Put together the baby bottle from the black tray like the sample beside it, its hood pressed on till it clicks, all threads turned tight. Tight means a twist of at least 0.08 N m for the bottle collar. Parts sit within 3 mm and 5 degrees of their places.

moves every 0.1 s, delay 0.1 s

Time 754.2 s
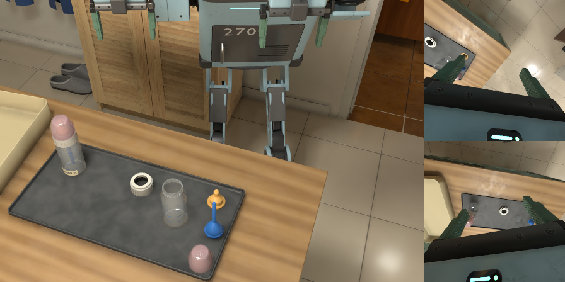C546 R450662485500600499600500502110e402622545 L542653466500600500600500502110e611618494

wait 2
R498500500500501500500
R495500500499502499500
R493499500499502499500
R490499500499503498500e496505507
R487500500499504497500e494507510
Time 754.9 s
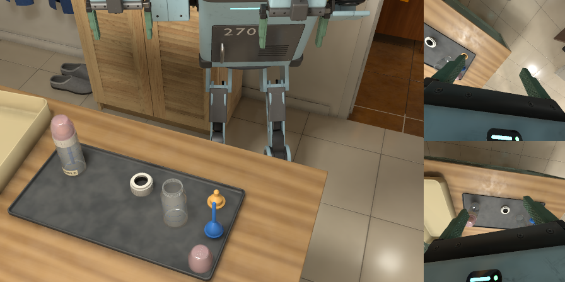C546 R447662485502600498600498499110e400624547 L542653466500600500600500502110e611618494

R485500500499505497500e492510510
R483501501498506497500e491513510
R482502501498507496500e490516511
R481504501498507496500e490518511
R480505500499506495500e490520510
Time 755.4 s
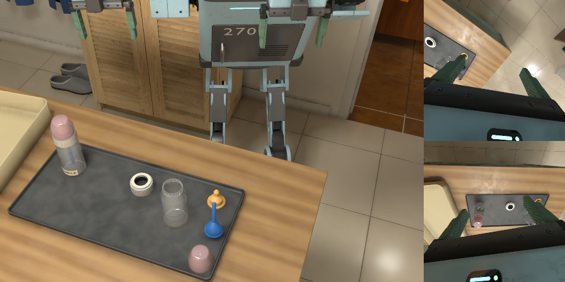C546 R437663486509599494599491487110e395632552 L542653466500600500600500502110e611618494

R480507500499506494500e490522509
R481509500499506494500e490525507
R483511499499506494500e490527505
R484513497500505493500e491528502
R487514496500504493500e492529498
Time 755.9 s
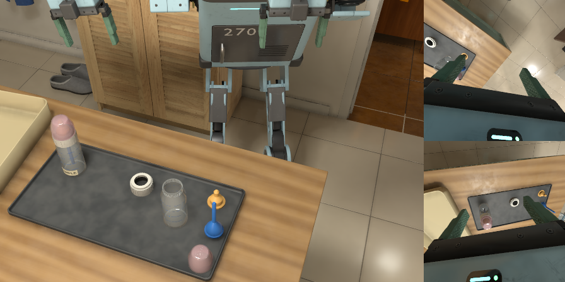C546 R427668485521597491595478477110e390646556 L542653466500600500600500502110e611618494

R490516494500503494500
R494516492501502494500e494530491
R498517490502501494500e496528487
R502517488501499495500e497526483
R506516487501498495500e500525480
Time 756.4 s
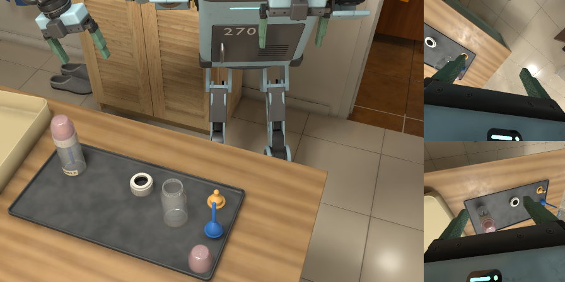C546 R424678481532594492591467474110e387662550 L542653466500600500600500502110e611618494

R509514485502497496500e502523476 Le500500500
R513514483502496498500e503521472
R516510481501495499500e505515471
R518508481501494500500e507510470
R520505482501494502500e508506470
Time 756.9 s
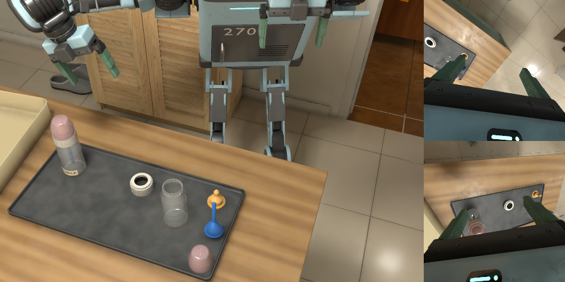C546 R432684471536593498591464480110e389672535 L542653466500600500600500502110e611618494

R521504482501494504500e510502468
R521501483501494504500e511499469
R520498484500494505500e512495471
R520497485499494506500e512492474
R519495486499494507500e514489473
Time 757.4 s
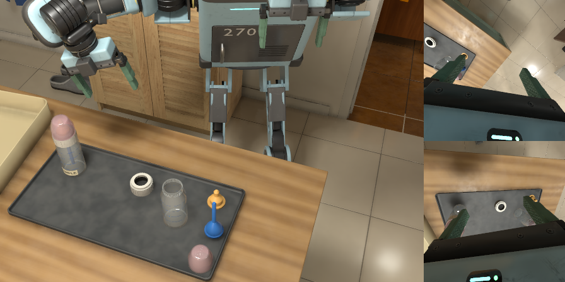C546 R443685462528596503596472491110e395671518 L542653466500600500600500502110e611618494

R518494487499495508500e514488475
R516493488499496508500e513486479
R514493490498497508500e511485484
R513493492498497508500e512485484
R511493493499497507500e510486488
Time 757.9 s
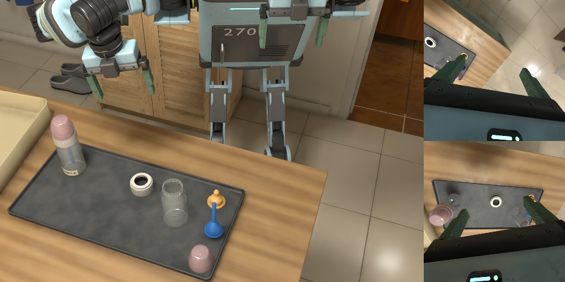C546 R452681456512599503599488499110e402663507 L542653466500600500600500502110e611619494

R509493493499498506500e509487490
R507493494498498506500e508488491
R506495496498498505500e508492493
R504494497499499504500e507490495
R503496498499500503500
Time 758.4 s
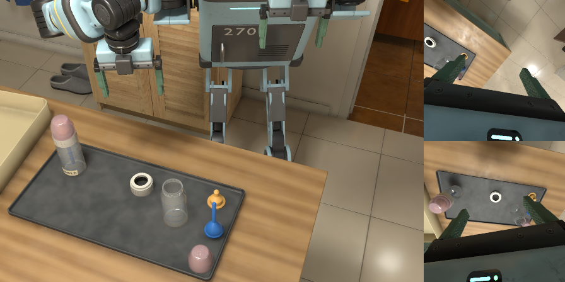C546 R456677453502600501600498502110e407657502 L542653466500600500600500502110e611618494

R502498499499500502500
hold
hold
hold
B502501495
B509502484
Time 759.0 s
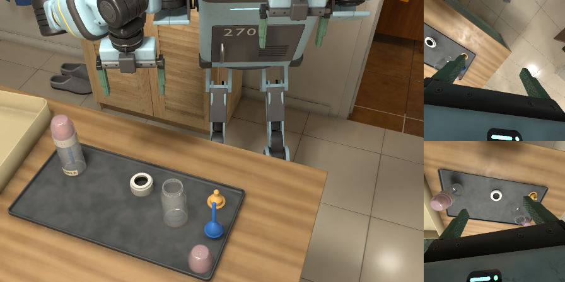C546 R456677453500600500600500502110e407656502 L542653466500600500600500502110e611619493

B518504468
B526505453
B531506442
B535507435
B537508432
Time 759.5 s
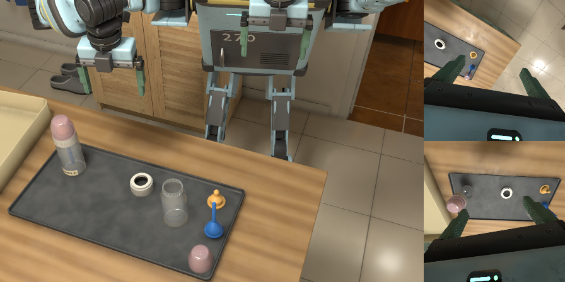C546 R440677454500600500599500486110e399656512 L527653454500600500599500486110e598619466

B536507433
B534507439
B529506447
B522504459
B513503474
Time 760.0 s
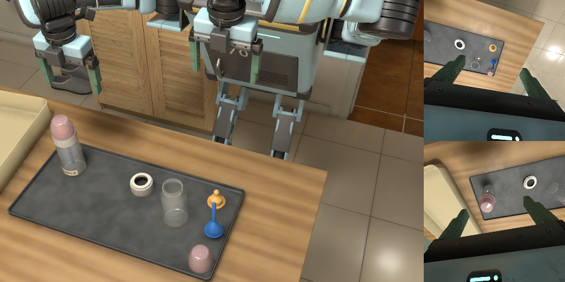C546 R418677460500600500593500464110e392656525 L503653439500600500593500464110e575619437

B505501490
hold
hold
hold
hold
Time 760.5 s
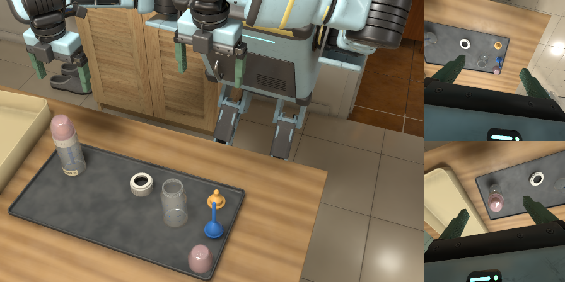C546 R415677462500600500592500461110e391656526 L499653439500600500592500461110e574619435

hold
hold
hold
L500511493500500500460
L501523484500500500460
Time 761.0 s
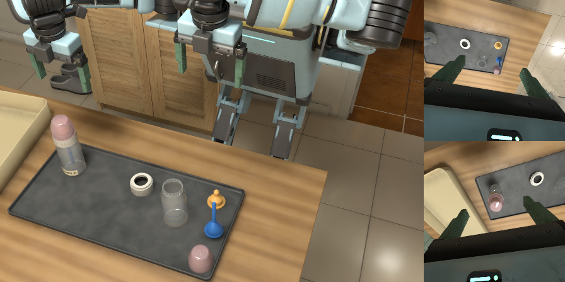C546 R415677462500600500592500461110e391656526 L499655437499600500592500461100e574619435

L502533477500500500460
L502537473500500500460
L502540472500500500460e504520487
L502540472e505518489
L502540472
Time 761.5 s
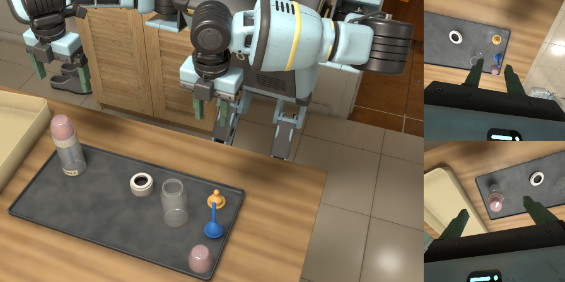C546 R415677461500600500592500461110e391656526 L500675423500600500592500461032e576630427

L501540472
L502541471
L502540472
L501539474
L501536477
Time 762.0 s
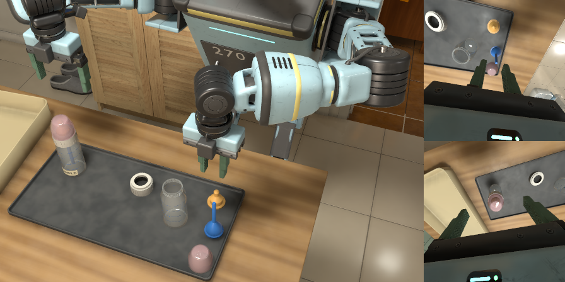C546 R415677461500600500592500461110e391656526 L501697408499600500592501461032e576643422

L501529485e496512496
L501521494
L500510499
L500503500
hold
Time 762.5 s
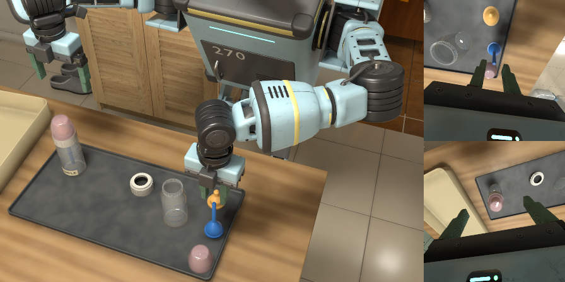C546 R415677461500600500592500461110e391656526 L501707404499600500592501461032e576647420

hold
L500512500500500499500
L500525499
L500528499
L500523500
L500513501
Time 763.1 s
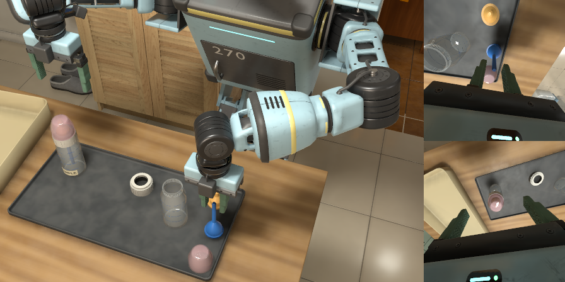C546 R415677461500600500592500461110e391656526 L501716403500600500592500461032e575653419

L500504500
hold
L500500500500500500477
hold
hold
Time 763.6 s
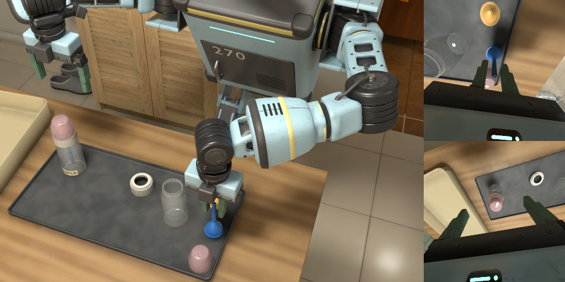C546 R415677461500600500592500461110e391656526 L501718403500600500592500461012e575653419

hold
hold
hold
R510496492497500494460e501496500 L500486500
R521492482493499487460e502495497 L500470500501499502500
R529489475490498482460e502498495 L499459499505499509500
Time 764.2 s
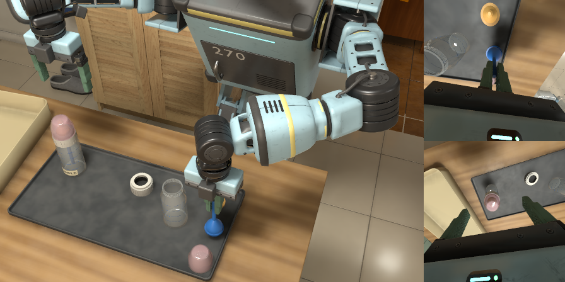C546 R419675458510599495592489462092e392655526 L501712403499600501592501462009e576651420

R534487471488498478460 L498456498509499515500
R536485468487499477460 L498458496513498521500
R535485468487499477473 L498463496515498524500e532508498
R535484469487498476500 L498467496516498526500e531513498
R535483470486498476500 L497469497516498527500
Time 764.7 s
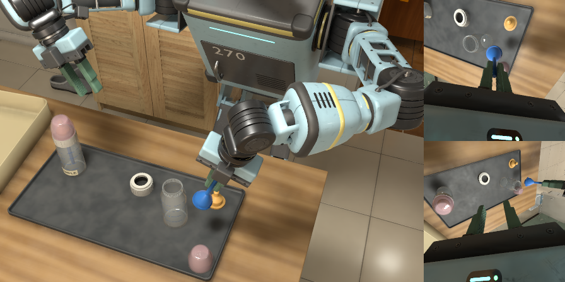C546 R438667440549583473578444472036e393659520 L500690402461589523584545470009e591652419

R534482470486498477500 L498471496515498526500
R533482470487499477500 L499471495515498526500
R533482470487499476500 L499470495516498526500
R533481470487498476500 L499469495516498527500
R533480471487498477500 L500469494516498527500e513524502
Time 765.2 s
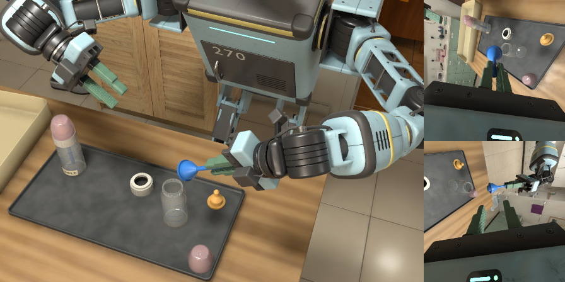C546 R456657423579545458547412493036e396670511 L499673400424549542551586492009e602666419

R532481472487499477500 L501469494516498526500
R532485474489499481500 L501468494515498526500
R530491477492499486500 L502470494515498525500
R525495483496499492500 L502475495512499521500
R517500490 L501482496509500515500
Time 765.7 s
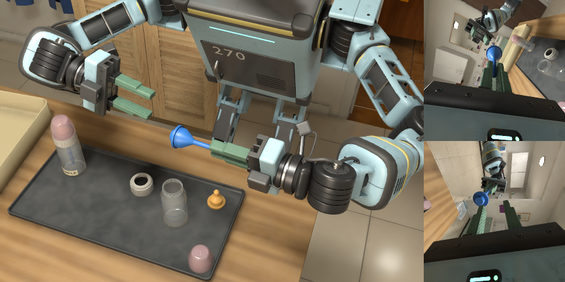C546 R473651410589512455518402510036e404681499 L501657396411498546507598519009e605679420

R508501496 L500490499505500508500
hold
L500499501
L500500500
R501501499
R505505494499501499500
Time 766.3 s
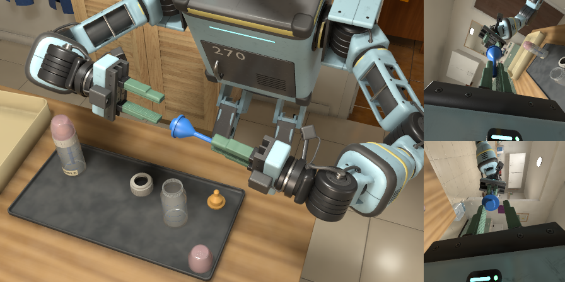C546 R475651409589512455518402510036e406681498 L501654395412490545500597523009e604682420

R509509488
R510509487
R510506489
R510504492500501500500
R509502495
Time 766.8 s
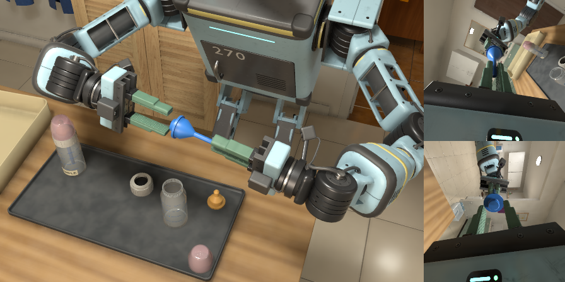C546 R480655403588511454517402511036e410683494 L501654395412490545501597523009e604682420

R505500498
hold
R500500500
R500500500500500500484
hold
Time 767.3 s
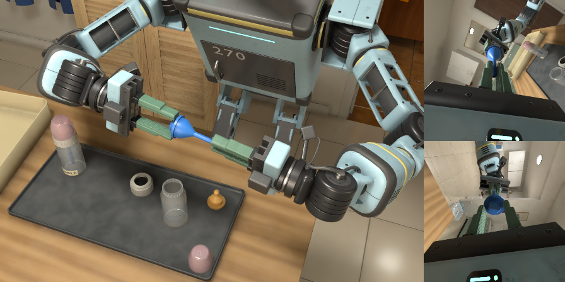C546 R481655402588511454517402511029e410683493 L501654396412490546501597523009e604682420

hold
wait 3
L500500500500500501526
hold
hold
hold
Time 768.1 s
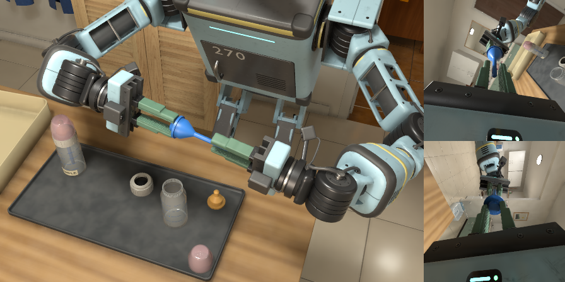C546 R481655402588511454518402511022e410683493 L501654396412489546500597523033e604682420

hold
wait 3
L511501494
R500501500501500501500 L523503488
R501506501505501508500 L533503482e514497503
R501512503511502517500 L538502479e514495503
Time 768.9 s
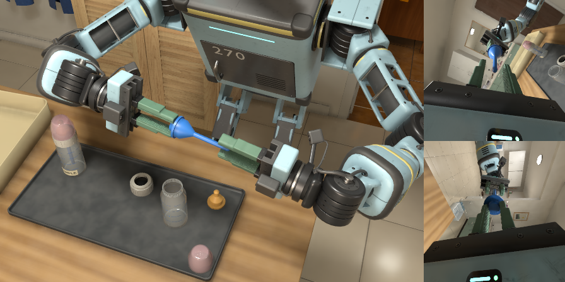C546 R481656402588513454519402509022e410680493 L507655392412489546500597523035e608682421

R500515505515503523500 L537498476e507493501
R498517506517504526500 L531493475
R496518506517504527500 L522492479
R495518506517504527500 L514495486
R495516507517504527500e521459489 L507497493e497497499
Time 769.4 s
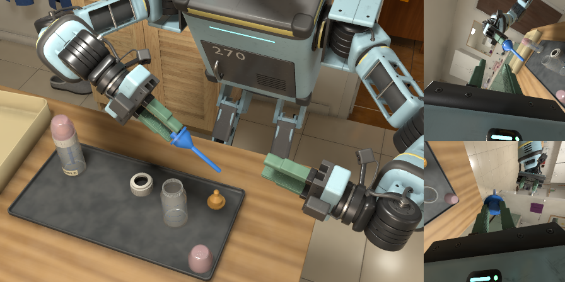C546 R480664405568562460559422480022e413658490 L524653380412489546500597523035e608678420

R495515508517504527500e527461487 Le500498500
R495514508517504527500
R495514508517504527500
R494513508518504527500
R494513508517503525500
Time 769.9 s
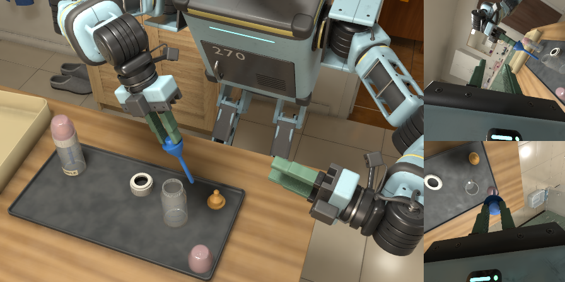C546 R478672410525596484585471456022e431641482 L525652379412489546500597523035e608677420

R496515507512502519500
R498517504507501511500
R498512502503501505500 L499500500
hold
hold
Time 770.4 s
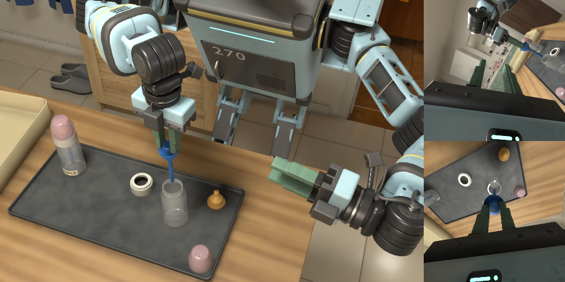C546 R476679412500600500587500450022e439640478 L525653379412489546500597523035e608677420

R501500500
hold
hold
R501513499
R502526499
R501535499
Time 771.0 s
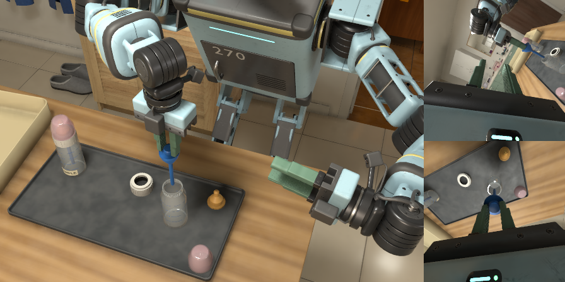C546 R477684412500600500587500450022e438642477 L525653379412489546500597523035e608677420

R500538499
R500538500
R500534500e494514499
R500525500e497508499
R500517500
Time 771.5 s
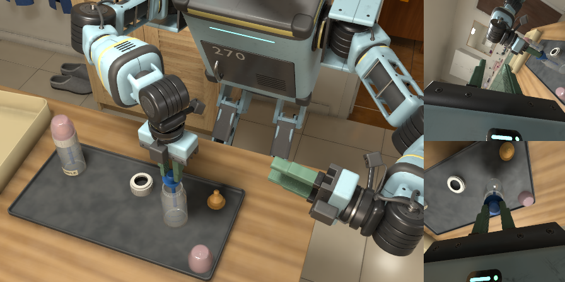C546 R477703412500600500587500450022e435651476 L525653379412489546500597523035e608677420

R500513500
R500511500
R500507500
hold
hold
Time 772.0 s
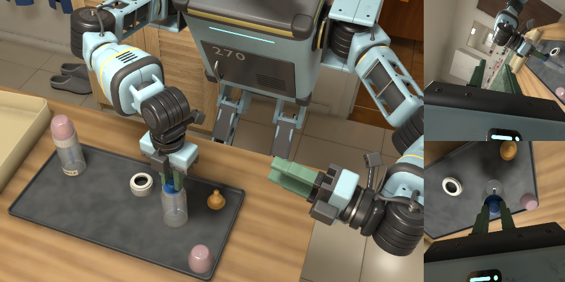C546 R477708412500600500587500450022e434653476 L525653379412489546500597523035e608677420

hold
R500499500500500500522
hold
hold
hold
hold
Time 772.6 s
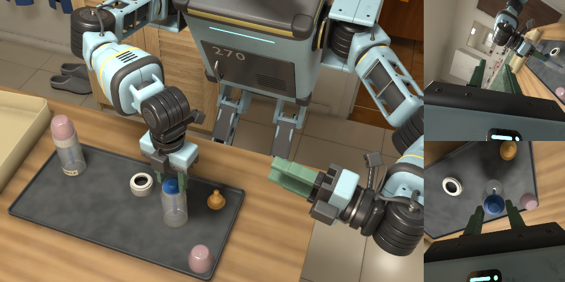C546 R477707412500600500587500450044e434653476 L525653379412489546500597523035e608677420

hold
R503488501
R507478504
R521484511
R534498518
R540510521501501500500
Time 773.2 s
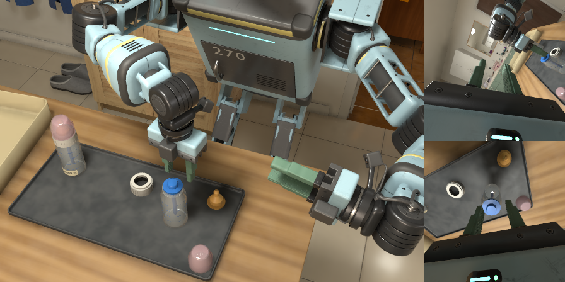C546 R486702416500600500587500450044e437649476 L525652379412489546500597523035e608677420

R538517520
R531525517
R522530512
R513534507500501499500
R506535503
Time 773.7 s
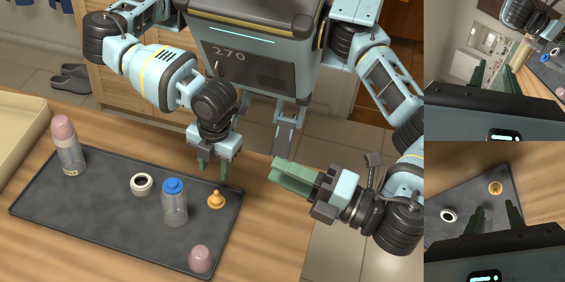C546 R501716424500600500586500449044e441656473 L525653379412489546500597523035e608677420

R502529501e501510498
R500520500e500508499
R500510500e499505500
hold
hold
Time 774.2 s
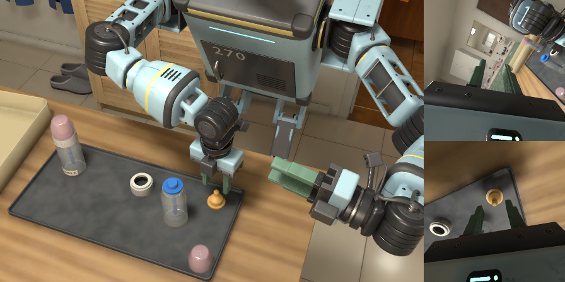C546 R501725424501600500586499449044e441660472 L525652379412489546500597523035e608677420

hold
R500509499
R500518499500500501500
R500523499
R500523499
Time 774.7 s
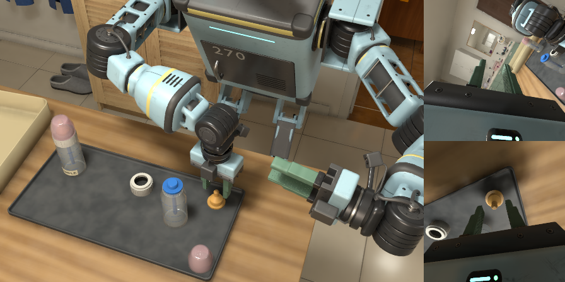C546 R501732424500600500586500449044e442663471 L525653379412489546500597523035e608677420

R500521500
R500516500
R500508500
hold
R500500500
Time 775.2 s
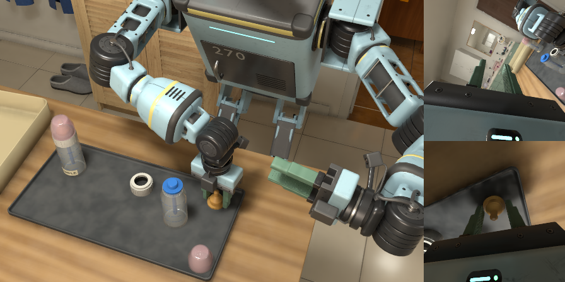C546 R501739424500600500586500449044e443667471 L525653379412489546500597523035e608677420

R500500500500500500482
hold
hold
hold
hold
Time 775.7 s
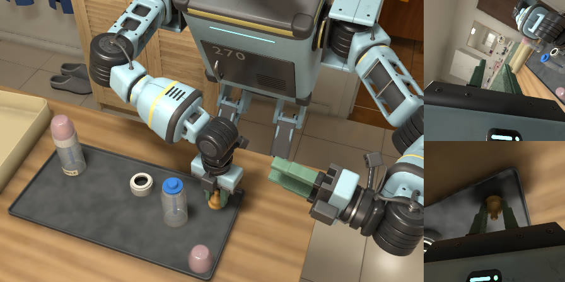C546 R501739424500600500586500449028e443667471 L525653379412489546500597523035e608677420

hold
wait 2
R500487500
R500473500
R500462500
R499458500
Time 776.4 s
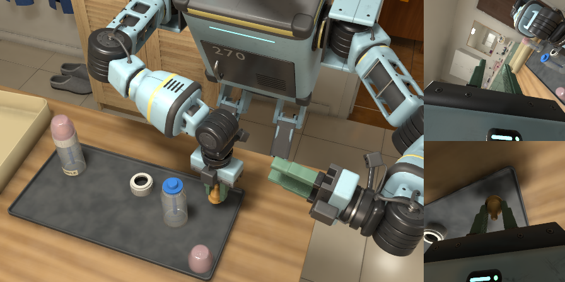C546 R501729424500600500586500449027e442662471 L525653379412489546500597523035e608677420

R498456500
R496456498
R489458494
R481462490e495479507
R471469485
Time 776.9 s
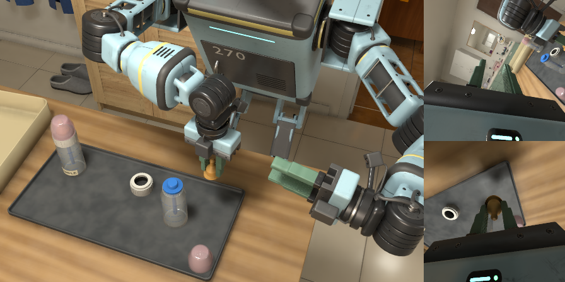C546 R496705421500600500586500449027e440650474 L525653379412489546500597523035e608677420

R464476482
R461481481
R464487482
R475499487
R488509493
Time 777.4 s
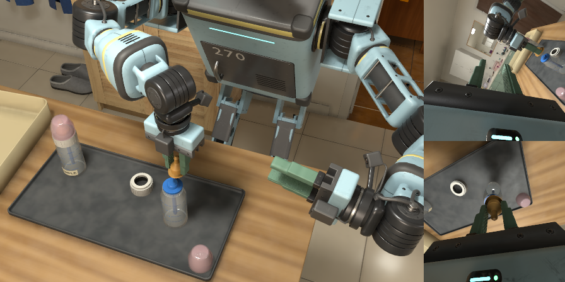C546 R478697413500600500586500449027e436648477 L525652379412489546500597523035e608677420

R496509497
R499503499499500500500
hold
hold
R500506500
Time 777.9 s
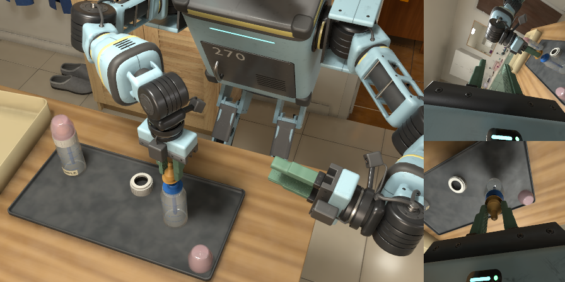C546 R477699412500600500586500449027e435649477 L525652379412489546500597523035e608677420

R500512500
R500512500
R500509500
R500507500
R500507500
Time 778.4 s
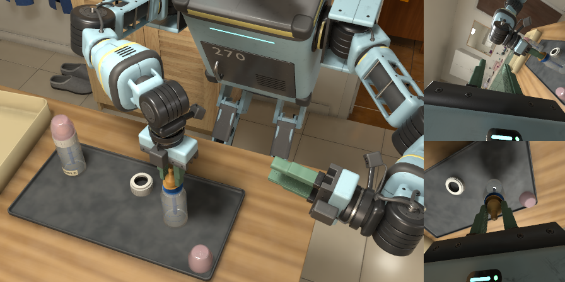C546 R477704412500600500586500449027e434652476 L525653379412489546500597523035e608677420

R500507500
R500508500
R500508500
hold
R500501500
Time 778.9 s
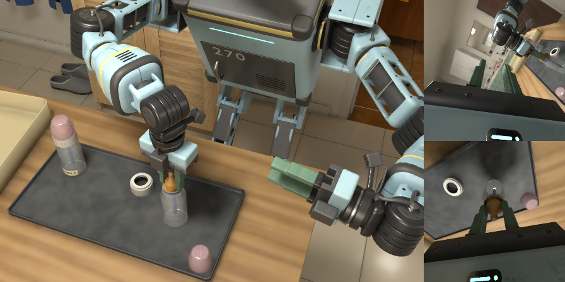C546 R477707412500600500586500449030e434653476 L525653379412489546500597523035e608677420

hold
hold
R500500500500500500518
R500499500
hold
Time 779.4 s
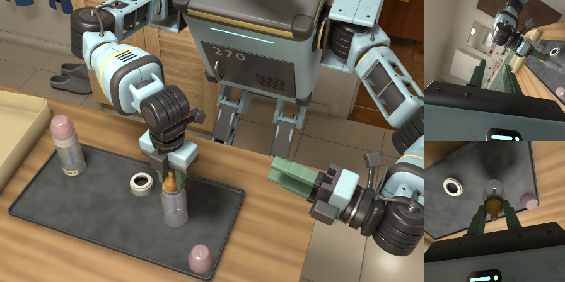C546 R477707412500600500586500449048e434653476 L525653379412489546500597523035e608677420

hold
hold
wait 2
R499486501
R497471503500500500521
R489466512
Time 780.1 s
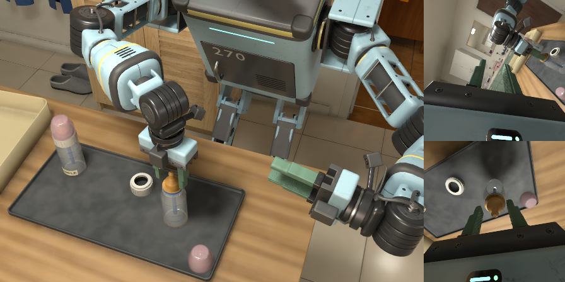C546 R476700412500600500586500449055e434650477 L525653379412489546500597523035e608677420

R479471523
R470483532501499500500e464488527
R466497536e461495529 L499500500
R467511535e462504529
R472522530500499500500e466511527
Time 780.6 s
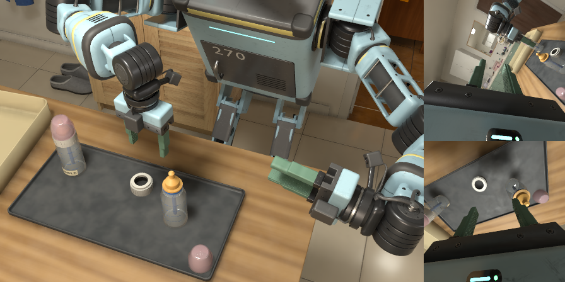C546 R461694429500600500586500450069e416646491 L525653379412489546500597523035e608677420

R480531521e476516518
R488536513e486517509
R495540506e492518503
R499540501
R500541500
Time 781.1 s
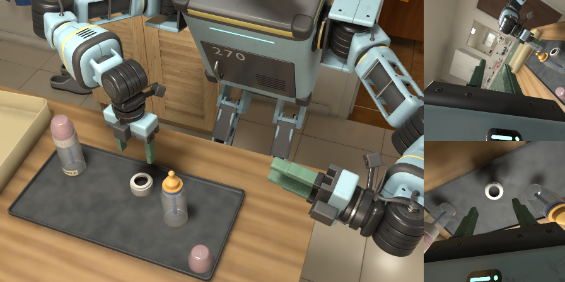C546 R455714436500600500587500450069e408655496 L525653379412489546500597523035e608677420

R500540500
R500533500
R500524500
R500512500
R500504500
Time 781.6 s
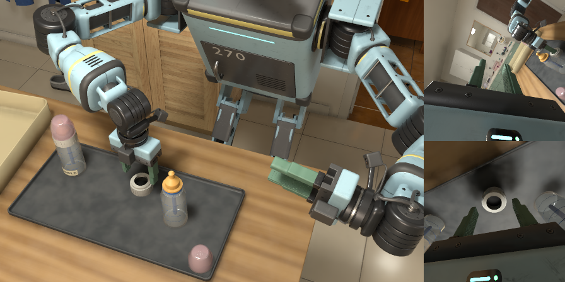C546 R455730436500600500587500450069e407664495 L525653379412489546500597523035e608677420

hold
hold
R500510500500500499500
R499521500
R499523500
R500518500e501506499
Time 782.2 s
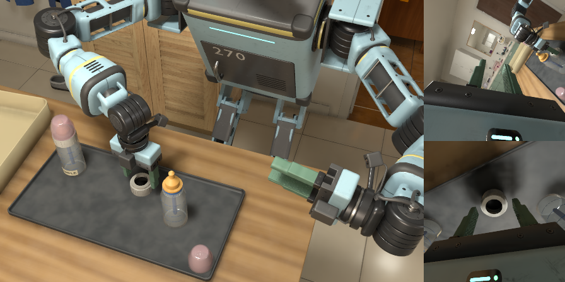C546 R454736436500600500587500450069e407667495 L525653379412489546500597523035e608677420

R500511500e502502498
hold
hold
R500500500500500500479
hold
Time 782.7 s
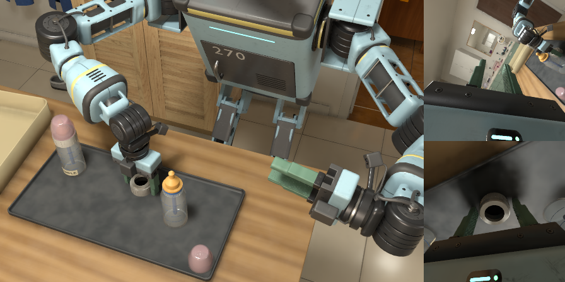C546 R454740436500600500587500450068e407668495 L525653379412489546500597523035e608677420

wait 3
R500500500500500500493
hold
hold
R500486500
R500472500
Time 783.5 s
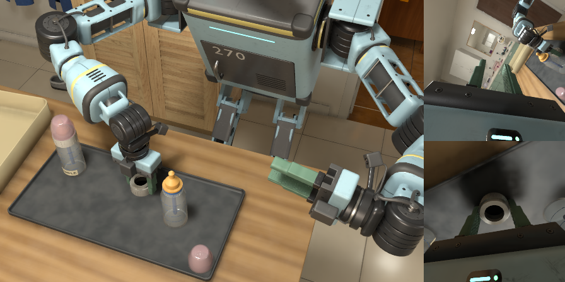C546 R454737436500600500587500450055e407667495 L525653379412489546500597523035e608677420

R500463500
R500459500
R500456500
R500455500e502477502
R502456497501497500500e506477498
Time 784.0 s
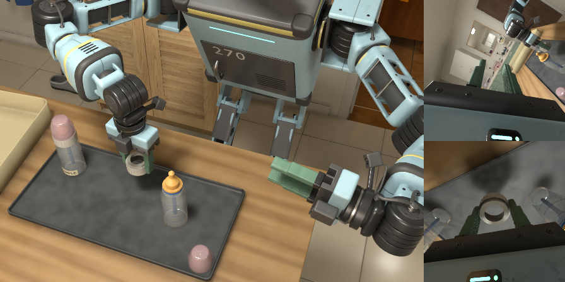C546 R455714436501600500587499450055e407656497 L525653379412489546500597523035e608677420

R506457494501492501500e510479495
R513461487500485500500e517480488
R519467481500479500500e522487482
R522473476500474500500e527490478
R523481475500472500500
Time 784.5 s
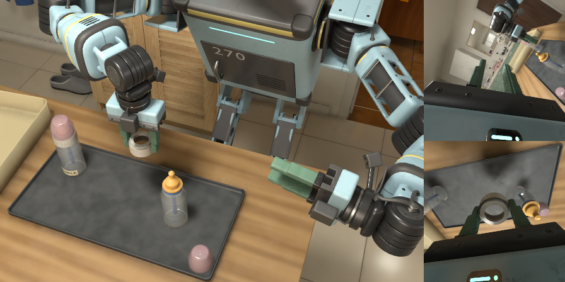C546 R462694428501600501598500480055e417647489 L525652379412489546500597523035e608677420

R524486474499472500500
R524490474499472500500
R524493474499472500500
R522498476500474500500
R515507485500482500500
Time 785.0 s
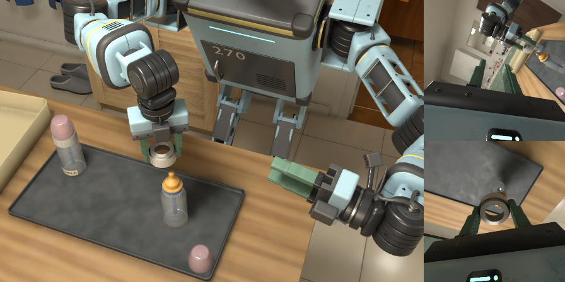C546 R475689414500600501595499532055e435647477 L525653379412489546500597523035e608677420

R506514494499492500500
R501511498
hold
hold
hold
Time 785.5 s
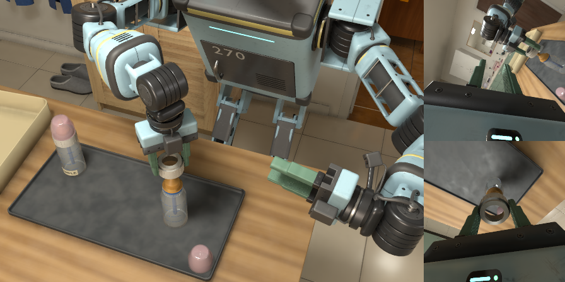C546 R477693412500600500592500538055e436649476 L525653379412489546500597523035e608677420

hold
R500508501
R500516501500500501500
R500520500
R500520499
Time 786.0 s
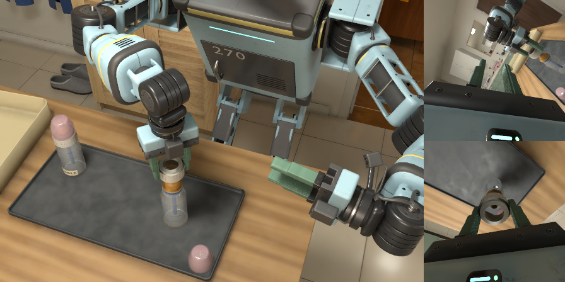C546 R477699412499600500592501538055e435652476 L525653379412489546500597523035e608677420

R500518500
R500513500
R500507500
hold
hold
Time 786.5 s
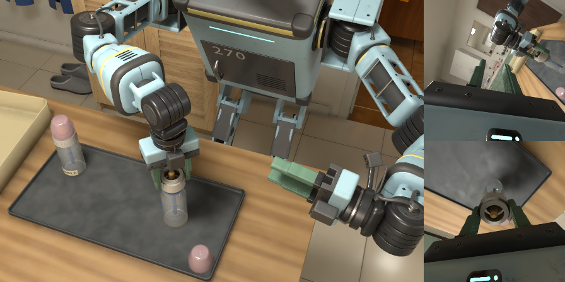C546 R477705412499600500592501539055e434655476 L525653379412489546500597523035e608677420

hold
R500501500
R499502500
R499504501
R500504501
R500505500
R500505500
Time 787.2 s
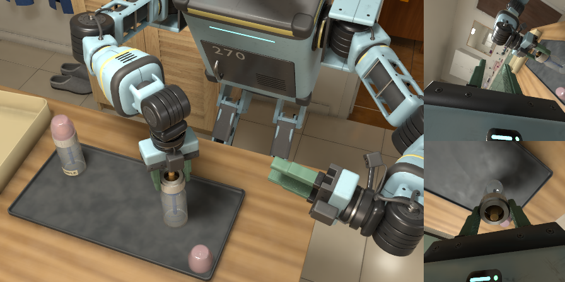C546 R477707412499600500592501538055e434656476 L525653379412489546500597523035e608677420

R500504500
R500504500
R500504500
R500504500
R500504500
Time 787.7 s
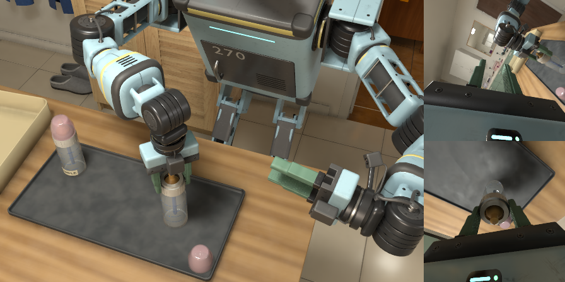C546 R477709412499600500592501538055e434657476 L525653379412489546500597523035e608677420

R500504500
hold
hold
hold
R500501500500521500500e500495501
R500502500500543500500
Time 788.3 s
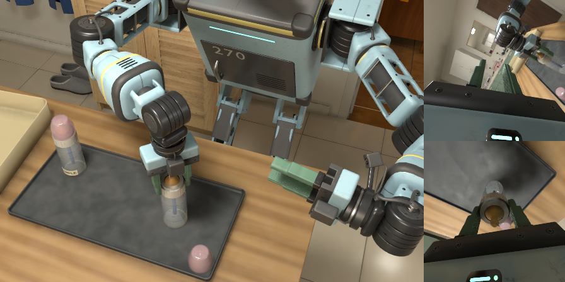C546 R477710412499600500594501535055e434657476 L525653379412489546500597523035e608677420

R500503500500551500500
R500504500500551500500
R500504500500551500500
R500504500501551500500
R501504500501551500500
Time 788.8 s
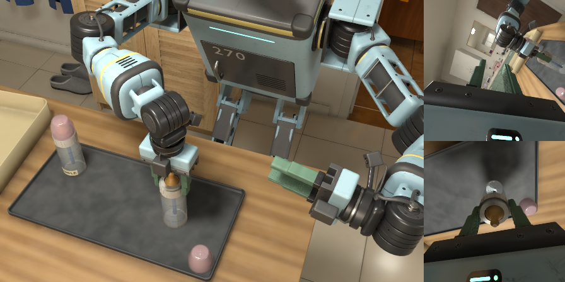C546 R476710412500600500582500443055e434655476 L525652379412489546500597523035e608677420

R501504501501552500500
R501505501501552500500e501496500
R501505501501551500500e501494501
R501505501501551500500
R501505500501551500500
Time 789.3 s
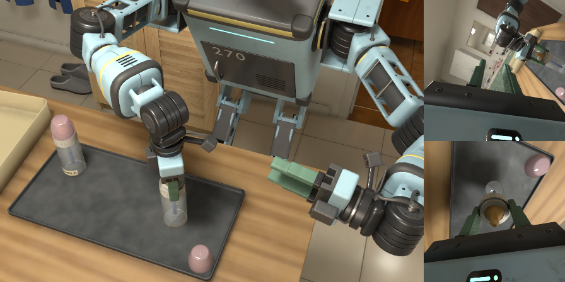C546 R476710412500600499499499400055e434652476 L525652379412489546500597523035e608677420

R501505500501551500500
R501505501501551500500
R501505501501552500500
R501505501501552499500
R501505500501551499500
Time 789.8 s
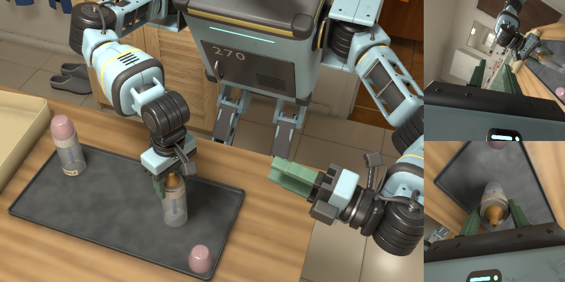C546 R476711412500600499417499445055e434650477 L525653379412489546500597523035e608677420

R501505500501551499500e503494500
R501505500501551499500
R501505500501551499500
R501505500501551499500
R501505500501552499500
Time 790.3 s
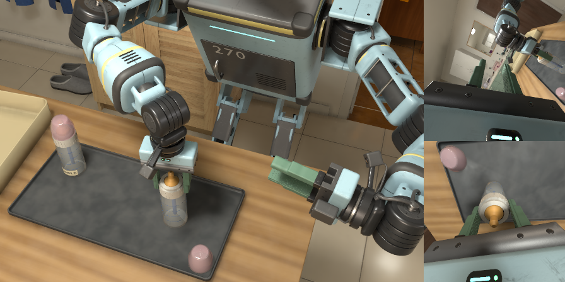C546 R476711412499600499407500537055e436646477 L525653379412489546500597523035e608677420

R501506500501552500500
R501506500500551500500
R500506500500551500500e504493501
R500506500500551500500
R500506500500552500500
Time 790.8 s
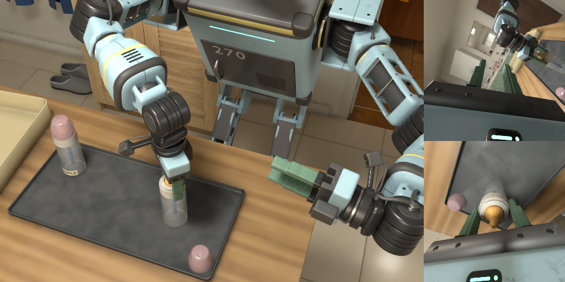C546 R477711412500600500479500598055e438642477 L525653379412489546500597523035e608677420

R500506500500552500500
R500506500501551500500
R500506501501544500513
R500505501500507500500
R500503500500468500500
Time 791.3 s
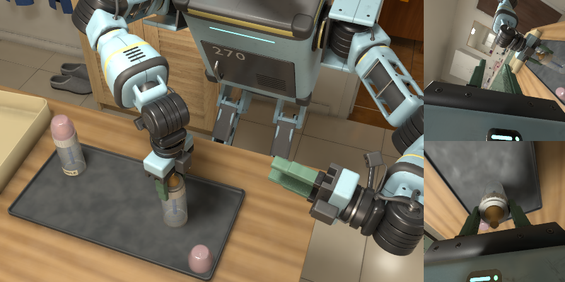C546 R477712412500600500559500580066e440640478 L525653379412489546500597523035e608677420

R500498499500451500500
R500497500500448500500
R500498500500447499500e496505500
R500500500500447499500
R500499500499448500500
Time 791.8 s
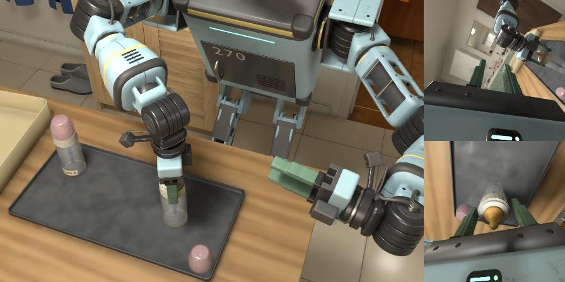C546 R477711412500600500472500596068e437644477 L525652379412489546500597523035e608677420

R500500500499447500500
R500500499500447500500
R500500499500448500500
R501500500500448499500
R500500501500447499500e497505500
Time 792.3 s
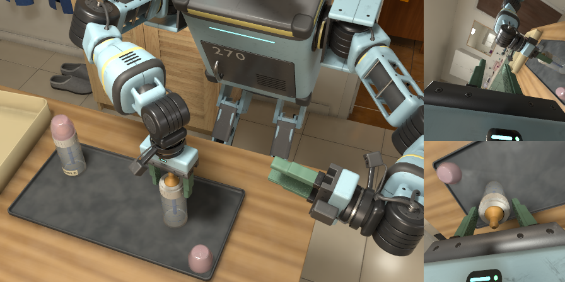C546 R476711412500600500404500528068e435649477 L525653379412489546500597523035e608677420

R500500500500447500500
R500500500500448500500
R501500500500448500500
R500500500500448500500
R500500500500447499500e499504499
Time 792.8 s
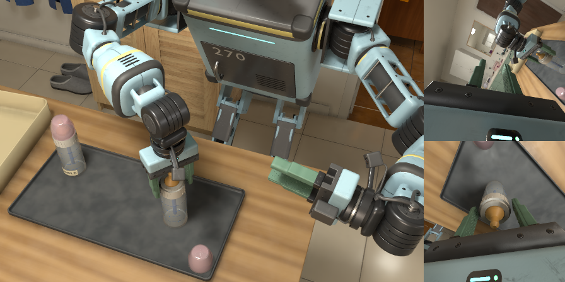C546 R477711412500600500424500435068e435652476 L525652379412489546500597523035e608677420

R499500500500447499500
R500500499499448499500
R500501500500452500500
R500500500500470500500
R500500500500489500500
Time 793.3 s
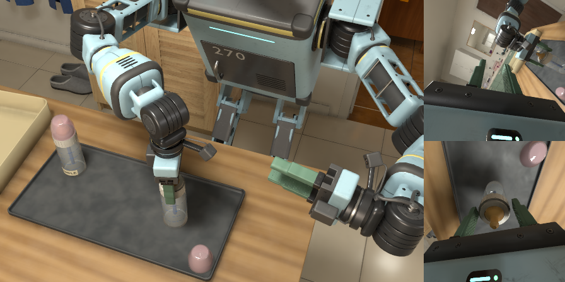C546 R477711412500600500507500400068e434654476 L525653379412489546500597523035e608677420

hold
R500500500500500500481
hold
hold
hold
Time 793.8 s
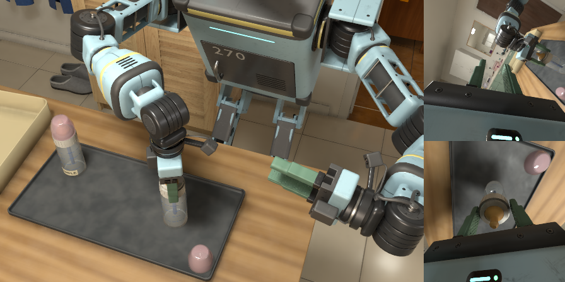C546 R477711412500600500511500401055e434654476 L525653379412489546500597523035e608677420

R500500500500504500500
R500501500500522500493
R500502500500541500504e501495500
R500503500501549500500
R500504500501551501500
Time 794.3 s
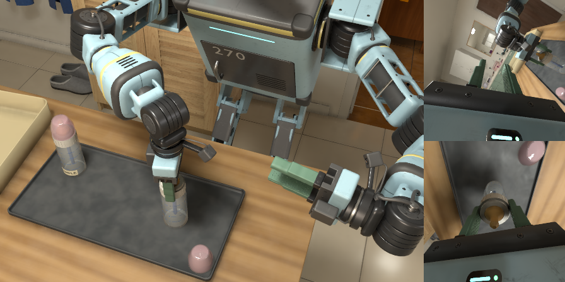C546 R477711412501600500470500405055e434653476 L525652379412489546500597523035e608677420

R500504501501551501500
R500505501501551500500
R500505501501551500500
R500505501501551500500e502494501
R500505501501551500500e503493500
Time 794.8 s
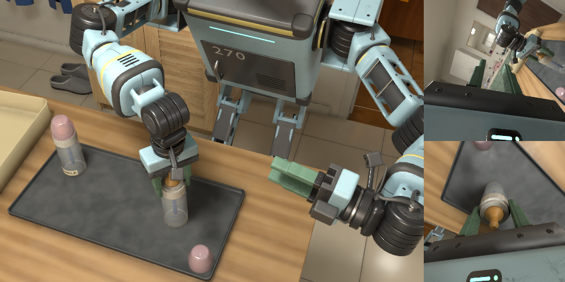C546 R477711412500600499404500471055e435650477 L525653379412489546500597523035e608677420

R500505501501551500500e503494500
R500505501501551500500
R500505501501551500500
R500505501501551500500
R500505501501551500500
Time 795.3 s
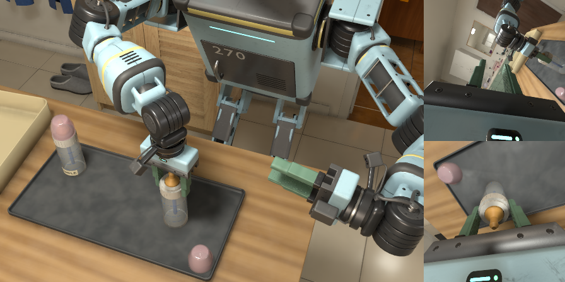C546 R477711412500600499422501563055e436646477 L525653379412489546500597523035e608677420

R500505501501551500500
R500506501501551500500
R500506501501551500500
R500506501501551500500
R500506501501551500500e507492500
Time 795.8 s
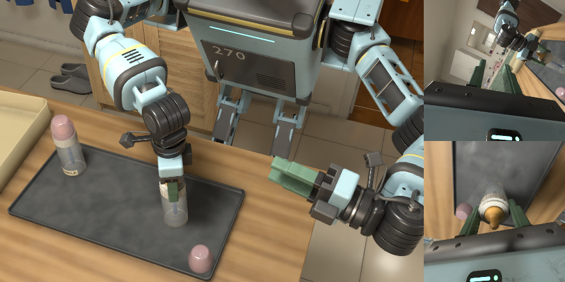C546 R477711412499600499508501600055e438642477 L525652379412489546500597523035e608677420

R500506501501547500500
R500506501501529500500
R499506501501510500500
hold
hold
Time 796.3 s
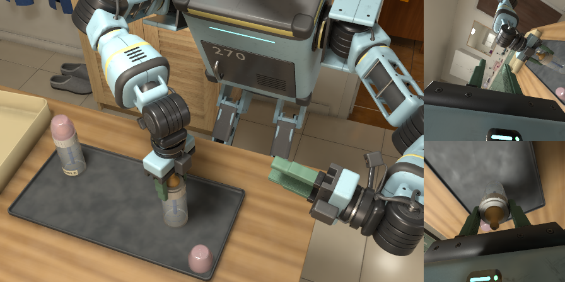C546 R477711412500600499559501581055e440640478 L525652379412489546500597523035e608677420

R500505500501478500513
R500504500501456500500
R500501500500449499500
R500497500500449499500
R500497500500448500500
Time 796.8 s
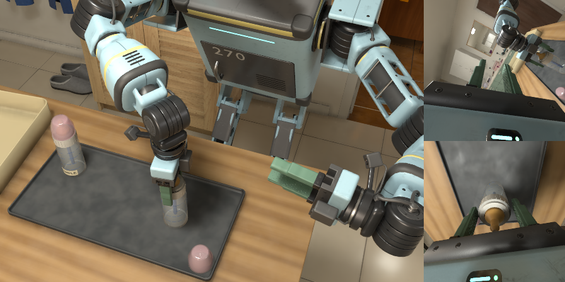C546 R477712412500600500502500600068e437644477 L525653379412489546500597523035e608677420

R500497499499448500500
R500499500500449500500
R500500500500449499500e498503500
R500500500500449499500
R500500500500449500500
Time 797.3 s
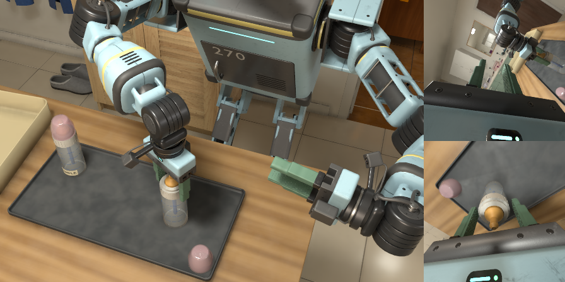C546 R476711412500600500418500558068e436647477 L525652379412489546500597523035e608677420

R501501500500448500500
R500500500499448500500
R500500500500449499500
R500500500500449499500
R500500500500449500500
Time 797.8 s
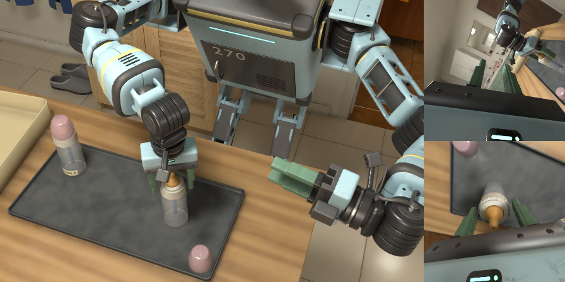C546 R477711412501600500406501465068e434651476 L525652379412489546500597523035e608677420

R500500500500449500500
R500500500500449500500e499502500
R500500500500448499500
R500500500500448499500
R500501500500452500500
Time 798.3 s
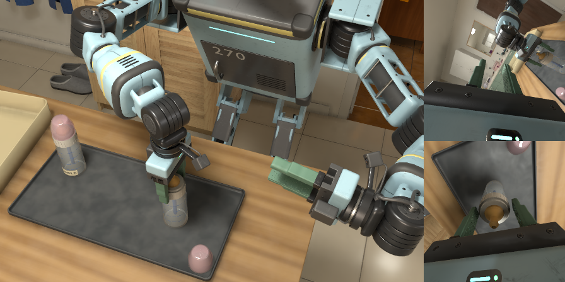C546 R477711412500600501477501403068e434654476 L525652379412489546500597523035e608677420

R500500500499471500500
R500500500500490500500
R500500500
R501500500500500500481
R500500500
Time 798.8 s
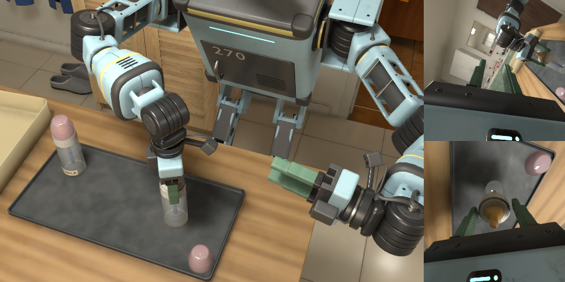C546 R477711412500600501513501401067e434655476 L525653379412489546500597523035e608677420

hold
hold
R500500500500504500500
R500501500500523500493
R500502500500543500500
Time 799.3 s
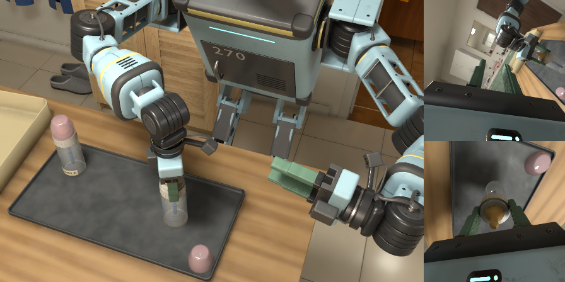C546 R477711412500600500506500400055e434654476 L525653379412489546500597523035e608677420

R500503500500551500500e501493500
R500504500500553500500
R500505500501553500500
R500505500501553500500
R500506501501554501500
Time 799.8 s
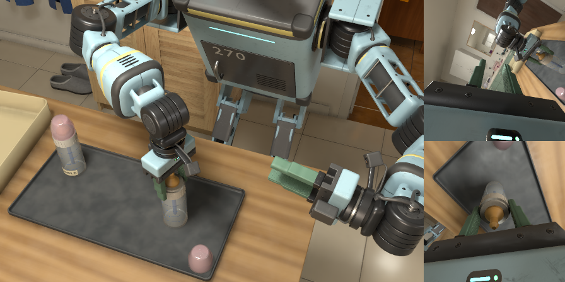C546 R477711412501600500421500439055e434651476 L525652379412489546500597523035e608677420

R500507501501554501500
R500508501501553500500
R500509501501553500500
R500510501501553500500e503495500
R500511501501554500500
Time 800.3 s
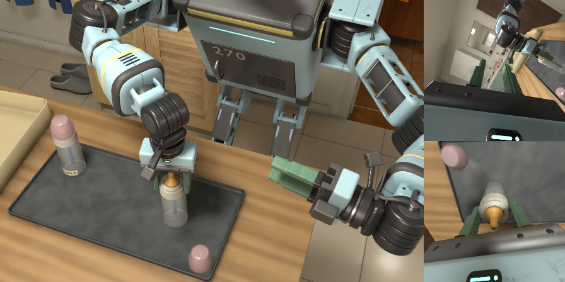C546 R476711412500600499406501535055e435648477 L525652379412489546500597523035e608677420

R500512501501554500500
R500513501502552500500
R500513501502550500500
R500513501501547500500
R500513501501546500500
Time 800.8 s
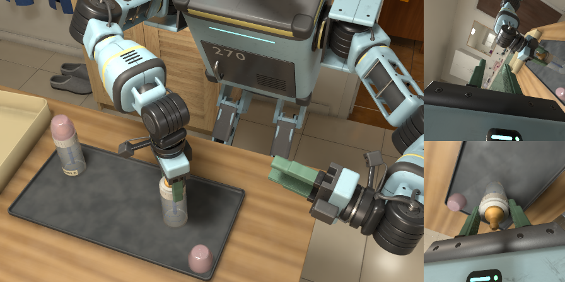C546 R476711412500600499477501597055e437644477 L525652379412489546500597523035e608677420

R500513501502546500500
R500513500501547501500
R499500499500484500500
hold
hold
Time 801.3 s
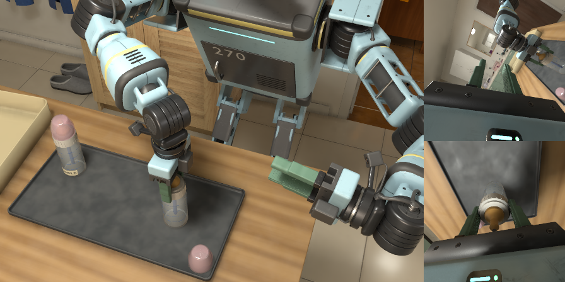C546 R476712412500600499515501599055e437644477 L525653379412489546500597523035e608677420

hold
hold
R500500500500500500513
hold
R500499500
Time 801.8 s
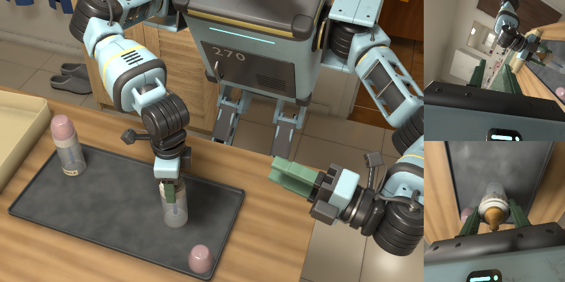C546 R476712412500600499506501600066e437644477 L525652379412489546500597523035e608677420

L500501500
hold
hold
hold
R499486500 L492515502495500491534
R497470501 L484531504490500481500
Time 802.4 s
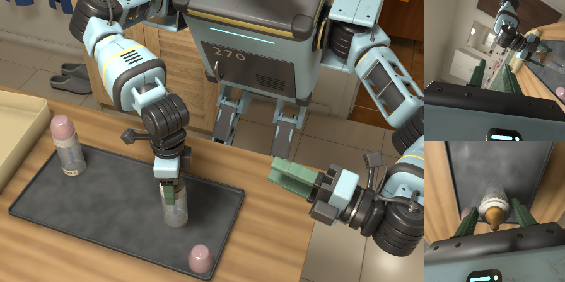C546 R476711412500600499505501600068e437643478 L525654379411491546501598522035e607677420

R490460504 L479540506488500476500
R481459508 L477545506486501473500
R469463512 L477547505485501471500
R460469515 L478547504485500471500e485481497
R457473516 L479546504485500472500
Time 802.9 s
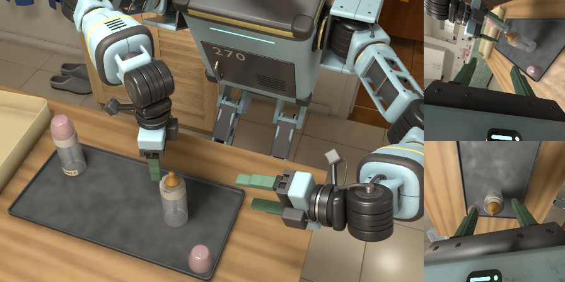C546 R466690416500600499506501600068e429634486 L513677382421544542548588498069e601669418

R457475517 L480545503485500472500
R457476517e479489524 L481545503485500471500
R459477515 L481544503485500471500
R468481512 L482542503485500472500
R478487508 L482541502485500472500
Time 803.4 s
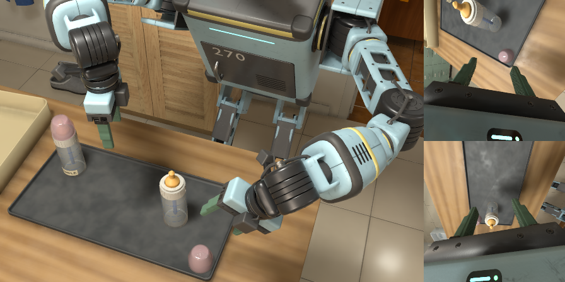C546 R443677425501600499506501600068e418629499 L501702383458588522586547478069e583661417

R489494503 L483541502485500472500
R497499501 L484539502486500474500e445497510
L489532501491500483500e460502509
L494523500495500492500
L499514500498500497500
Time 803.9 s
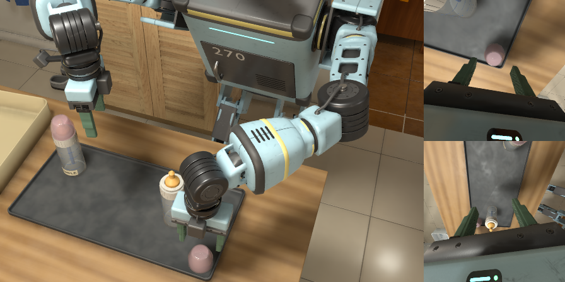C546 R438674427500600499506501600068e417629500 L493722384499600501596502473069e561661421

hold
hold
hold
L500509500
L501518500
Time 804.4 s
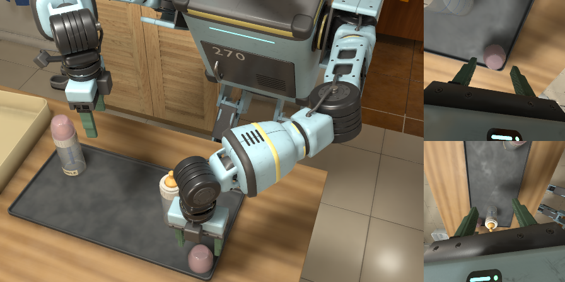C546 R439674427500600499506501600068e417629500 L493726384500600500596500473069e560662421

L501524500
L500524500
L500521501
L499515500
L500508500
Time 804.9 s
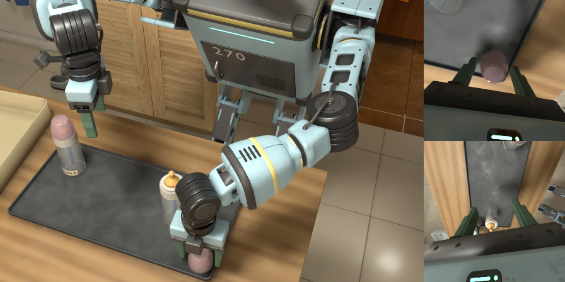C546 R439674427500600499506501600068e417629500 L493737384500600500596500473069e559669421

L500504500
L500504500501501501483
hold
hold
hold
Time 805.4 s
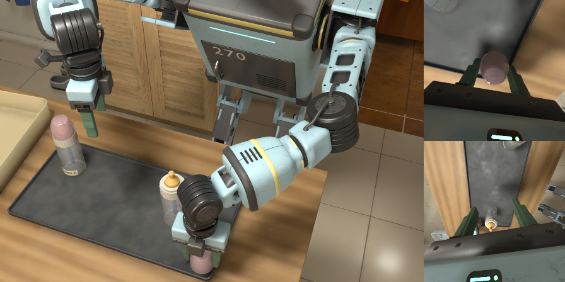C546 R439674427500600499506501600068e417629500 L494737384500600500596500472054e560669421

L496504502500500501500
hold
hold
hold
L498490501
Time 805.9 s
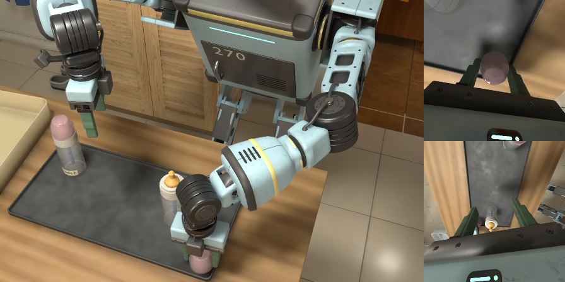C546 R439674427500600499506501600068e417629500 L494737384501600500596499473053e560669421

L498474501
L500460499
L501455500
L501452500
L499452501
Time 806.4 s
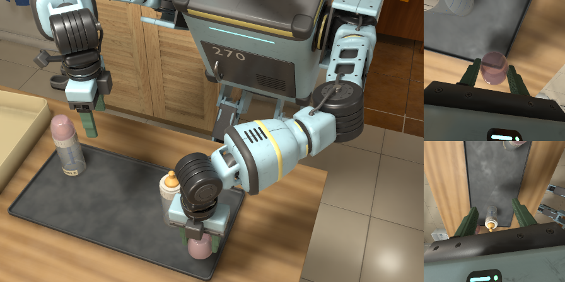C546 R439674427500600499506501600068e417629500 L494716384499600500596501472053e561658421

L497454504
L495456509
L490459519
L484464528e491477509
L480473536e492479510
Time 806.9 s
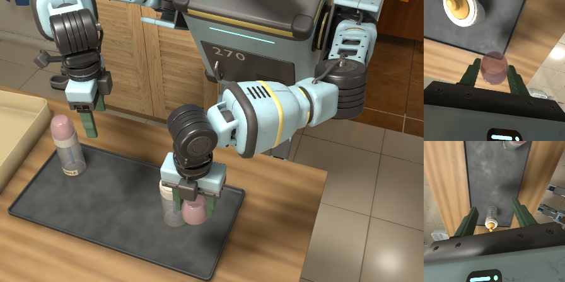C546 R439675427500600500506500600068e417629500 L489693392499600500596501472053e559646425

L478480541501500500500
L477486542
L479493539
L486504526
L494514511
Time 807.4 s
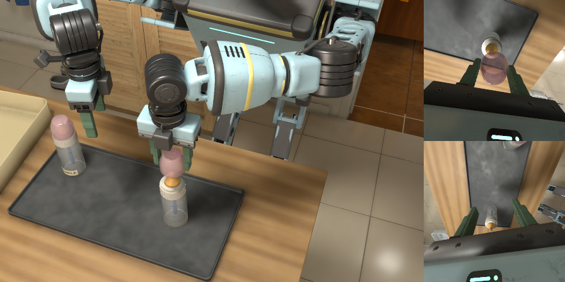C546 R439674427500600499506501600068e417629500 L479687413499600500596501472053e554641429

L499513502
hold
hold
hold
L500511501499500500500
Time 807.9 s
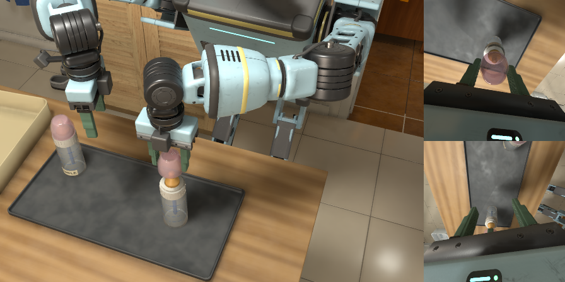C546 R439674427500600499506501600068e417629500 L478691413499600501596501472053e554642428

L500523501499500499500
L500525500499500499500
L499520500
L500512500
hold
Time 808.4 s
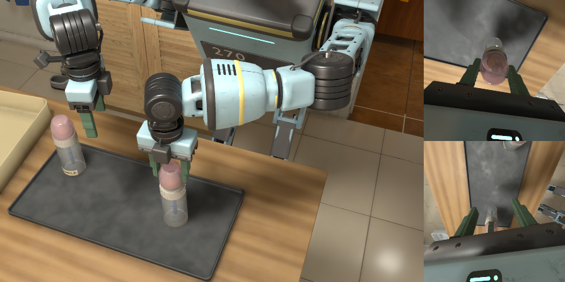C546 R439675427500600499506501600068e417629500 L478701413500600499596499472054e554647427

hold
L501501500500500500491
L501502500
L500503499
L500504499
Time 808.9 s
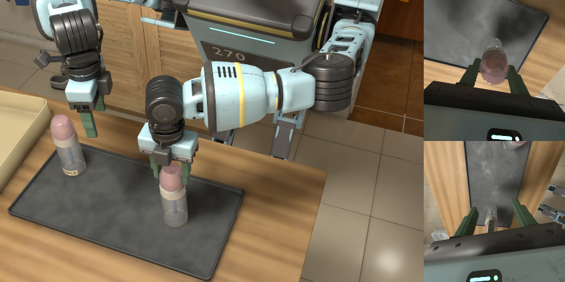C546 R439674427500600499506501600068e417629500 L478702413500600499596500472054e554647427

L500503500
hold
hold
L500502500
L500505500
L500507500
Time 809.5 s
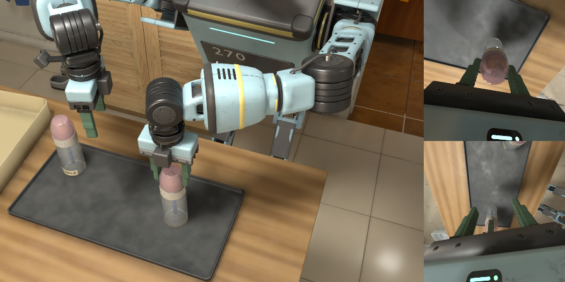C546 R439674427500600499506501600068e417629500 L478703413500600499596500472054e554648426

L500509500
L500512500
L500515500
L500517500
L501518500
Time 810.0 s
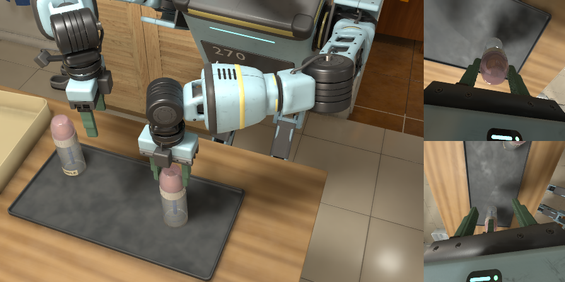C546 R439674427500600499506501600068e417629500 L478703413499600498596500472054e554648426

hold
hold
hold
hold
L500502499
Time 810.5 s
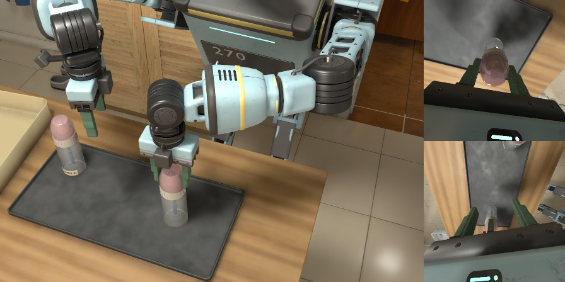C546 R439674427500600499506501600068e417629500 L478704413499600498596500472053e554649426

L500503500501500499515
hold
hold
hold
L500499500
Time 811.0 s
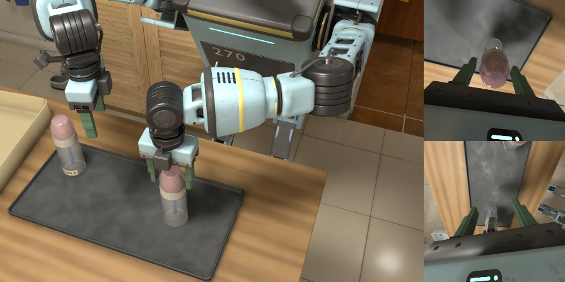C546 R439674427500600499506501600068e417629500 L478705413500600499596500472068e554649426

hold
hold
hold
L500486500
L500473500
L500471500
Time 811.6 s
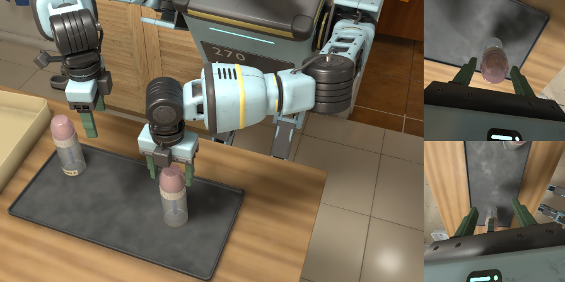C546 R439674427500600499506501600068e417629500 L478699413500600499596500472068e554646427

L500477500
L500487500
L500496500
hold
L500500500500500500460
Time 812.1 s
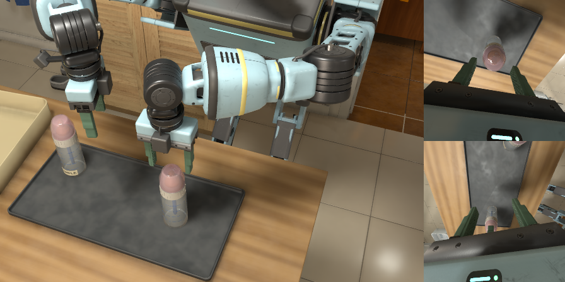C546 R439674427500600499506501600068e417629500 L478692413500600499596500472068e554643428

L500500500500500500460
L500500500500500500460
L500500499500500500460
L500501500500500500471
L500501500
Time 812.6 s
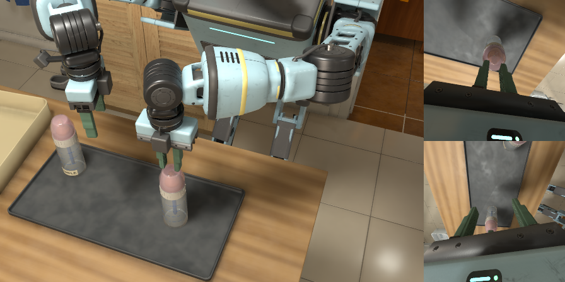C546 R439674427500600499506501600068e417629500 L478692413500600499596500472007e554643428

hold
hold
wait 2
L500503500
L500507500
L500511500
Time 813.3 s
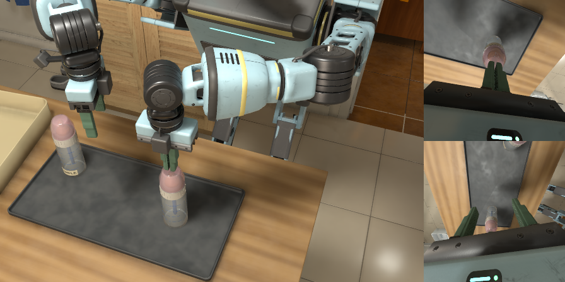C546 R439674427500600499506501600068e417629500 L478694413500600499596500472003e554644428

L500512500
L501514500
L501517500
R499501498 L500520499
L500521499
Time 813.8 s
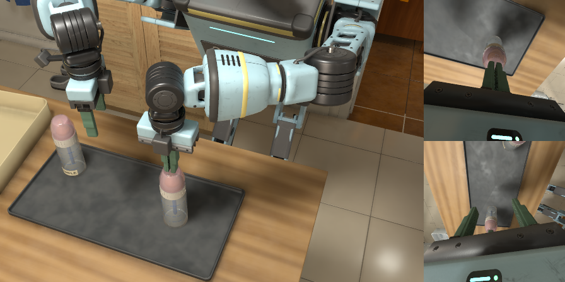C546 R439674427500600499506501600068e417629500 L478694413499600498596501472003e554645427

L501522499
hold
L500523499
hold
hold
L501524499
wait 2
L500500498
L500497499
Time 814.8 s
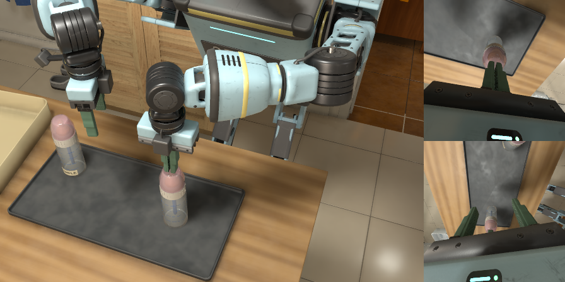C546 R439674427500600499506501600068e417629500 L479694413499600499596501472003e554645427

L500484500
L504469502
L512463504
L522470505
L531479506
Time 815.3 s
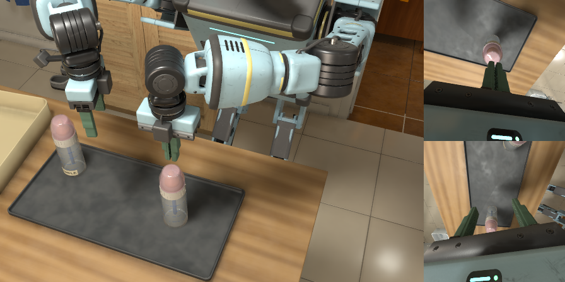C546 R439674427500600499506501600068e417629500 L482682414500600499596500472003e558638428

L535486507
L529491506
L519493505
L509497503
hold
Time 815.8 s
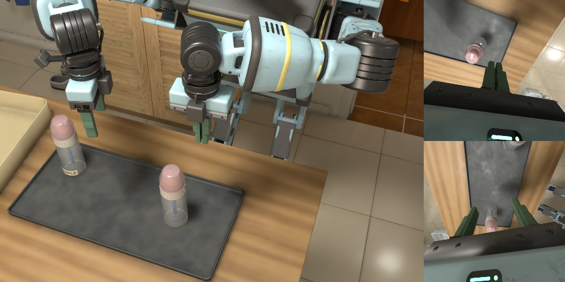C546 R439674427500600499506501600068e417629500 L496675417500600499596500472003e572635426

hold
hold
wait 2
L500501499500500500540
L500501499500500500540
L500500500500500500540
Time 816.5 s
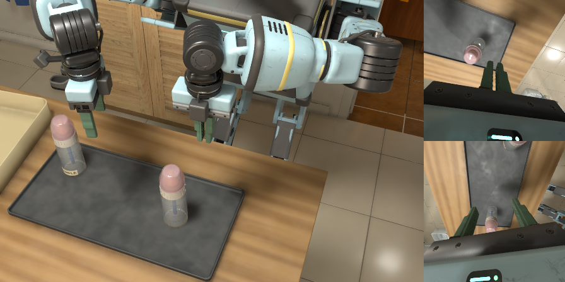C546 R439674427500600499506501600068e417629500 L497675417500600499596500472022e572635426

L500500500500500500540
L500500500500500500532
hold
hold
hold
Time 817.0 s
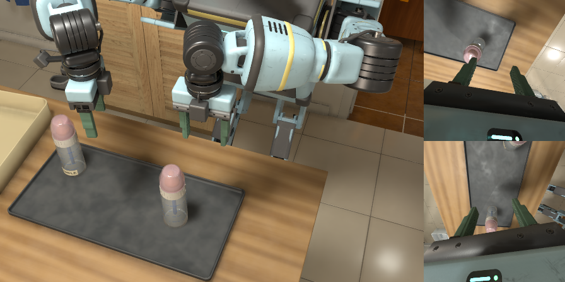C546 R439674427500600499506501600068e417629500 L497675417500600499596500472068e572635426

hold
hold
hold
hold
hold
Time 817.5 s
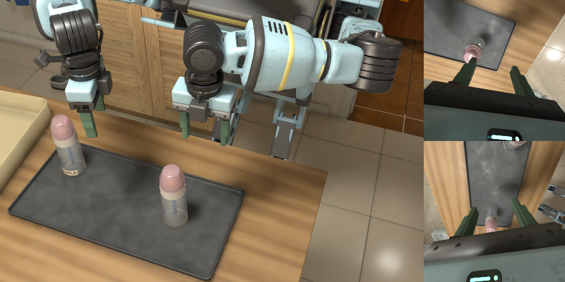C546 R439674427500600499506501600068e417629500 L497675417500600499596500472068e572635426

hold
hold
hold
hold
hold
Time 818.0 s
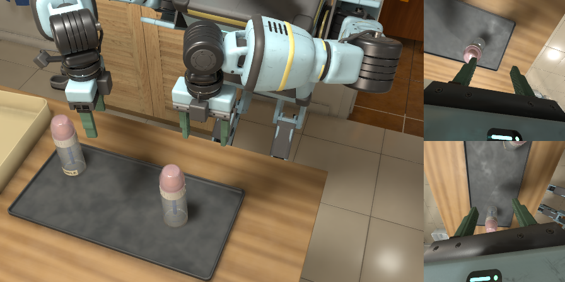C546 R439674427500600499506501600068e417629500 L497675417500600499596500472068e572635426

done
